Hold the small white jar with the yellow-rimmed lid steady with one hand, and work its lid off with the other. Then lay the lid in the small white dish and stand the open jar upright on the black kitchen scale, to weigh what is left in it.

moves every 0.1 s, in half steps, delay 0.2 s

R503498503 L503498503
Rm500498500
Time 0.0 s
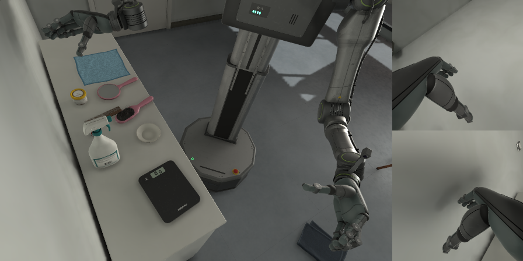C553 R410622419449536422415487550114t518487647i525624648m505625649r485625645l467623622e438624526 L596632294404487474473509596114t518513647i525376648m505376649r485375645l467377622e667665411

Ri497500500m500477498r500488501l500497501
Ri495500500m500448482r500451492l502474508
Ri494500499m502437454r502431465l507437495
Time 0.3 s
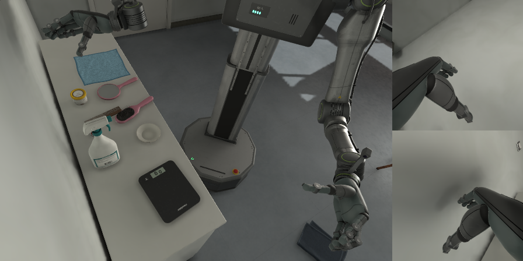C553 R410622419449537422415487550114t518487647i525624648m505623649r485625645l467623622e438624526 L596632294404487474473509596114t518513647i525376648m505376649r485375645l467377622e667665411

Rm503456450r503443437l509429461
Ri498502499m502482466r503475446l506456446
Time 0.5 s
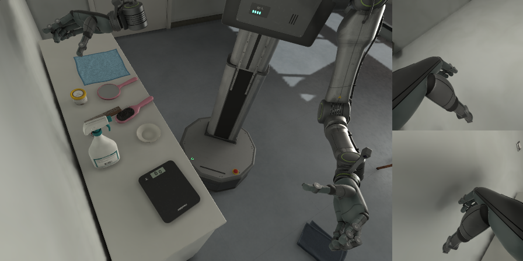C553 R410623419449537422415487550097t518487647i521623648m504582638r485588641l468604629e438624526 L596632294404487474473510596114t518513647i525376648m505376649r485375645l467377622e667665411

Rl501489459
Rm500499493l500501485
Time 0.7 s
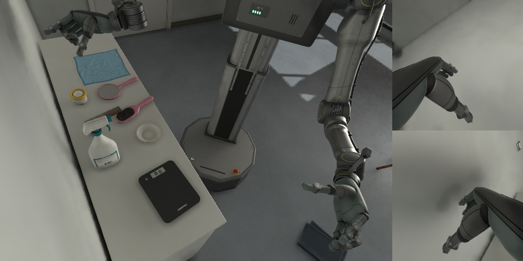C553 R410623419449537422415487550081t518487647i519620649m507554600r488548594l475547601e438624526 L596632294404487474473510596114t518513647i525376648m505376649r485375645l467377622e667665411

Ri499500500m500500494r500500498l500502493
R503508508500502500500t500503501i500496500m500500496
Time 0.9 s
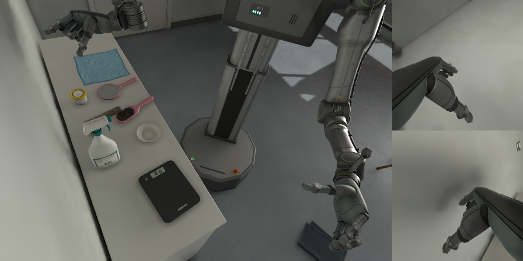C553 R410623419449537422415487550081t518487647i518621649m507552594r488548580l474545575e438624526 L596632294404487474473510596114t518513647i525376648m505376649r485375645l467377622e667665411

R502524518500506497500t500507501i500495500
R503550532503510494500t500507501i500496500
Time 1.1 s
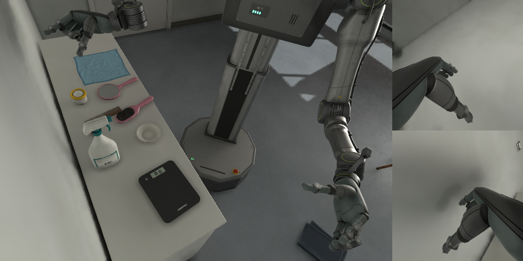C553 R410623419449537422415487550081t518487647i518620649m507552589r488548579l474546572e438624526 L596632294404487474473510596114t518513647i525376648m505376649r485375645l467377622e667665411

R502572545504516490500t500506500i500496500
R503592556505520488500t500504500i500497500
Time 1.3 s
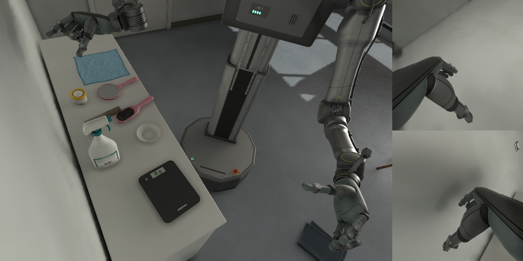C553 R410625420448537423415488552073t518492648i518616649m507552589r488548579l474547571e440625527 L596632294404487474473509596114t518513647i525376648m505376649r485375645l467377622e667665411

R503604562506522487500t500501500 L501498501
R504612568506522487500t500507501i500493501m500500498r500500499l501500499
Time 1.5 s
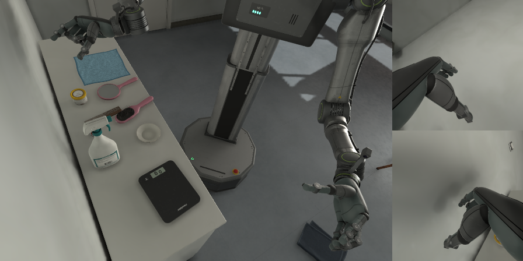C553 R410631424446540426417489555069t518496648i518613649m507552589r488548579l474547571e443629529 L596632294404487474473510596114t518513647i525376648m505376649r485375645l467377622e667665411

R502614569506524487500t500502500i500501500m501500500r500500501l501500500
R502616569505524486500i500502500m500500501r500500501
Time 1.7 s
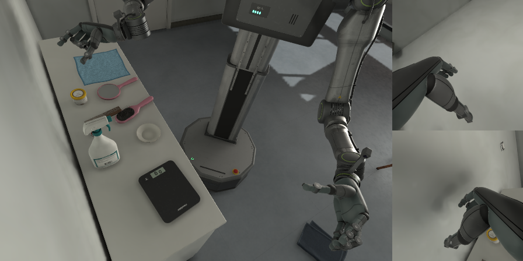C553 R409640429443543430420491560067t518497648i518612649m507552588r488548578l474547571e449635531 L596632294404487474473510596114t518513647i525376648m505376649r485375645l467377622e667665411

R502616569505524486500m500500501
R502616569506524484500
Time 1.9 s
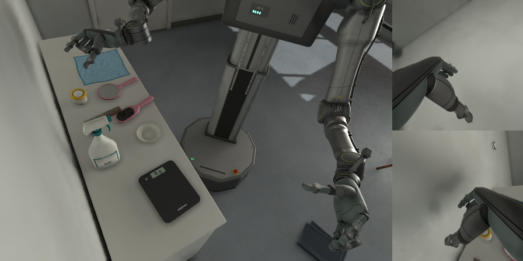C553 R409650435440546435424493565063t518500649i518611650m508552588r488548579l475547571e456640535 L596632294404487474473510596114t518513647i525376648m505376649r485375645l467377622e666665411

R502616569508524485500
R502616569508524485500
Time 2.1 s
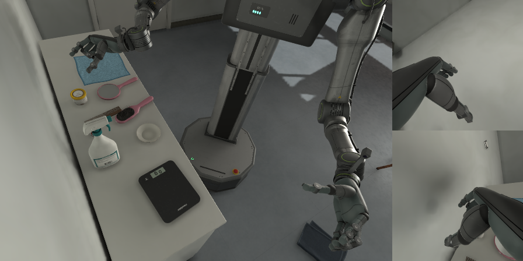C553 R409659441438549439428495570065t518499648i518613649m507552589r488548579l475547571e462644537 L596632294404487474473510596114t518513647i525376648m505376649r485375645l467377622e666665411

R502616569508524485500
R499618567505524486500
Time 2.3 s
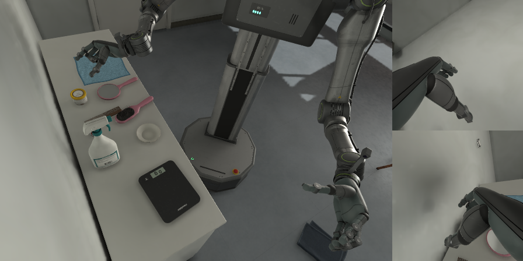C553 R409669446436553444433497574065t518499648i518613649m507552589r488548579l475547571e467647539 L596632294404487474473510596114t518513647i525376648m505376649r485375645l467377622e666665411

R495618563505524486500
R487614550505522486500
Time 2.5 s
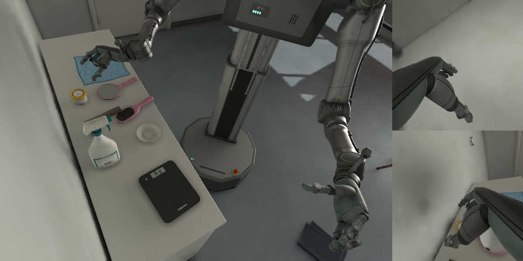C553 R409679452435556450438498578065t518499648i518613649m507552589r488548579l475547571e472650540 L596632294404487474473510596114t518513647i525376648m505376649r485375645l467377622e666665411

R479606538505518488500
R474588520504512493500
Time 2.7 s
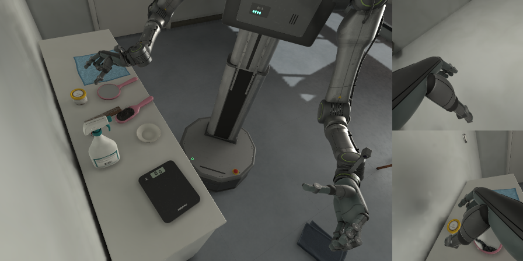C553 R408689457434559455443499582065t518499648i518613649m507552589r488548579l475547571e476652541 L596632294404487474473510596114t518513647i525376648m505376649r485375645l467377622e666665411

R473566506503508494500
R480540498
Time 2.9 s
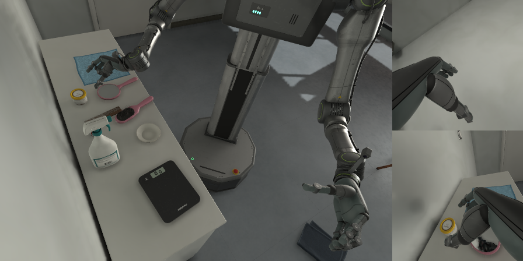C553 R406697460433562458447500585065t518499648i518613649m507552589r488548579l475547571e478654539 L596632294404487474473509596114t518513647i525376648m505376649r485375645l467377622e666665411

R487520496
hold
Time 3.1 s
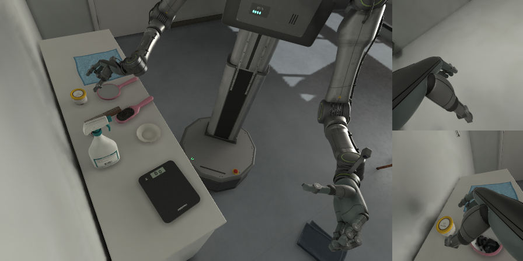C553 R404703460433563460449500586065t518499648i518613649m507552589r488548579l475547571e479655537 L596632294404487474473509596114t518513647i525376648m505376649r485375645l467377622e666665411

hold
hold
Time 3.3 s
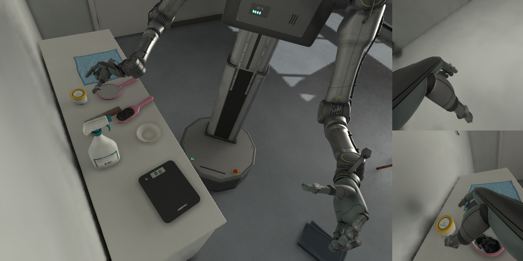C553 R403705460433563461449500586065t518499648i518613649m507552589r488548579l475547571e478656536 L596632294404487474473510596114t518513647i525376648m505376649r485375645l467377622e666665411

hold
hold
hold
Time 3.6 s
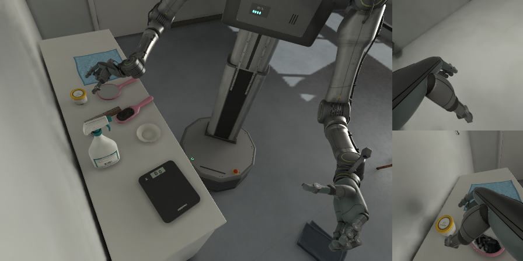C553 R402705460434564461449500586065t518499648i518613649m507552589r488548579l475547571e478656535 L596632294404487474473510596114t518513647i525376648m505376649r485375645l467377622e666665411

R503494503
hold
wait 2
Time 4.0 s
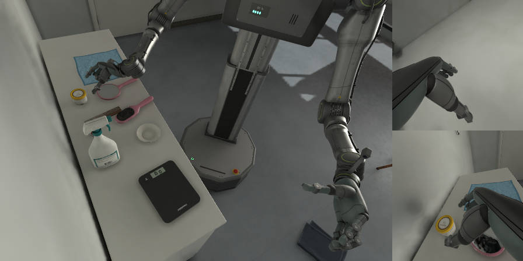C553 R402705460434564461449500586065t518499648i518613649m507552589r488548579l475547571e478656535 L596632294404487474473509596114t518513647i525376648m505376649r485375645l467377622e666665411

R500500500i500501500
R488508495t500503500i500497500
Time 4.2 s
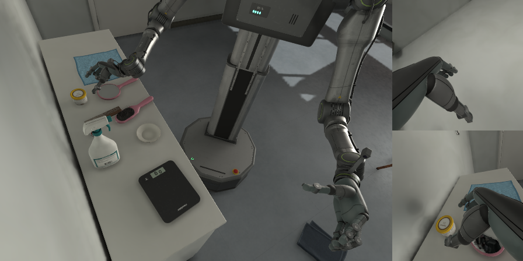C553 R403705460434564461449500586065t518499648i518613649m507552589r488548579l475547571e478655535 L596632294404487474473510596114t518513647i525376648m505376649r485375645l467377622e666665411

R475518489t500504500i500496500
R459530482t500504500
R451538477t500504500i500496500
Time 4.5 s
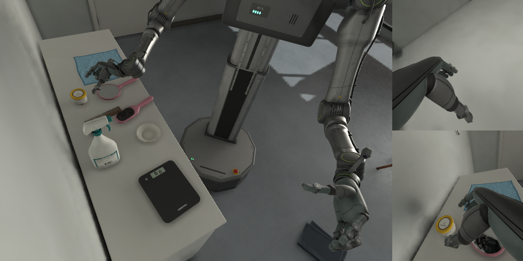C553 R402705460434564461449500586064t518500648i518612649m507552589r488548579l475547571e478656535 L596632294404487474473510596114t518513647i525376648m505376649r485375645l467377622e666665411

R449540476t500504500i500496500
R452538476t500504500i500496500
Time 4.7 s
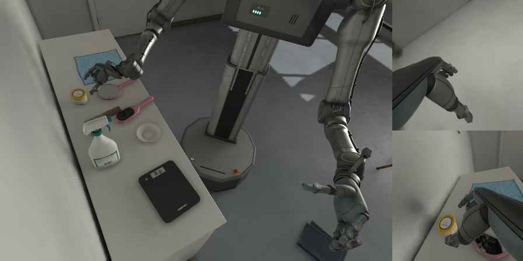C553 R399707458434564461449500586060t518503648i518609649m507552589r488548579l475547571e476656533 L596632294404487474473510596114t518513647i525376648m505376649r485375645l467377622e666665411

R459534479t500504500i500496500
R468528482t500504500i500496500
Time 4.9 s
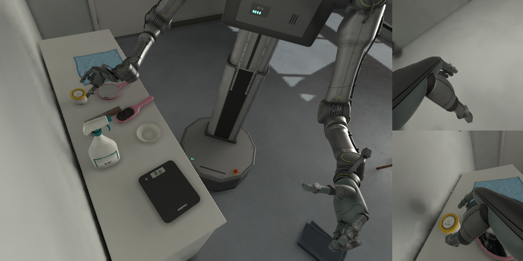C553 R395711456434563461449500586056t518505648i518607649m507552589r488548579l475547571e474657529 L596632294404487474473509596114t518513647i525376648m505376649r485375645l467377622e666665411

R481518488t500504500i500496500
Rt500504500i500496500
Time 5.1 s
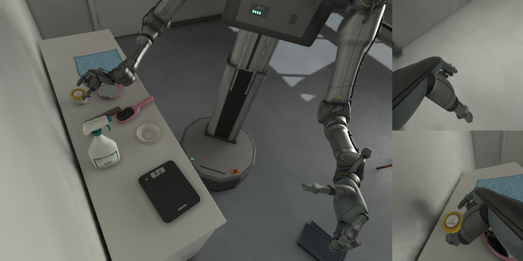C553 R390715454434564461449500586052t519508648i518604649m507552589r488548579l475547571e472657524 L596632294404487474473510596114t518513647i525376648m505376649r485375645l467377622e666665411

Rt500504500i500496500
Rt500504500i500496500
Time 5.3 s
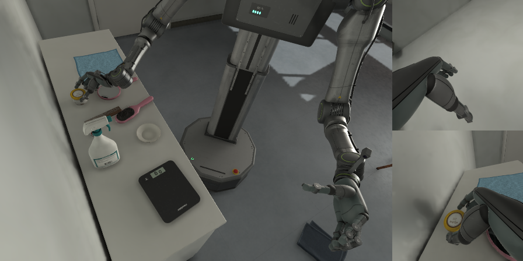C553 R388716453434564461449500586049t519510648i518602649m507552589r488548579l475547571e472658523 L596632294404487474473510596114t518513647i525376648m505376649r485375645l467377622e666665411

Rt500504500i500495500r500500499
Rt500518498i501482498m500500497r500500497l500500498
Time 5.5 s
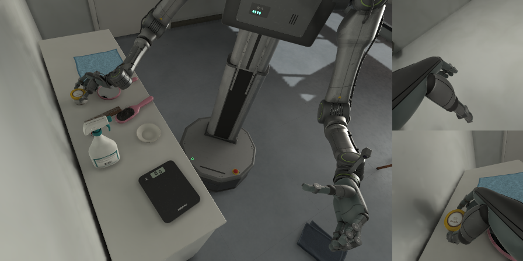C553 R388717453434564461449500586046t518512648i518600649m507552589r488548579l475547571e472658522 L596632294404487474473510596114t518513647i525376648m505376649r485375645l467377622e666665411

Rt501531495i502470495m500500496r500500496l500500497
Rt502535493i503466493m500500496l501500497
Rt503537492i504463492m500500496r500500496l501501497
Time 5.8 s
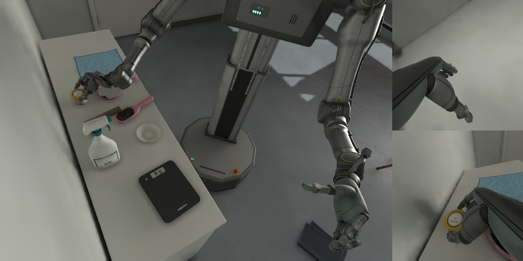C553 R388717453434564461449500586044t518513648i518598649m507552588r488548578l475547570e472658522 L596632294404487474473510596114t518513647i525376648m505376649r485375645l467377622e666665411

Rm500500496l501501497
R503486503m500500496r500500497l500501497 Lt500497501i500503501m500503500r500504500l500502501
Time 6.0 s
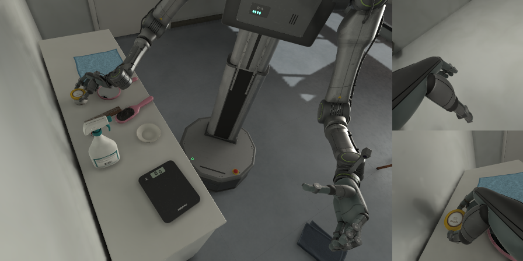C553 R388717453434564461449500586042t518514648i517597649m507552585r488548575l475547568e472658522 L596632294404487474473510596114t518513647i525376648m505376649r485375645l467377622e666665411

R507464504m500500496r500501497l500500497 Lt500493501i500507501m500507500r500507500l500505503
R513434506 Lt500490501i500510501m500510500r500509500l500507504
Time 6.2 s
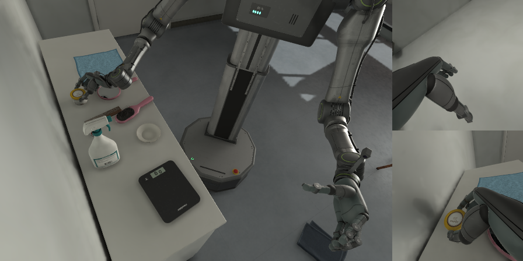C553 R388717453434564461449500586042t518515648i518597649m507552582r488548573l475548566e472658522 L596632294404487474473510596114t518513647i525376648m505376649r485375645l467377622e666665411

R525408509500498500500m500500497r500501497l500501497 Lt500490500i500510500m500511500r500510500l500507503
R543394509500494500500m500501497r500501497 L500500503t500498500i500499500m500501500r500505500
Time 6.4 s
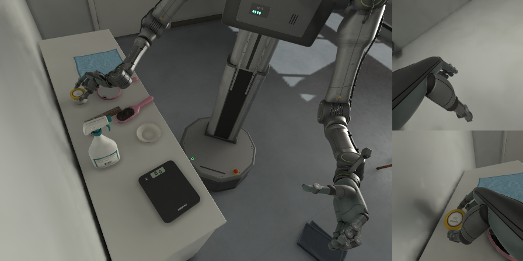C553 R388715453434564461449500586042t518515648i518598649m507552579r488548571l475548564e472657523 L596632294404487474473510596112t518509648i525380650m505379649r485379645l467379624e666665411

R567390506499488499500 L493504505500502497500t500487501i500505500m500503500r500505500l500503501
R591402504497484497500m500501498r499501498l500501499 L482508505501506496500t500498500i500502499m500503500r500502500
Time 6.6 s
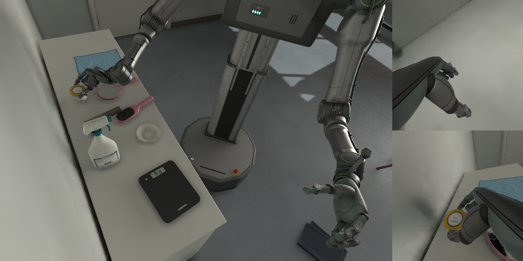C553 R390709453434564461449500586042t518515648i518598649m507552578r488548570l474548563e470655526 L596632294404487474473510596097t518502648i525387650m505386649r485385645l467386627e666665411

R612420501496478496500 L472510504503508494500t500498499i500502499m500505500r500503500
R626444498494474495500 L463514505501510493500i500501500
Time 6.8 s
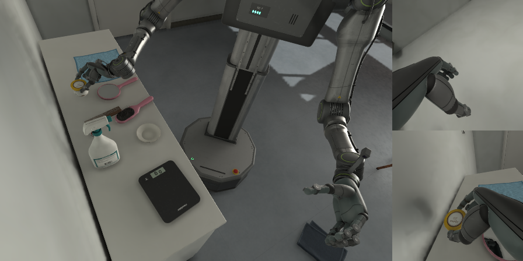C553 R394700454435564459447501585042t518515648i518598649m507553576r489549568l474549561e469652531 L595632294404488474473510596095t518499649i525387650m505386649r485388645l468391629e666665411

R636462496493472496500r500502499 L456518507502510491500t500490500i500506501m500503500
R640474491493472496500 L451522507501512490500t499500500i500502500m500501500
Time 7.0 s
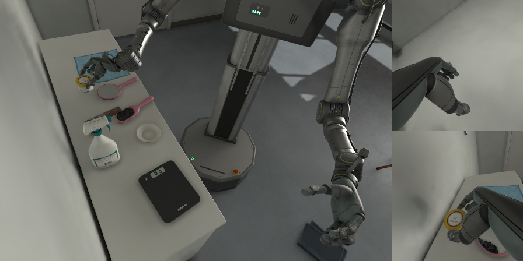C553 R402693453438565455443502582042t518515648i518598649m507553575r488549567l474550561e471651536 L593633295403489476475510596089t518497648i525390649m505390649r485390645l468392629e665665410

R641478487493472496500 L445524510502514489500t500502500
R638480476493470493500 L441524509502514489500
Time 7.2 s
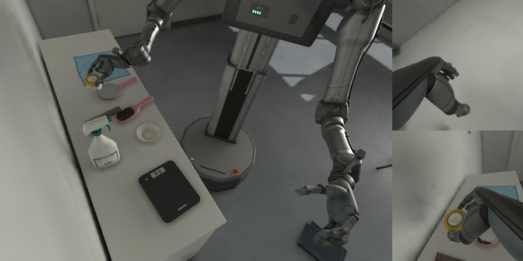C553 R413690453443565450437504578042t518515648i518598649m507553575r488550567l474550561e477652541 L589635295403491479478510597085t518495648i525392650m505391649r485391645l468393629e663665409

R631480459493470493500 L438526509504516487500
R621478440491470495500 L435528509504516487500t500501500
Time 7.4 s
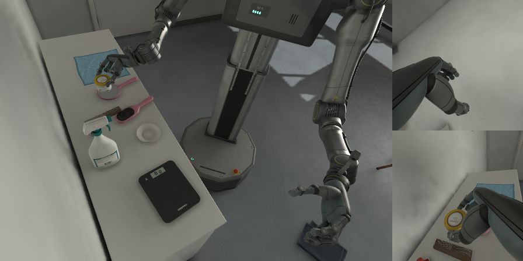C553 R424689451448565445431506572042t518515648i518598649m507553575r488551566l474550561e487655544 L585637296402494483482510598085t518495648i525392649m505392649r485391645l468393629e660665409

R612478423491472495500 L435528509504516487500
R600476410493472496500 L435526509502516486500
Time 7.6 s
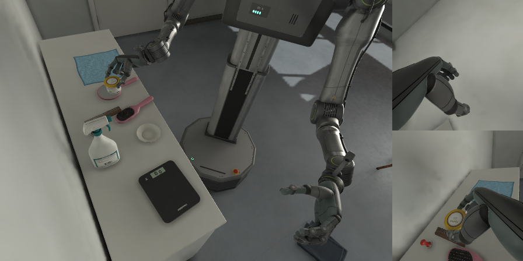C553 R435687449454565440426509567042t518515648i518598649m507553575r488551566l474550561e498659545 L580639297401498487486510599087t518496648i525392649m505392649r485391645l468393629e657664408

R591476399493474496500 L434528511502516486500
R582476391494474495500 L434526511502516486500
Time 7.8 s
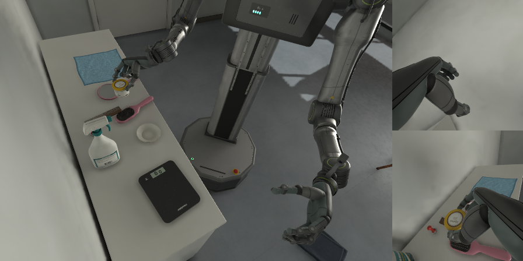C553 R445686443460564435421511560042t518515648i518598649m507553575r488551566l474550561e509663542 L574641298400501491491509599087t518497648i525392649m505392649r485391645l468393629e653664406

R576476386494476495500 L434526511502516486500
R569476382494476495500 L434526511504514487500
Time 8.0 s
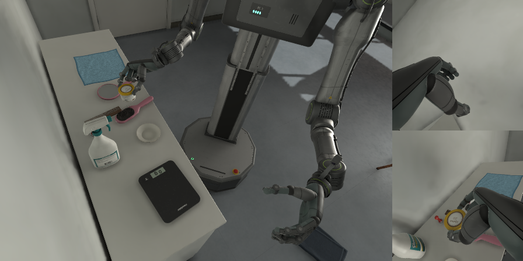C553 R452684434465564431417513554042t518515648i518598649m507553575r488551566l474550561e518667536 L569644298400505496496509600087t518497648i525392649m505392649r485391645l468393629e650663405

R564478378494476495500 L433526509502514486500
R559478375494478495500 L433526509504516487500
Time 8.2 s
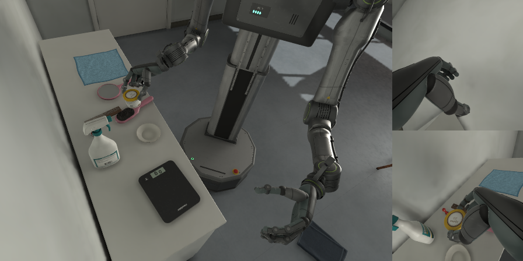C553 R459682425471563428414515549042t518515648i518598649m507553575r488551566l474550561e525670528 L563647299400509500501508600087t518497648i525392649m505392649r485391645l468393629e647662403

R554476374494478495500 L433526509502516486500
R551476371496480496500 L434526511502516486500
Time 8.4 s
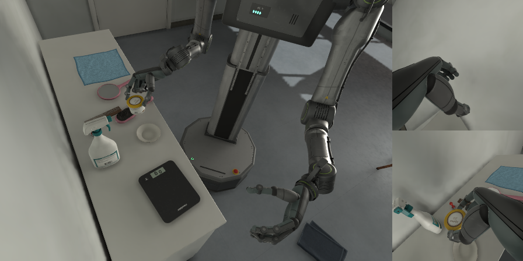C553 R464681415476563426411517543042t518515648i518598649m507553575r488551566l474550561e530672519 L558649300401512504505507600087t518497648i525392649m505392649r485391645l468393629e643661402

R547476370496480496500 L434526511502516486500
R546476369496482496500 L434526511502516486500
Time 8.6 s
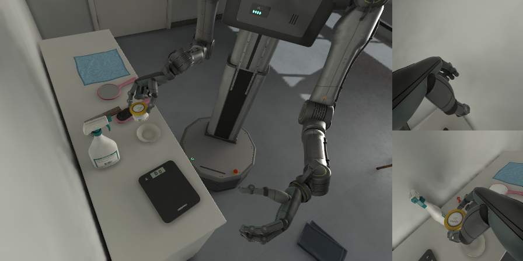C553 R469679404481562424409519537042t518515648i518598649m507553575r488551566l474550561e533674510 L552652301402516509510506599087t518497648i525392649m505392649r485391645l468393629e640660400

R543476369496482496500 L434526511504514487500
R540478369496482496500 L431526511504514487500
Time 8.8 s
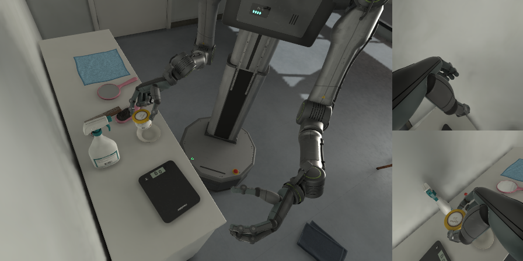C553 R473678394486561422407520532042t518515648i518598649m507553575r488551566l474550561e534675500 L547654302403519513514505599087t518497648i525392649m505392649r485391645l468393629e636658398

R538478368494482497500 L431526511504514487500
R537476366494482497500 L433526512502514486500
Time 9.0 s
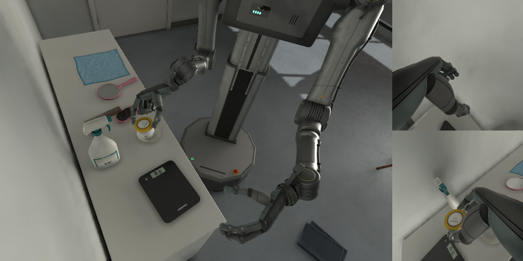C553 R476676383491561421406521528042t518515648i518598649m507553575r488551566l474550561e535676491 L542657302404523518519503598087t518497648i525392649m505392649r485391645l468393629e633656396

R537476366496482496500 L433524512501514487500
R537476366496482496500 L435524512502512489500
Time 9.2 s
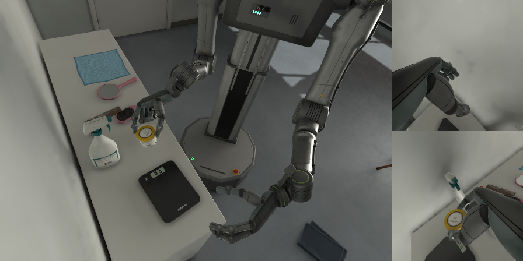C553 R480675372495560420405523523042t518515648i518598649m507553575r488551566l474550561e534675482 L536659303406526522523502597087t518497648i525392649m505392649r485391645l468393629e629654394

R538476368496482496500 L437522513501512490500
R538476368496482496500 L440522516501508493500
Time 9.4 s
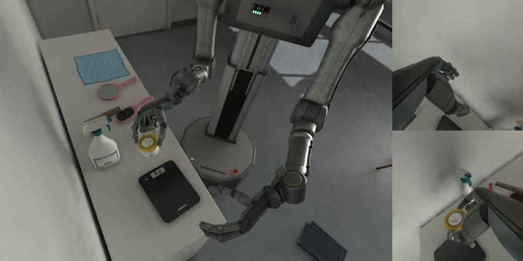C553 R483673361500559419404523518042t518515648i518598649m507553575r488551566l474550561e532674473 L530662304408529525527500596087t518497648i525392649m505392649r485391645l468393629e625651392

R538476368496484496500 L447520517500506494500
R536478374496484496500 L454516515501504496500
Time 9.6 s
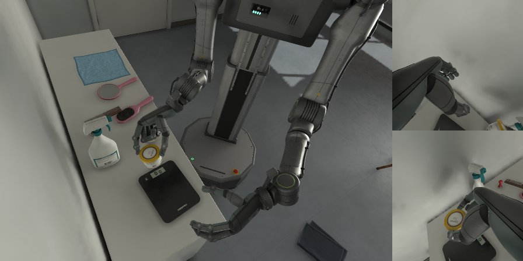C553 R486671350504558419404525513042t518515648i518598649m507553575r488551566l474550561e530673465 L525664305409531529530499595087t518497648i525392649m505392649r485391645l468393629e622648390

R532478384496484496500 L461512516
R527482401497486497500 L468508514500502497500
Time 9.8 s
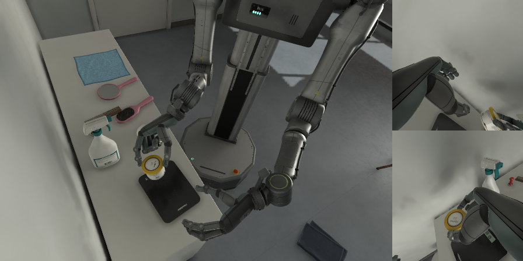C553 R490669336510557418404526507042t518515648i518598649m507553575r488551566l474550561e527669452 L520666307411533531532498595087t518497648i525392649m505392649r485391645l468393629e617646389

R521484422497490497500 L475508513
R514488448 L482504511
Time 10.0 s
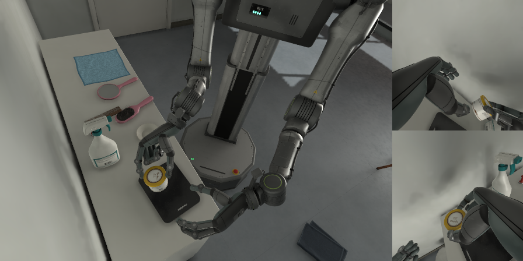C553 R492668328513556418404527503042t518515648i518598649m507553575r488551566l474550561e526668449 L517667307411533532533497594087t518497648i525392649m505392649r485391645l468393629e616645389

R508492473499496499500
hold
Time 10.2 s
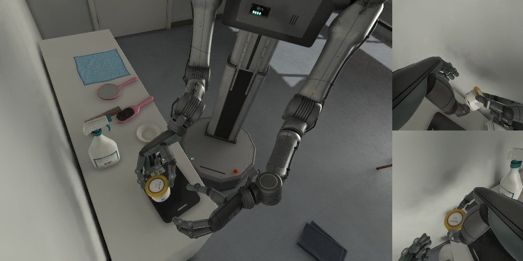C553 R494667321516556418404528500042t518515648i518598649m507553575r488551566l474550561e524665443 L515668308412534532533497594087t518497648i525392649m505392649r485391645l468393629e614644389

hold
hold
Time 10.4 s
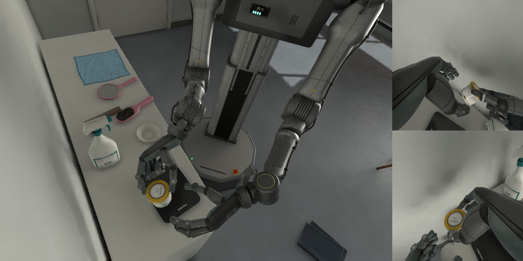C553 R495667317517555418404528499042t518515648i518598649m507553575r488551566l474550561e524664440 L513669309412534532533497594087t518497648i525392649m505392649r485391645l468393629e614644389

hold
hold
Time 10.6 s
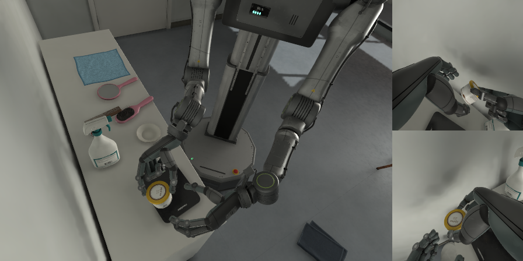C553 R495666317518555419404528498042t518515648i518598649m507553575r488551566l474550561e523664440 L513669309412534532533497594087t518497648i525392649m505392649r485391645l468393629e613644389

L503494503
L504494504
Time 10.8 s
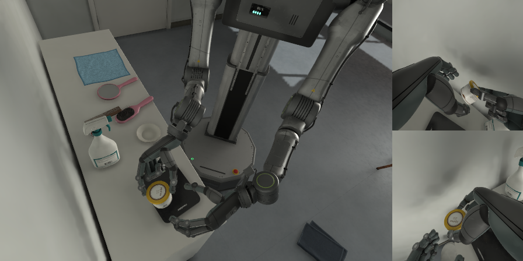C553 R495666317518555418404528498042t518515648i518598649m507553575r488551566l474550561e523664440 L513669309412534532533497594087t518497648i525392649m505392649r485391645l468393629e613644389

hold
hold
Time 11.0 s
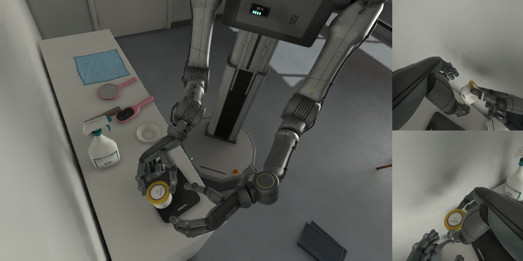C553 R495667317518555418404528498042t518515648i518598649m507553575r488551566l474550561e523664440 L513669309412534532533497594087t518497648i525392649m505392649r485391645l468393629e613644389

L503496506
hold
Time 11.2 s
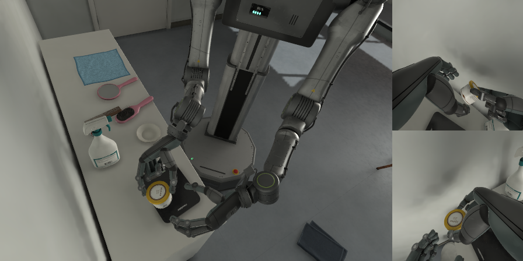C553 R495667317518555418404528498042t518515648i518598649m507553575r488551566l474550561e523664440 L513669309412534532533497594087t518497648i525392649m505392649r485391645l468393629e614644389

hold
L482504511501500501500t500499500i500501500m500501500r500501500l499501500
L463514518503498503500t500496500i500505500m500505500r500505500l499504501
L442520526t500495500r500505500l499503500
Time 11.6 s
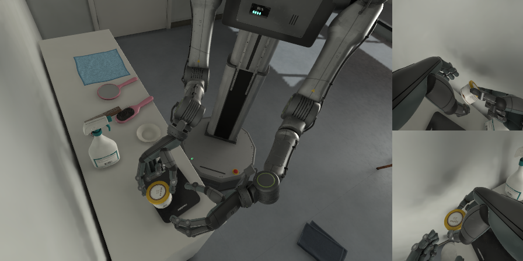C553 R495667317518555418404528498042t518515648i518598649m507553575r488551566l474550561e523664440 L513669309412534532533497594087t518497648i525392649m505392649r485391645l468393629e614644389

R500498503 L434524529503498503500t500495500i500505500m500505500r500505500l499500499
L435520527t500495500i500505500m500505500r500505500l499497498
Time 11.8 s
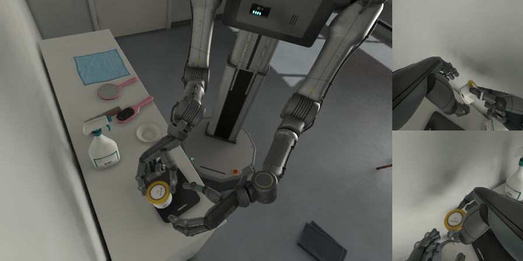C553 R495667317518555418404528498042t518515648i518598649m507553575r488551566l474550561e523664440 L511670310411533532533497594084t518496648i525393649m505394649r485392645l468398631e612644390

L446518524t500496500i500505500m500505500r500505500l499496498
L466510517t500496500i500505500m500505500r500505500l499494498
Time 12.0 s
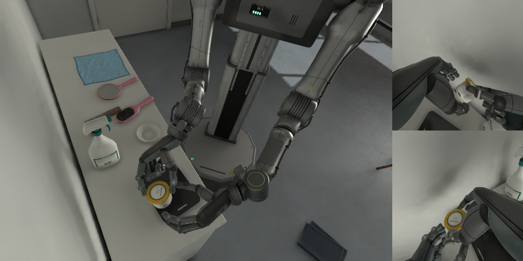C553 R495667317518555418404528498042t518515648i518598649m507553575r488551566l474550561e523664440 L506671312411532532533496594078t518492648i525397649m505397649r485396645l468401632e609642390

Lt500496500i500505500m500505500r500505500l499491498
Lt500495500i500505500m500505500r500505500
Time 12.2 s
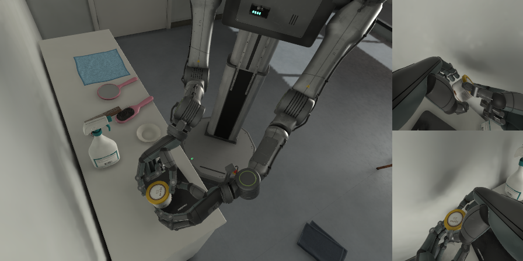C553 R495667317518555418404528498042t518515648i518598649m507553575r488551566l474550561e523664440 L501673313411531532533496594071t518490648i525400649m505400649r485399645l468401632e605640389

Lt500495500i500505500m500505500r500505500
Lt500496500i500505500m500505500r500505500
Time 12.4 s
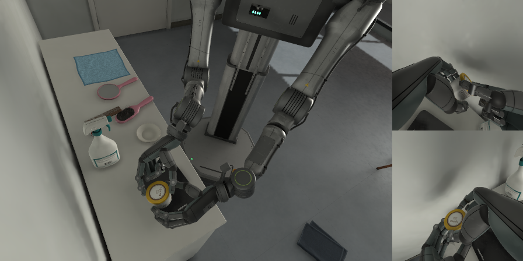C553 R495667317518555418404528498042t518515648i518598649m507553575r488551566l474550561e523664440 L498675314411532532533496594066t518487648i525403649m505403649r485402645l468399631e604638389

Lt500501500i501500500m500505500r500505500
Lt500488499i500505499m500503499r500505500
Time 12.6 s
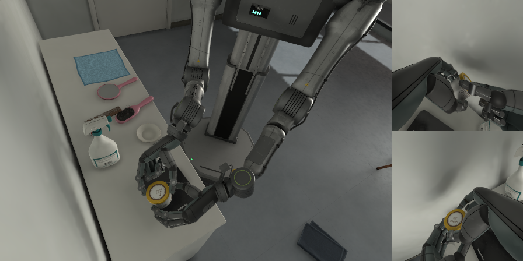C553 R495667317518555418404528498042t518515648i518598649m507553575r488551566l474550561e523664440 L498675314411532532532496594060t518484648i525406649m505406649r485406645l467395630e603638389

Lt501474496i500512498m500505498l500499500
Lt502463492i499518497m500508498
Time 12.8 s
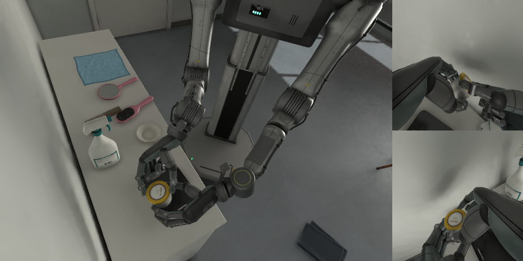C553 R495667317518555418404528498042t518515648i518598649m507553575r488551566l474550561e523664440 L498675314411532532532496595059t518485648i525407649m505408650r485410645l467394630e603638389

Lt503466492m500509498
Lt503465492i499520497m500512498r500502500l500501500
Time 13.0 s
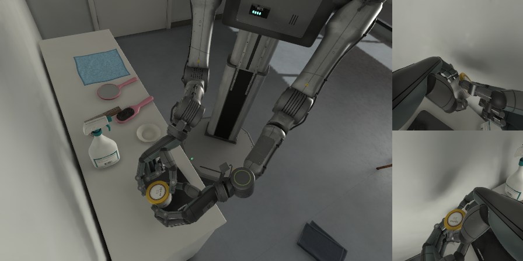C553 R495667317518555418404528498042t518515648i518598649m507553575r488551566l474550561e523664440 L498675314411532532532496594057t518482648i525407649m505408649r485412645l467394630e603638389

Li499521496m500513497
R502494504 Lt504466492l500501500
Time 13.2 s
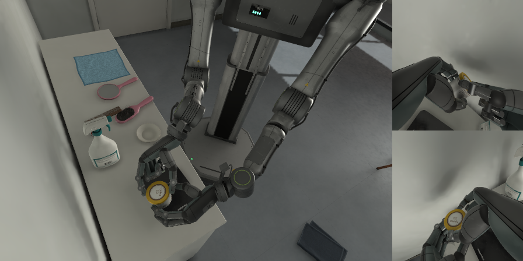C553 R495667317518555418404528498042t518515648i518598649m507553575r488551566l474550561e523664440 L498675314411532532532496595056t517481648i525407649m505407649r485412645l467394630e603638389

R502492504
R499488504 Ll500502500
R499484504
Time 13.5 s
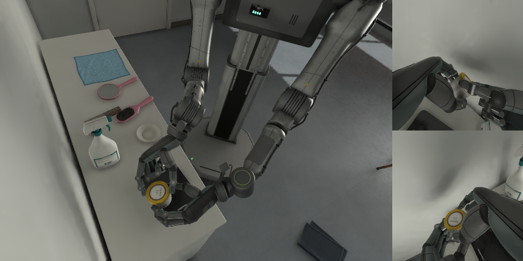C553 R495667317518555418404528498042t518515648i518598649m507553575r488551566l474550561e523664440 L498675314411532532532496595055t517481648i525407649m504408649r485414645l467395630e603638389

R497480503
R496476504
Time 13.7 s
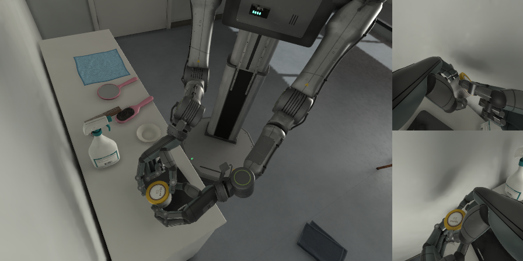C553 R495666317518555419404528498042t518515648i518598649m507553575r488551566l474550561e523664440 L498674314411532532532496594055t518481648i525407649m504408649r485414645l467396630e603638389

R495470506 Lt501465491m501511497l500501500
R495466506
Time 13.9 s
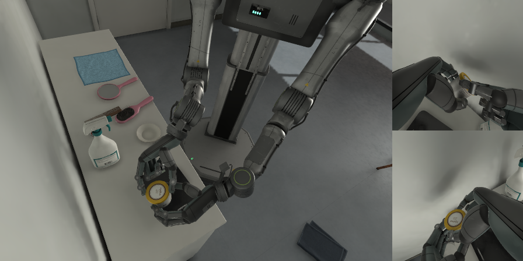C553 R494666317518555419404528498042t517515648i518598649m507553575r488551566l474550561e523664440 L498674314411532532533496594055t519481648i525408649m505408649r485414645l467397630e603638389

R496472504
R496474502
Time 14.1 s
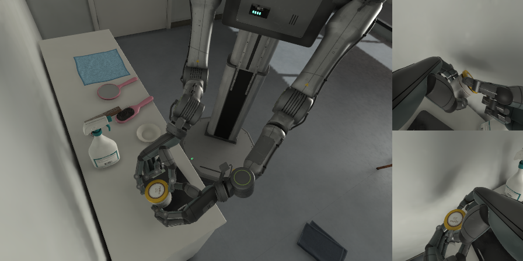C553 R494663317518555418404528498042t518515648i518598649m507553575r488551566l474550561e522664439 L498675314411532532532496595055t518481648i525407649m504408649r485414645l467398630e603638389

R497478503 Ll500501500
hold
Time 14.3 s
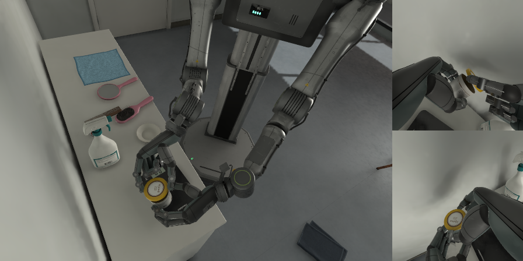C553 R493661318518555418404528498042t518515648i518598649m507553575r488551566l474550561e521663439 L498675314411532532532496595055t517481648i525407649m505407649r485414645l467398630e603638389

hold
hold
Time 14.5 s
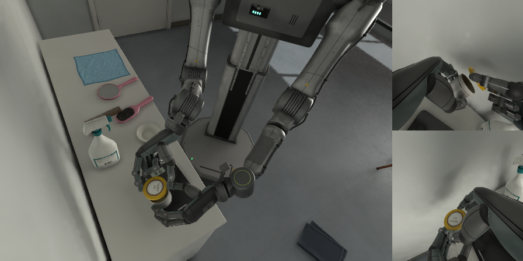C553 R493659318518555418404528498042t518515648i518598649m507553575r488551566l474550561e520663438 L498675314411532532532496594055t517481648i525407649m505407649r485414645l467399630e603638389

hold
R497494524
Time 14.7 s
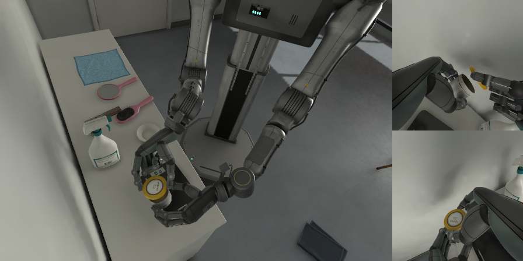C553 R493659318518555418404528498042t518515648i518598649m507553575r488551566l474550561e520663438 L498675314411532532532496594055t517481648i525407649m505407649r485414645l467399630e603638389

R493494547
R486500579501500501500
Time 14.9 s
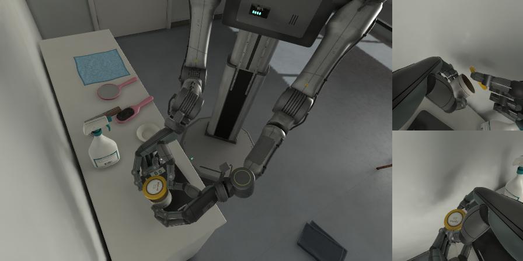C553 R493659318518555418404528498042t518515648i518598649m507553575r488551566l474550561e520663438 L498675314411532532532496594055t517481648i525407649m505407649r485414645l467399630e603638389

R481508602504502504500 Lt504466492l500501500
R481526617507502507500
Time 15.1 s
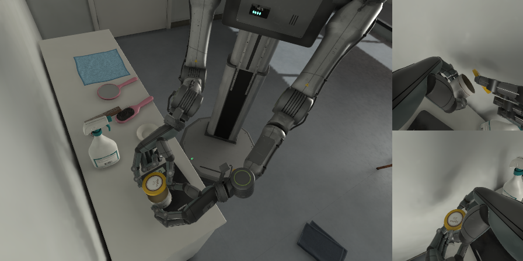C553 R492659322518555419404528498042t518515648i518598649m507553575r488551566l474550561e520664440 L498675314411532532533496594055t517481648i525407649m505407649r485414645l467399630e603638389

R481542623509502508500
R482558624513502509500
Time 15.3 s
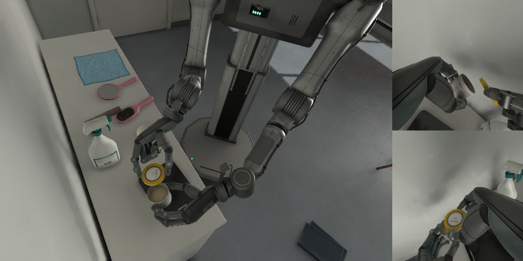C553 R490660330517556419404527499042t518515648i518598649m507553575r488551566l474550561e520666445 L498675314411532532533496594055t517481648i525407649m505407649r485414645l467400630e603638389

R484566623515502511500
R485572621515502511500
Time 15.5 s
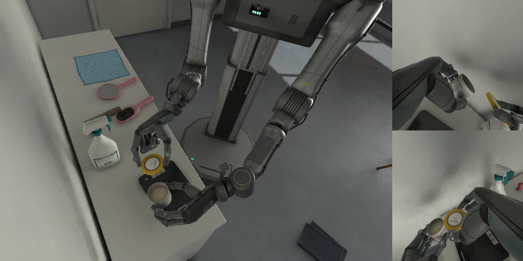C553 R488663340515559421403525500042t518515648i518598649m507553575r488551566l474550561e522669453 L498675314411532532533496594055t518481648i525407649m505407649r485414645l467400630e603638389

R486574620515502511500
R486574620515502511500
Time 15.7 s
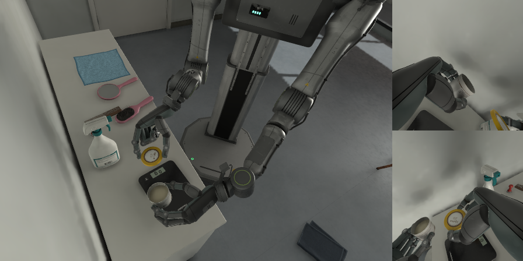C553 R487669350513562423403522502042t518515648i518598649m507553575r488551566l474550561e524672462 L498675314411532532533496594055t518481648i525407649m505407649r485414645l467400630e603638389

R486572620516502512500
R485572621516502512500
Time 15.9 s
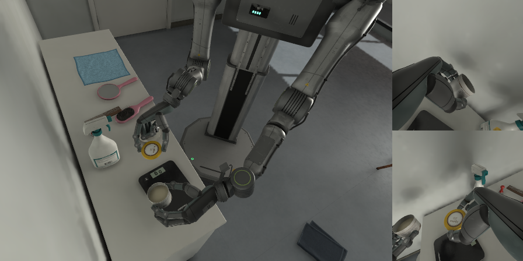C553 R485675359511566426402519503042t518515648i518598649m507553575r488551566l474550561e527674471 L498675314411532532533496594055t518481648i525407649m505407649r485414645l467400630e603638389

R485574621516502512500
R486574620515502511500
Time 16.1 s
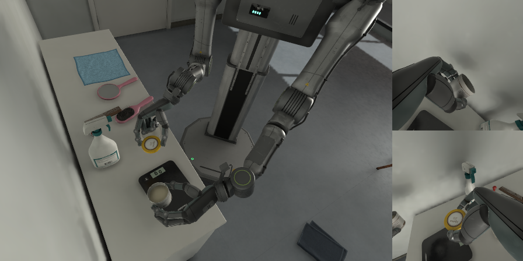C553 R484681369508569429401516504042t518515648i518598649m507553575r488551566l474550561e530675480 L498675314411532532533496594055t518481648i525407649m505407649r485414645l467400630e603638389

R486574620515502511500
R485574618515502511500
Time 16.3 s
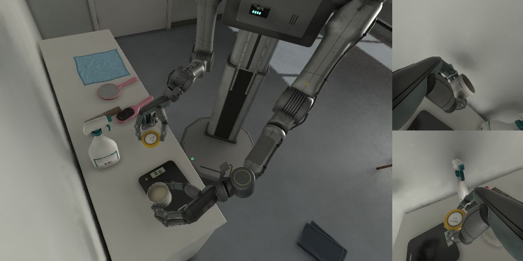C553 R482688379506573432401513505042t518515648i518598649m507553575r488551566l474550561e532676489 L498675314411532532533496594055t518481648i525407649m505407649r485414645l467400630e603638389

R485572618516502512500
R486568611515502511500
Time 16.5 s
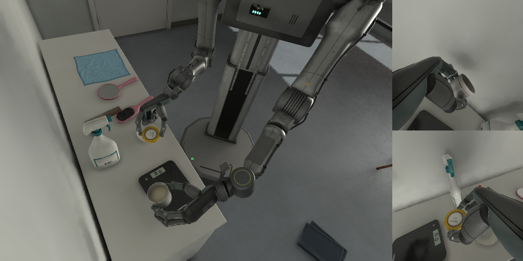C553 R481694388503576435401510506042t518515648i518598649m507553575r488551566l474550561e535675498 L498675314411532532533496594055t518481648i525407649m505407649r485414645l467400630e603638389

R490562601512502511500
R491550581509502508500
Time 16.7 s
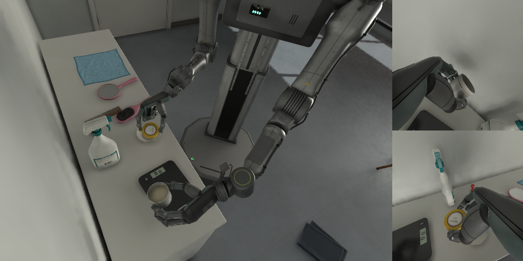C553 R479700398501578438400506507042t518515648i518598649m507553575r488551566l474550561e537674507 L498675314411532532533496594055t518481648i525407649m505407649r485414645l467400630e603638389

R495538563507502507500
R498522538
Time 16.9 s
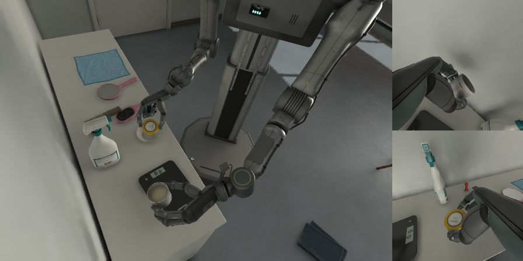C553 R478705406498580441400503507042t518515648i518598649m507553575r488551566l474550561e538673514 L498675314411532532533496594055t518481648i525407649m505407649r485414645l467400630e603638389

hold
hold
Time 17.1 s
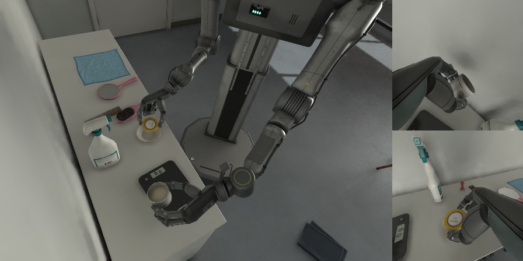C553 R478708411497581442400502508042t518515648i518598649m507553575r488551566l474550561e539671519 L498674314411532532533496594055t518481648i525407649m505407649r485414645l467400630e603638389

hold
hold
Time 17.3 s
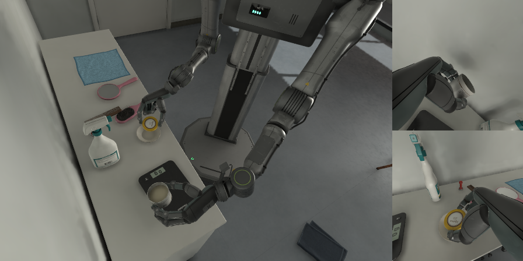C553 R477709412496582443400501508042t518515648i518598649m507553575r488551566l474550561e540671521 L498675314411532532532496594055t518481648i525407649m505407649r485414645l467400630e603638389

R498516493
R493532483
R490544478
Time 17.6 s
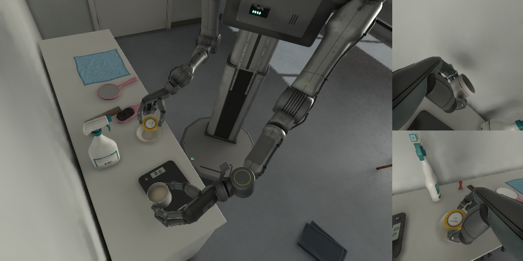C553 R477709412496582443400501508042t518515648i518598649m507553575r488551566l474550561e540671521 L498675314411532532532496594055t518481648i525407649m505407649r485414645l467400630e603638389

R492544479
R494540486
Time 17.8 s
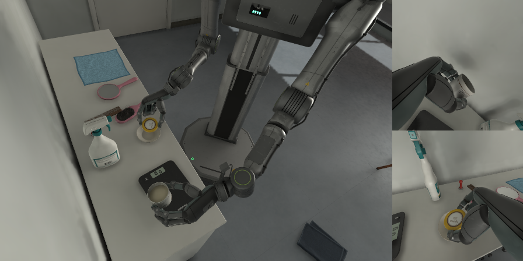C553 R477712411496582443400501508042t518515648i518598649m507553575r488551566l474550561e539671520 L498674314411532532532496594055t518481648i525407649m505407649r485414645l467400630e603638389

R498534490 Lt505466491m500512497l500501500
R501522496
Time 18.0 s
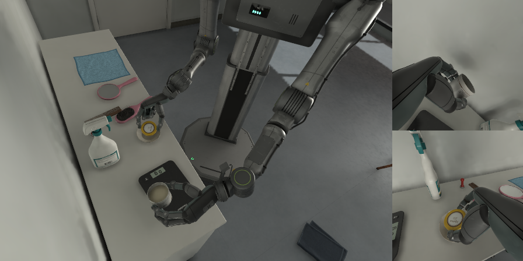C553 R476716409496582443400501508042t518515648i518598649m507553575r488551566l474550561e537672518 L498675314411532532532496595055t518481648i525407649m505407649r485414645l467400630e603638389

hold
hold
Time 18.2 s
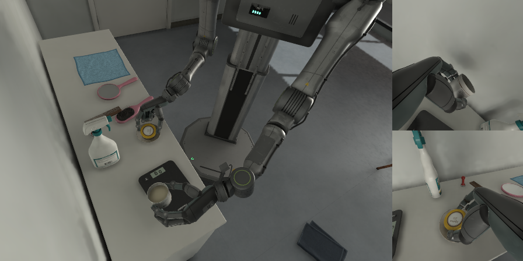C553 R475719408496582443400501508042t518515648i518598649m507553575r488551566l474550561e536672518 L498675314411532532532496595055t518481648i525407649m505407649r485414645l467401630e603638389

hold
hold
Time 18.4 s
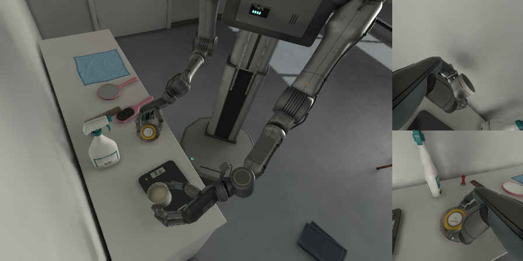C553 R475720408496582443400501508042t518515648i518598649m507553575r488551566l474550561e536672517 L498675314411532532532496594055t519480648i525407649m505408649r485414645l467401630e603638389

Rt503528495i502472495
R501496501t501509499i501490499 Lt502466492l500501500
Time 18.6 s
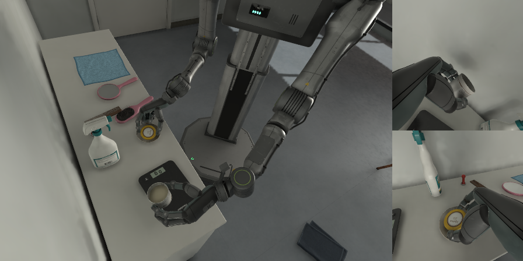C553 R475721408496582443400501508042t518515648i518598649m507553575r488551566l474550561e536672517 L498675314411532532532496594055t519480648i525407649m505408649r485414645l467401630e603638389

R501494501t499500500i501500500
Rt499500500i500501500
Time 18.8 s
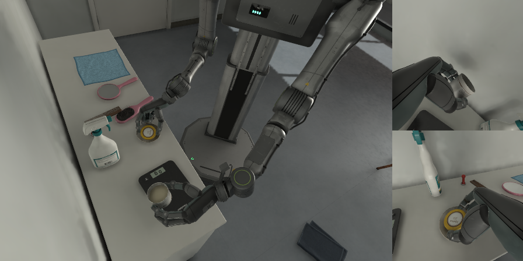C553 R475721408496582443400501508043t519515648i517598649m507553575r488551566l474550561e536672517 L498675314411532532532496594055t519480648i525407649m505408649r485414645l467401630e603638389

R501494501t499500500
R501490501t501500500i500501500
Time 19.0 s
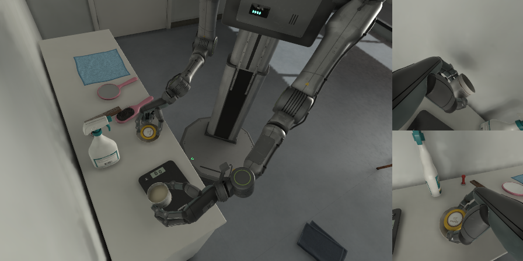C553 R475720408496582443400501508045t518513648i518599649m507553575r488551566l474550561e536672517 L498675314411532532532496594055t519480648i525407649m505407649r485414645l467402630e603638389

R503472506t500498500i500502500
R504450504t501493500i501506500m500499504r500498503l501498502
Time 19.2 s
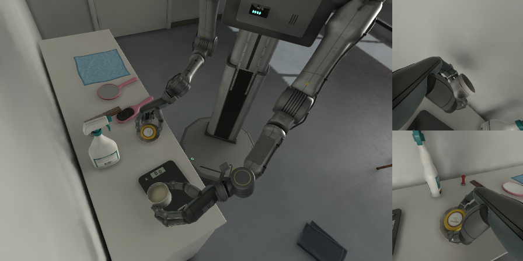C553 R475720408496582443400501508046t518512648i517600649m507553575r488551566l474550561e536672517 L498675314411532532532496594055t519481648i525407649m505407649r485414645l467402630e603638389

R508424491499500499500t500494500m500498508r500499505l501497504
R511406473496500496500t500497500i500502500m500498509r500496506l501498507
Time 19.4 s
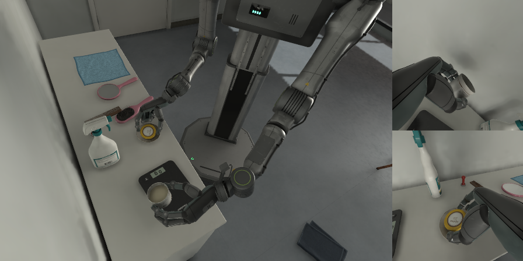C553 R475718408496582443400501508048t518511648i518601649m507553575r488551566l474550561e536672517 L498675314411532532532496594055t519481648i525407649m505407649r485414645l467402630e603638389

R517402440490498493500t500501500i500499500m500500507r500499507
R521408414487498491500i500498500m500501505l500500504
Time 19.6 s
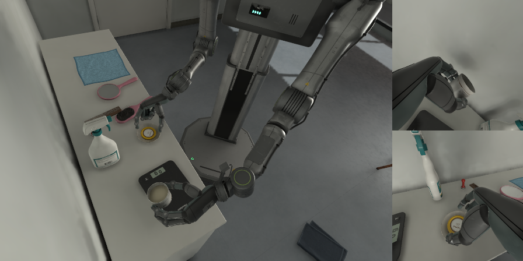C553 R476712407496582442400501508054t518507648i518606649m507551581r488549570l474547564e537672517 L498674314411532532533496594055t519481648i525407649m505407649r485414645l467402630e603638389

R526414394485498489500t500501500i500498500m500501504r500501504
R528416388485498489500l500500502
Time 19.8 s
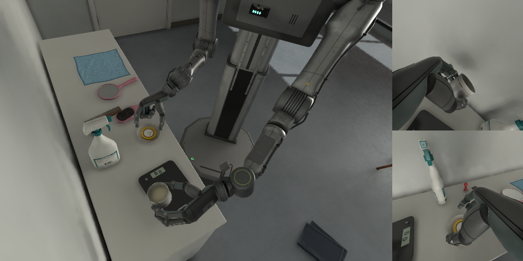C553 R477704402498580440400504508053t518507648i518605649m507551585r488548575l475547568e536673514 L498674315411532532532496594055t519481648i525407649m505407649r485414645l467402630e603638389

R530416387484498488500r500500502 Lt501466492l500501500
R530418387482496490500
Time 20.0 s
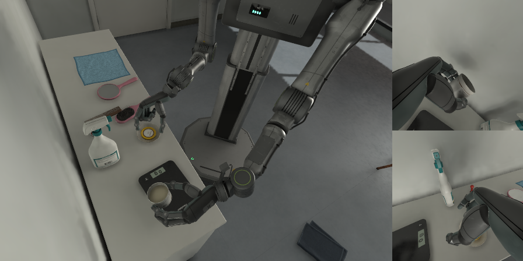C553 R479697393501578437401507507052t518508648i518603649m507552588r488548577l474547569e535674507 L498675314411532532532496595055t519481648i525407649m505407649r485414645l467402630e603638389

R528418388482496490500l501499501
R527418387482496490500
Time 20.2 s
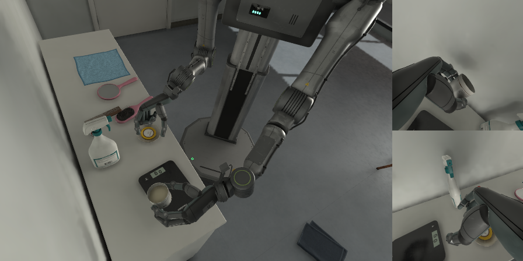C553 R481691384504575434401511507052t518508648i518603649m507552588r488548578l474547570e535675498 L498675314411532532532496595055t518481648i525407649m505407649r485414645l467403630e603638389

R528418385484498488500
R528418385484498488500
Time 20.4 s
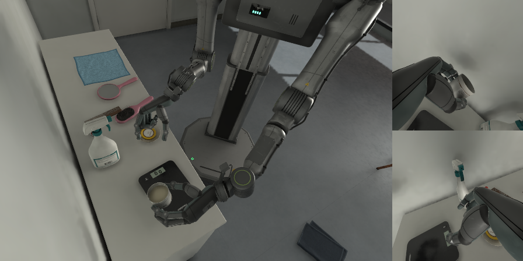C553 R483684375506571430401514505052t518508648i518603649m507552588r488548578l475546571e533676489 L498675314411532532532496595055t517481648i525407649m505407649r485414645l467403630e603638389

R528418385484498488500
R528418385482498490500
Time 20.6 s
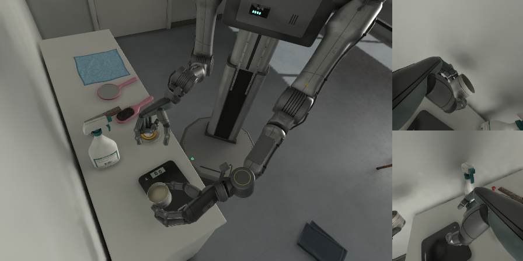C553 R485678365509568427402517504052t518508648i518603649m507552588r488548578l475546571e531675480 L498675314411532532532496595055t517481648i525407649m505407649r485414645l467403630e603638389

R529424384482498490500
R529432381484496491500
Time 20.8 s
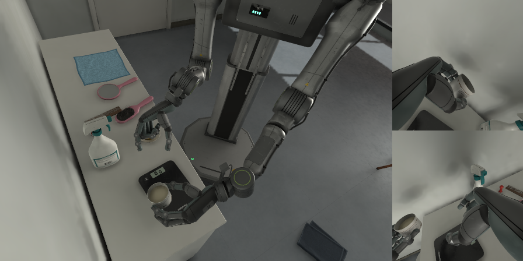C553 R488671355512564424402520502052t518508648i518603649m507552588r488548578l475546571e529674471 L498675314411532532532496595055t517481648i525407649m505407649r485414645l467403630e603638389

R529456384488498492500
R527480392490498493500 Lt504466492l500501500
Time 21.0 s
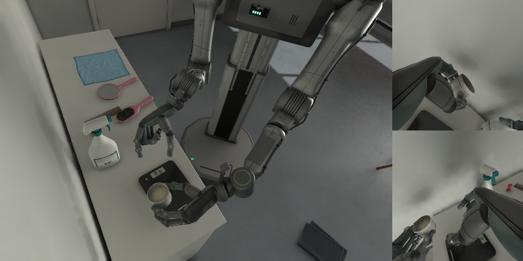C553 R490665346514560421403523501052t518508648i518603649m507552588r488548578l475546571e528672462 L498675314411532532532496595055t517481648i525407649m505407649r485414645l467403630e603638389

R522502412
R517512437
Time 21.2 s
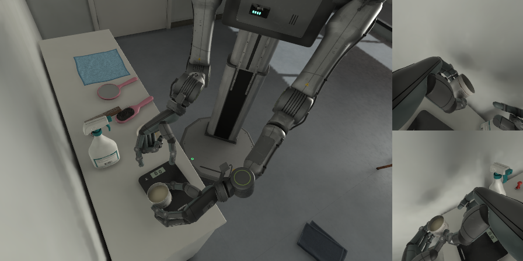C553 R492662336516557420403526499052t518508648i518603649m507552588r488548578l475546571e526670454 L498675314411532532532496595055t517481648i525407649m505407649r485414645l467403630e603638389

R511512464
R506506484
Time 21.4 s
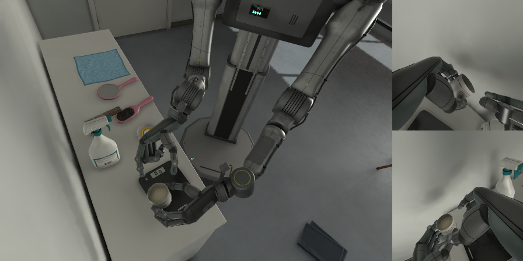C553 R494662328517556419404527499052t518508648i518603649m507552588r488548578l475546571e525668448 L498675314411532532532496595055t517481648i525407649m505407649r485414645l467404630e603638389

R504502496
hold
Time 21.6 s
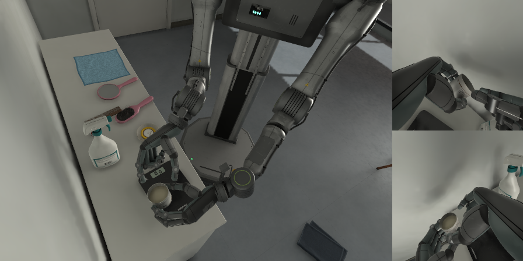C553 R494663325517555418404527498052t518508648i518603649m507552588r488548578l475546571e525666446 L498675314411532532532496595055t517481648i525407649m505407649r485414645l467404630e603638389

hold
hold
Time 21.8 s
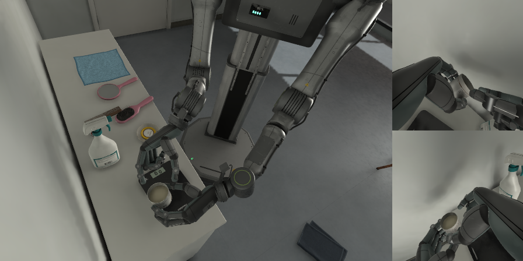C553 R494664325517555418404527498052t518508648i518603649m507552588r488548578l475546571e525666445 L498675314411532532532496594055t517481648i525407649m505407649r485414645l467404630e603638389

R505508486t500502500i500498500
R508520470t500505500i500494500
R509526460t500505500
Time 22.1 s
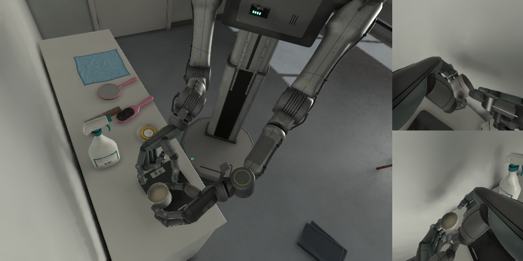C553 R494664324517555418404527498052t518508648i518603649m507552588r488548578l475546571e526666445 L498675314411532532532496594055t517481648i525407649m505407649r485414645l467404630e603638389

R509526460t500505500i500495500
R507518474501500501500t500505500i500495500
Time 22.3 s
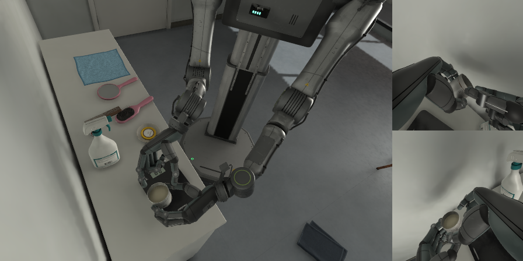C553 R495666322517555418404527498047t518511648i518599649m507552588r488548578l475546571e525666444 L498675314411532532532496595055t517481648i525407649m505407649r485414645l467404630e603638389

Rt500505500i500495500
R504500496t500504500i500500501
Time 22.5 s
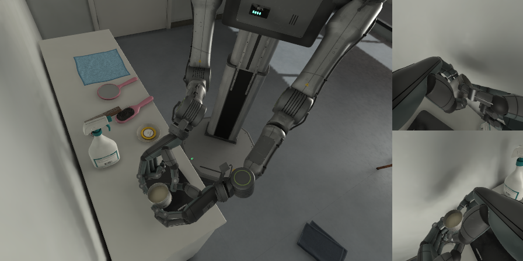C553 R495668318517555418404527498043t518514648i518596649m507552588r488548578l475546571e525665442 L498675314411532532532496595055t517481648i525407649m505407649r485414645l467404630e603638389

Rt500504500i500501500
Rt500504500
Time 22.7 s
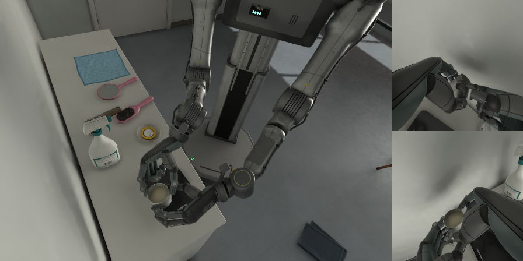C553 R496669317517556419404526499039t518517648i518595649m507552588r488548578l475546571e525664441 L498675314411532532532496595055t517481648i525407649m505407649r485414645l467404630e603638389

Rt500501500i500496500
Rt501507499i501490499m500500498r500500498l500501498
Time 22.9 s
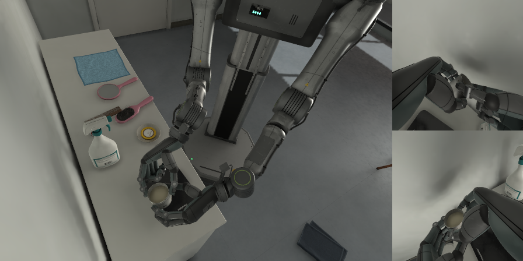C553 R496669317517556419404526499038t518518648i518596649m507552588r488548578l475546571e525664441 L498675314411532532532496595055t518481648i525407649m505407649r485414645l467404630e603638389

Rt501513498i501484498m500500496r500500496l501500497
Rt502515498i502483498l501500497
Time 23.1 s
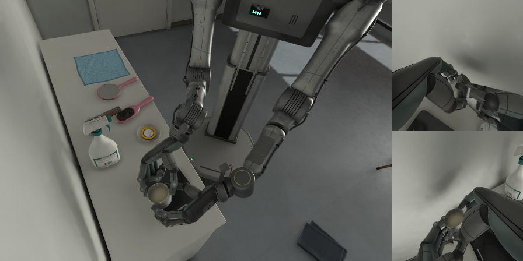C553 R496669317517556419404526498037t518518648i518596649m507552588r488548578l475546571e525664441 L498675314411532532532496595055t518481648i525407649m505407649r485414645l467404630e603638389

Rt501517498i501483498m500500496r500500497l501501497
Rm500500496r500500497l501501497
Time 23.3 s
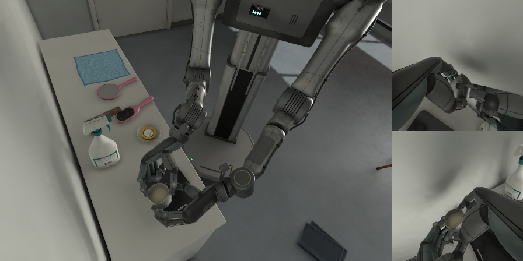C553 R496669317517556419404526498036t518519648i518594649m507552585r488548575l475546568e525664441 L498675314411532532532496594055t518481648i525407649m505407649r485414645l467404630e603638389

Rm500500496r500500497l500500497
Ri502483498m500500496r500501497l500500497
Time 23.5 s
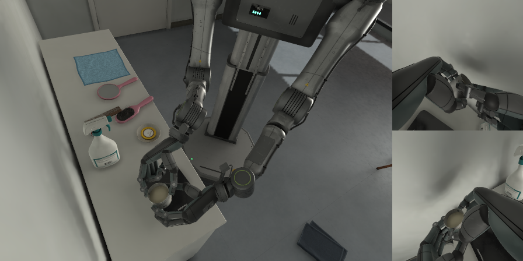C553 R496669317517556419404526498036t518519648i518594649m507552583r488548574l475547567e525664441 L498675314411532532532496594055t518481648i525407649m505407649r485414645l467404630e603638389

Rt502516498m500500496r500501497l500500497
R503496503
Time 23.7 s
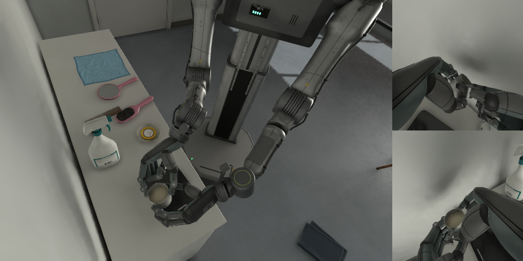C553 R496669317517556419404526498035t517520648i517594649m507552580r489548572l475547565e525664441 L498675314411532532532496594055t518481648i525407649m505407649r485414645l467404630e603638389

Rm500501497r499501497l500501498
hold
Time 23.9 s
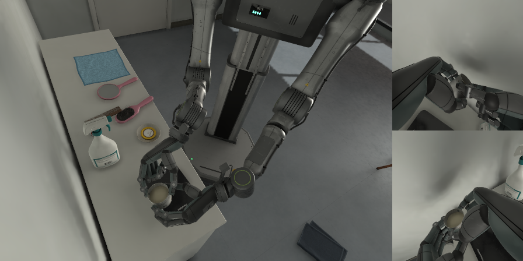C553 R496669317517556419404526498036t517520648i518594649m507552578r489549570l475547563e525664441 L498675314411532532532496594055t518481648i525407649m505407649r485414645l467404630e603638389

hold
Rm500501499r500502498l500501499 L504494504t502483497i500511499m500506499
Lt499500500i500501500m500501500
Lt500501500i500499500m500499500r500499500l500499500
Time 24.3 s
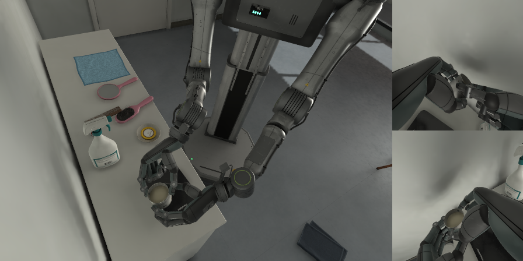C553 R496669317517556419404526498036t518520648i518594649m507553575r488550567l474549561e525664441 L498675314411532532533496594056t518481648i525407649m504407649r485414645l467404630e603638389

L506494503
L507494504t501500500i500499500m500499500r500498500l500498500
L511492502m500499500r500498500l500498500
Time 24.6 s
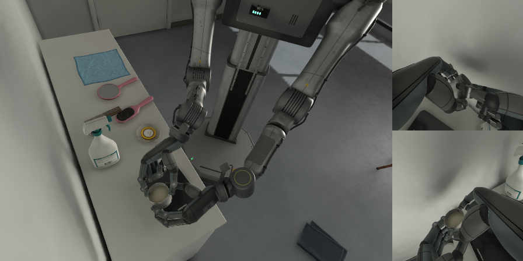C553 R496669317517556419404526498036t518520648i518594649m507554575r488551566l474549560e525664441 L498674314411532532532496594060t517483648i525405649m504406649r485413645l467403630e603638389

L528488496t500504500i500495500m500495500r500494500l500495500
L550480489t500509500i500491500m500492500r500488500l500493500
L580472483500498497500t500511500i500489500m500490500r500485500l500491499
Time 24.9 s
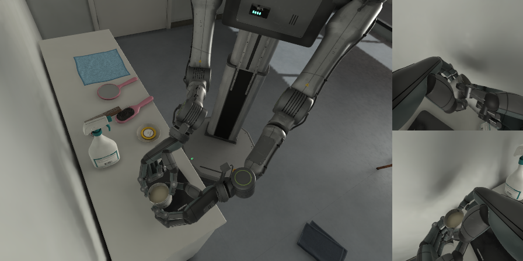C553 R496669317517556419404526498036t518519648i518594649m507554575r488551566l474549560e525664441 L499674314411532532532496594061t518483648i525404649m504405649r485412645l467402630e604639389

R503498503 L604466483498496496500t500510500i500490500m500490500r500486500l500491498
R506508511500494503500 L616466491497492492500t500509500i500491500m500490500r500488500l500491496
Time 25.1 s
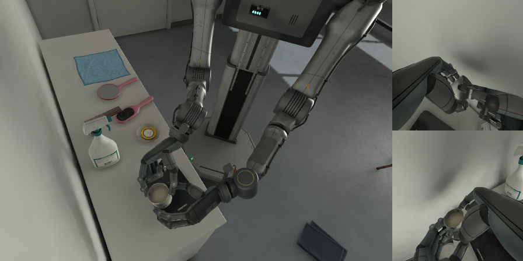C553 R496669317517556419404526498036t518520648i518594649m507554575r488551566l474549560e525664441 L501673313411532532532496595069t518487648i525400649m504401649r485406645l467397630e606640390

R510520519499490507500 L622470499495488490500t500509500i500490500m500490500r500489500l500491496
R513538533499484510500 L624472509494484486500i500494500l500493497
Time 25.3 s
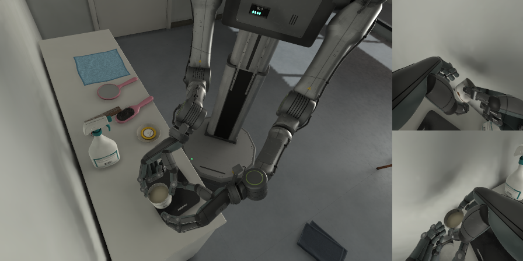C553 R496669317517556419404526498036t518520648i518594649m507554575r488551566l474549560e525664441 L509671311411533531531496595083t518494648i525392649m504394649r485396645l467391629e611645391

R517554547498478514500 L627474517492480482500i500499500m501498500l499495498
R520572558498470520500 L630476523492478479500i500502500l500499500
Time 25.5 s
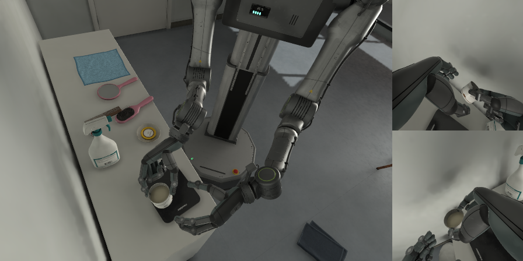C553 R496670318518556419403525496036t518520648i518594649m507554575r488551566l474549560e526665442 L519669310411536528528496596095t518500648i525386649m504387649r485388645l468388628e616650395

R523584567498466523500 L626478525493478481500
R526592572497462524500 L613482521493482483500
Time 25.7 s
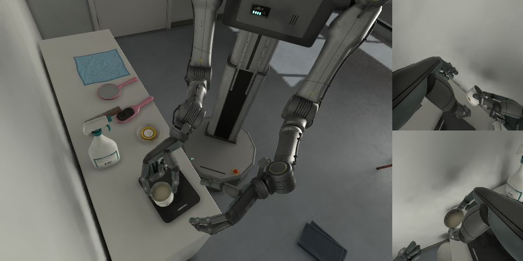C553 R498674321520557420403522491036t518519648i518594649m507554575r488551566l474549560e527667447 L529667311411541522523497597101t518503648i525384649m504385649r485385645l467383626e622655400

R528598574497462524500 L590486517494486486500
R525600568497464524500 L564490512495490490500
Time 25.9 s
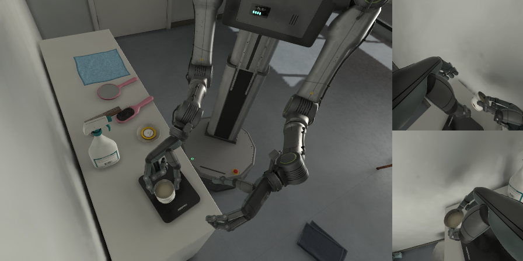C553 R500681326524558422403516482036t518519648i518594649m507554575r488551566l474549560e529670455 L539665312413547515516498599100t518503648i525385649m505385649r485385645l467384626e626660406

R520600558497470519500
R512592543498478514500
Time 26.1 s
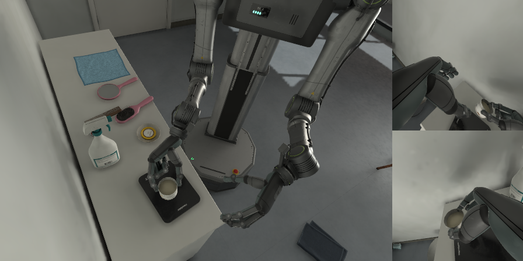C553 R502689332528559425405509471036t518519648i518594649m507554575r488551566l474549560e530672463 L548664313414550510511499599100t518503648i525385649m505385649r485385645l467384626e630663409

R507576528
R502554515
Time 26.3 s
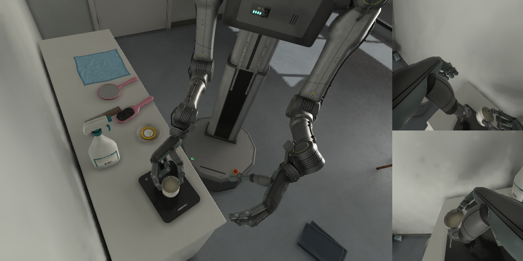C553 R504697337531561427407503463036t518519648i518594649m507554575r488551566l474549560e531674470 L552664314415552507509500600100t518503648i525385649m505385649r485385645l467384626e632664411

R503530508
R502512504500498500500
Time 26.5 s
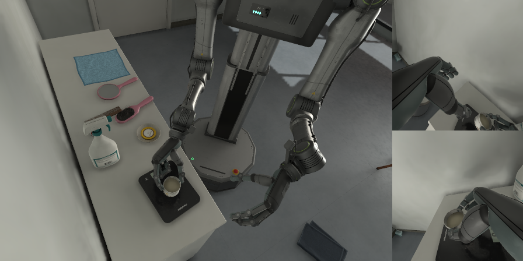C553 R505706340533561428409500458036t518519648i518594649m507554575r488551566l474549560e530675474 L552664314415553507509500600100t518503648i525385649m505385649r485385645l467384626e632664411

hold
hold
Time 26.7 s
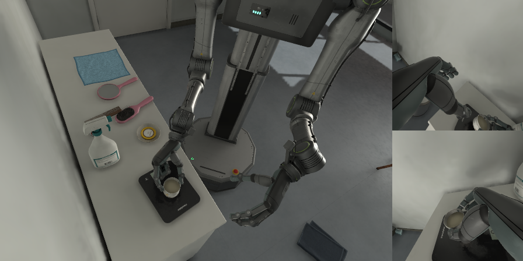C553 R505708340533562428409499458036t518519648i518594649m507554575r488551566l474549560e530675474 L552664314415553507509500600100t518503648i525385649m505385649r485385645l467384626e632664411

hold
hold
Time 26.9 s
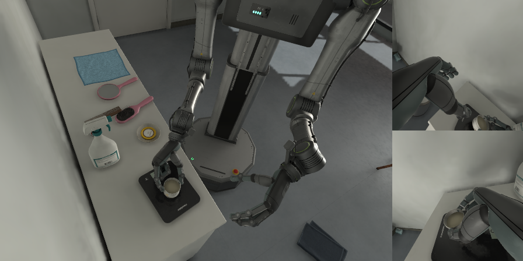C553 R505708340534561429410499457036t518519648i518594649m507554575r488551566l474549560e530675474 L552664314415553507509500600100t518503648i525385649m505385649r485385645l467384626e632664411

hold
hold
R500496503
hold
L500500503
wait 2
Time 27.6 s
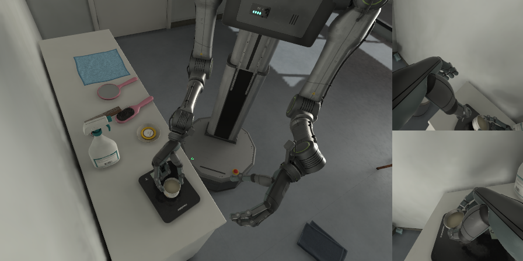C553 R505708340534562429410500457036t518519648i518594649m507554575r488551566l474549560e530675474 L552664314415553507509500600100t518503648i525385649m505385649r485385645l467384626e632664411

hold
R500510500499500499500
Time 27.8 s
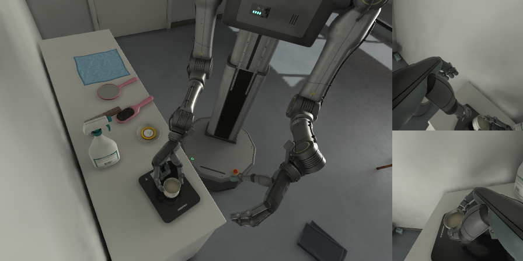C553 R505708340534562429410500457036t518519648i518594649m507554575r488551566l474549560e530675474 L552664314415553507509500600100t518503648i525385649m505385649r485385645l467384626e632664411

R500522500496500499500
R500528500
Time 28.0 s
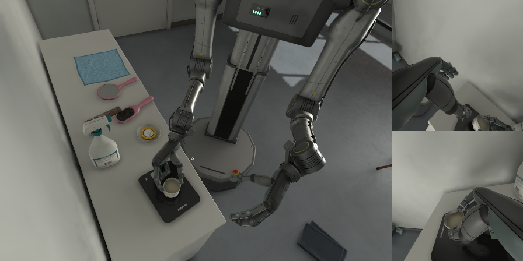C553 R505708340534562429410500457036t518519648i518594649m507554575r488551566l474549560e530675474 L552664314415553507509500600100t518503648i525385649m505385649r485385645l467384626e632664411

R500526500496500499500
R501522501
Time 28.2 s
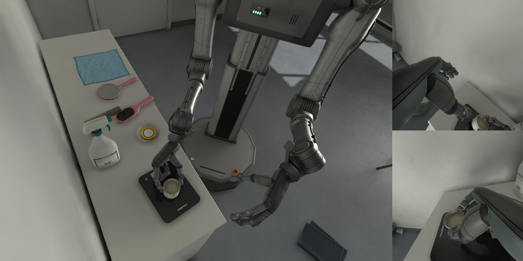C553 R505711340534561428410499457036t518519648i518594649m507554575r488551566l474549560e529675474 L552664314415553507509500600100t518503648i525385649m505385649r485385645l467384626e632664411

R501518501 L501496501
R501512501
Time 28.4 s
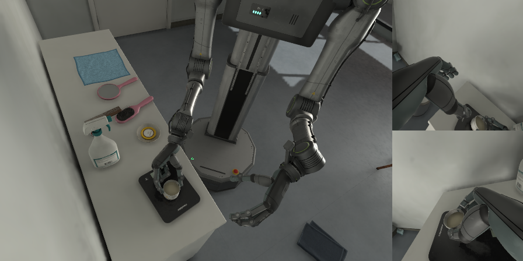C553 R505713339534560427410499457036t518519648i518594649m507554575r488551566l474549560e529675474 L552664314415553507509500600100t518503648i525385649m505385649r485385645l467384626e632664411

hold
hold
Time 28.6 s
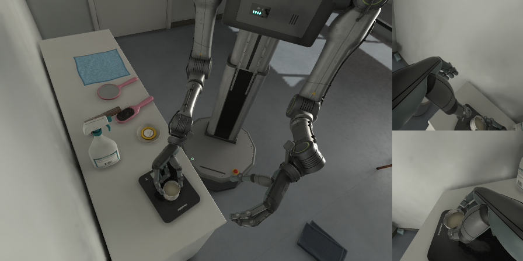C553 R505715339534559427410499457036t518519648i518594649m507554575r488551566l474549560e529675474 L552664314415553507509500600100t518503648i525385649m505385649r485385645l467384626e632664411

hold
R500500503t499513498i501487499
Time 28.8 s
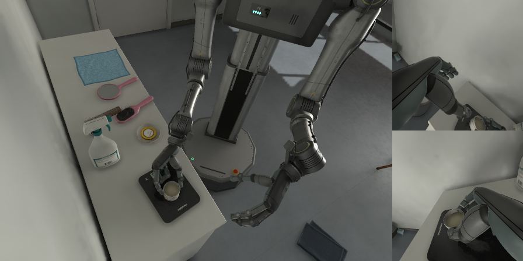C553 R505715339534559427410499457036t519519648i518594649m507554575r488551566l474549560e529675474 L552664314415553507509500600100t518503648i525385649m505385649r485385645l467384626e632664411

Rt500504500i501496500
R499498504t500499500i500501500
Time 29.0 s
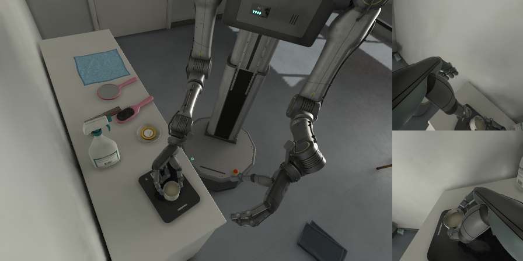C553 R505715339534559427410499457037t519519648i518594649m507554575r488551566l474549560e528675473 L552664314415553507509500600100t518503648i525385649m505385649r485385645l467384626e632664411

hold
R499496504t500499500
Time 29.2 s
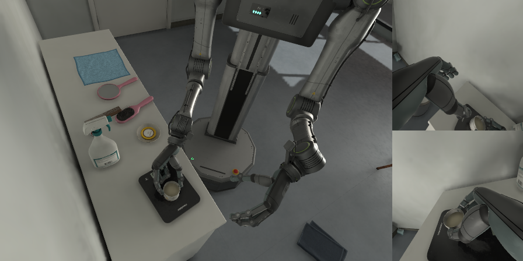C553 R505715339534559427410499457038t519519648i518595649m507554575r488551566l474549560e528675474 L552664314415553507509500600100t518503648i525385649m505385649r485385645l467384626e632664411

R499494507i500501500
R496488513t500497500i500503500
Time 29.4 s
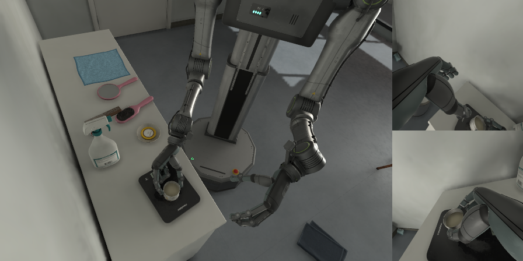C553 R505715340534559427410499457039t519518648i518596649m507554575r488551566l474549560e528675474 L552664313415553507509500600100t518503648i525385649m505385649r485385645l467384626e632664411

R491482522t499493500i500506500m500499504r500498503l500499502
R486470533t499490500i500509500m500498508r500499504l500499504
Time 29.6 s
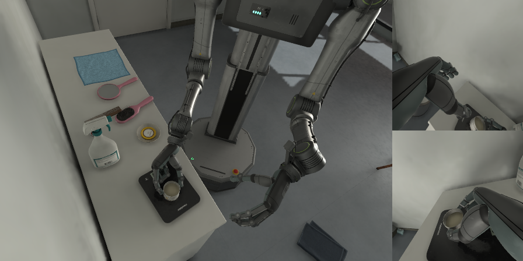C553 R505715340534560427410499457040t520517648i518596649m507554575r488551566l474549560e528675474 L552664313415553507509500600100t518503648i525385649m505385649r485385645l467384626e632664411

R480456544t499489500i500510500m500498509r500496506l501498507
R473436557t499489500i500510500m500500507r500498507
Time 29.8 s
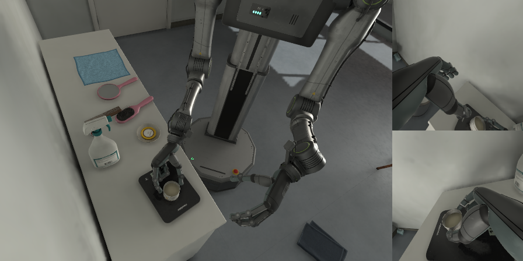C553 R504713342534560427410499457046t519513648i518600649m507553577r488550568l474548562e529675475 L552664313415553507509500600100t518503648i525385649m505385649r485385645l467384626e632664411

R469422567t499490500i500510500m500500505r500500505l500500504
R471414568i500506500r500501504l500500502
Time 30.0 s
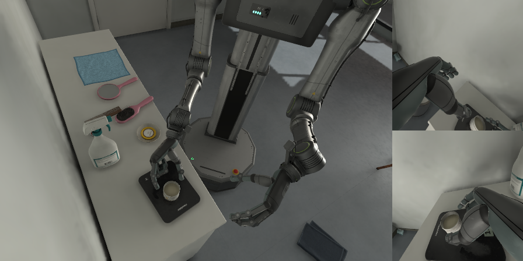C553 R502710345534560427410499457056t519506648i518607649m507552584r488548572l474547566e528675478 L552664314415553507509500600100t518503648i525385649m505385649r485385645l467384626e632664411

R472416564m500500502r500500503l500500502
R477428552
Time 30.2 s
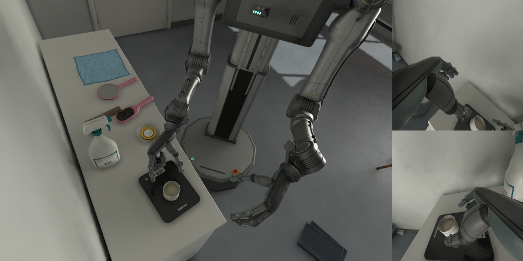C553 R500704351534560427410499457066t518499648i518614649m507552587r488548576l474547568e528676483 L552664314415553507509500600100t518503648i525385649m505385649r485385645l467384626e632664411

R484444539m500500501l501500502
R491466525
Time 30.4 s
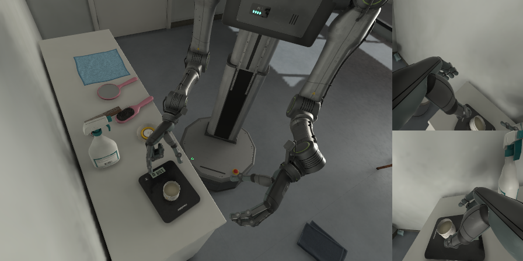C553 R497697356534560427410499457068t518497648i518615649m507552588r488548578l474547569e526676488 L552664314415553507509500600100t518503648i525385649m505385649r485385645l467384626e632664411

hold
R500492506
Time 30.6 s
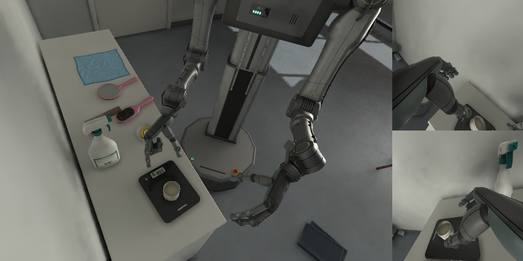C553 R496693359534560427410499457068t518497648i518615649m507552588r488548578l475547571e525676491 L552664314415553507509500600100t518503648i525385649m505385649r485385645l467384626e632664411

hold
hold
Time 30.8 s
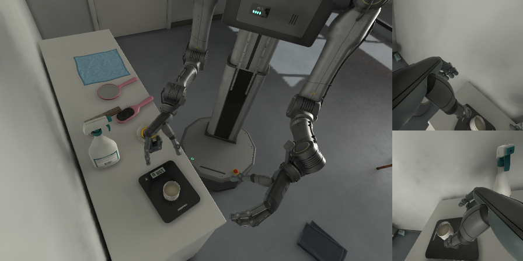C553 R496692359534560427410499457068t518497648i518615649m507552588r488548578l475547571e524676492 L552664314415553507509500600100t518503648i525385649m505385649r485385645l467384626e632664411

hold
hold
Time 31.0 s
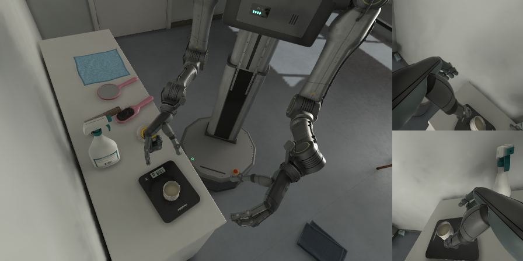C553 R496691360534560427410499457068t518497648i518615649m507552588r488548578l475547571e524676492 L552664313415553507509500600100t518503648i525385649m505385649r485385645l467384626e632664411

hold
hold
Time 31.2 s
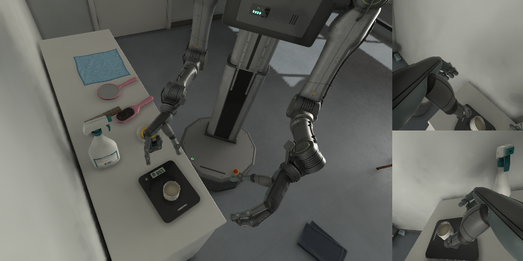C553 R496691360534560427410499457068t518497648i518615649m507552588r488548578l475547571e524676492 L552664314415553507509500600100t518503648i525385649m505385649r485385645l467384626e632664411

hold
hold
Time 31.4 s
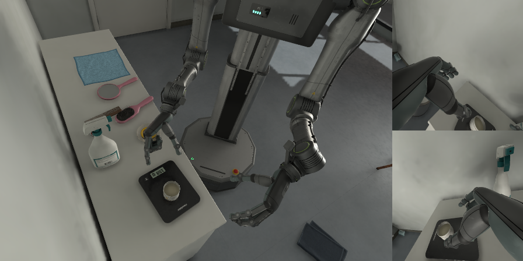C553 R496691360534559427410499457068t518497648i518615649m507552588r488548578l475547571e524676492 L552664314415553507509500600100t518503648i525385649m505385649r485385645l467384626e632664411

hold
hold
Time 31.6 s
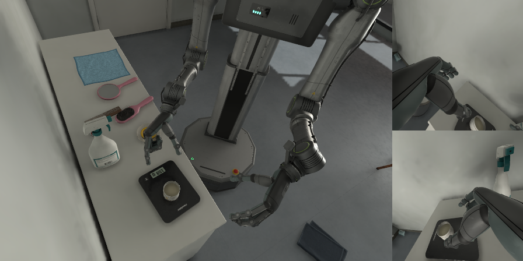C553 R496691360534559427410499457068t518497648i518615649m507552588r488548578l475547571e524676492 L552664314415553507509500600100t518503648i525385649m505385649r485385645l467384626e632664411

done
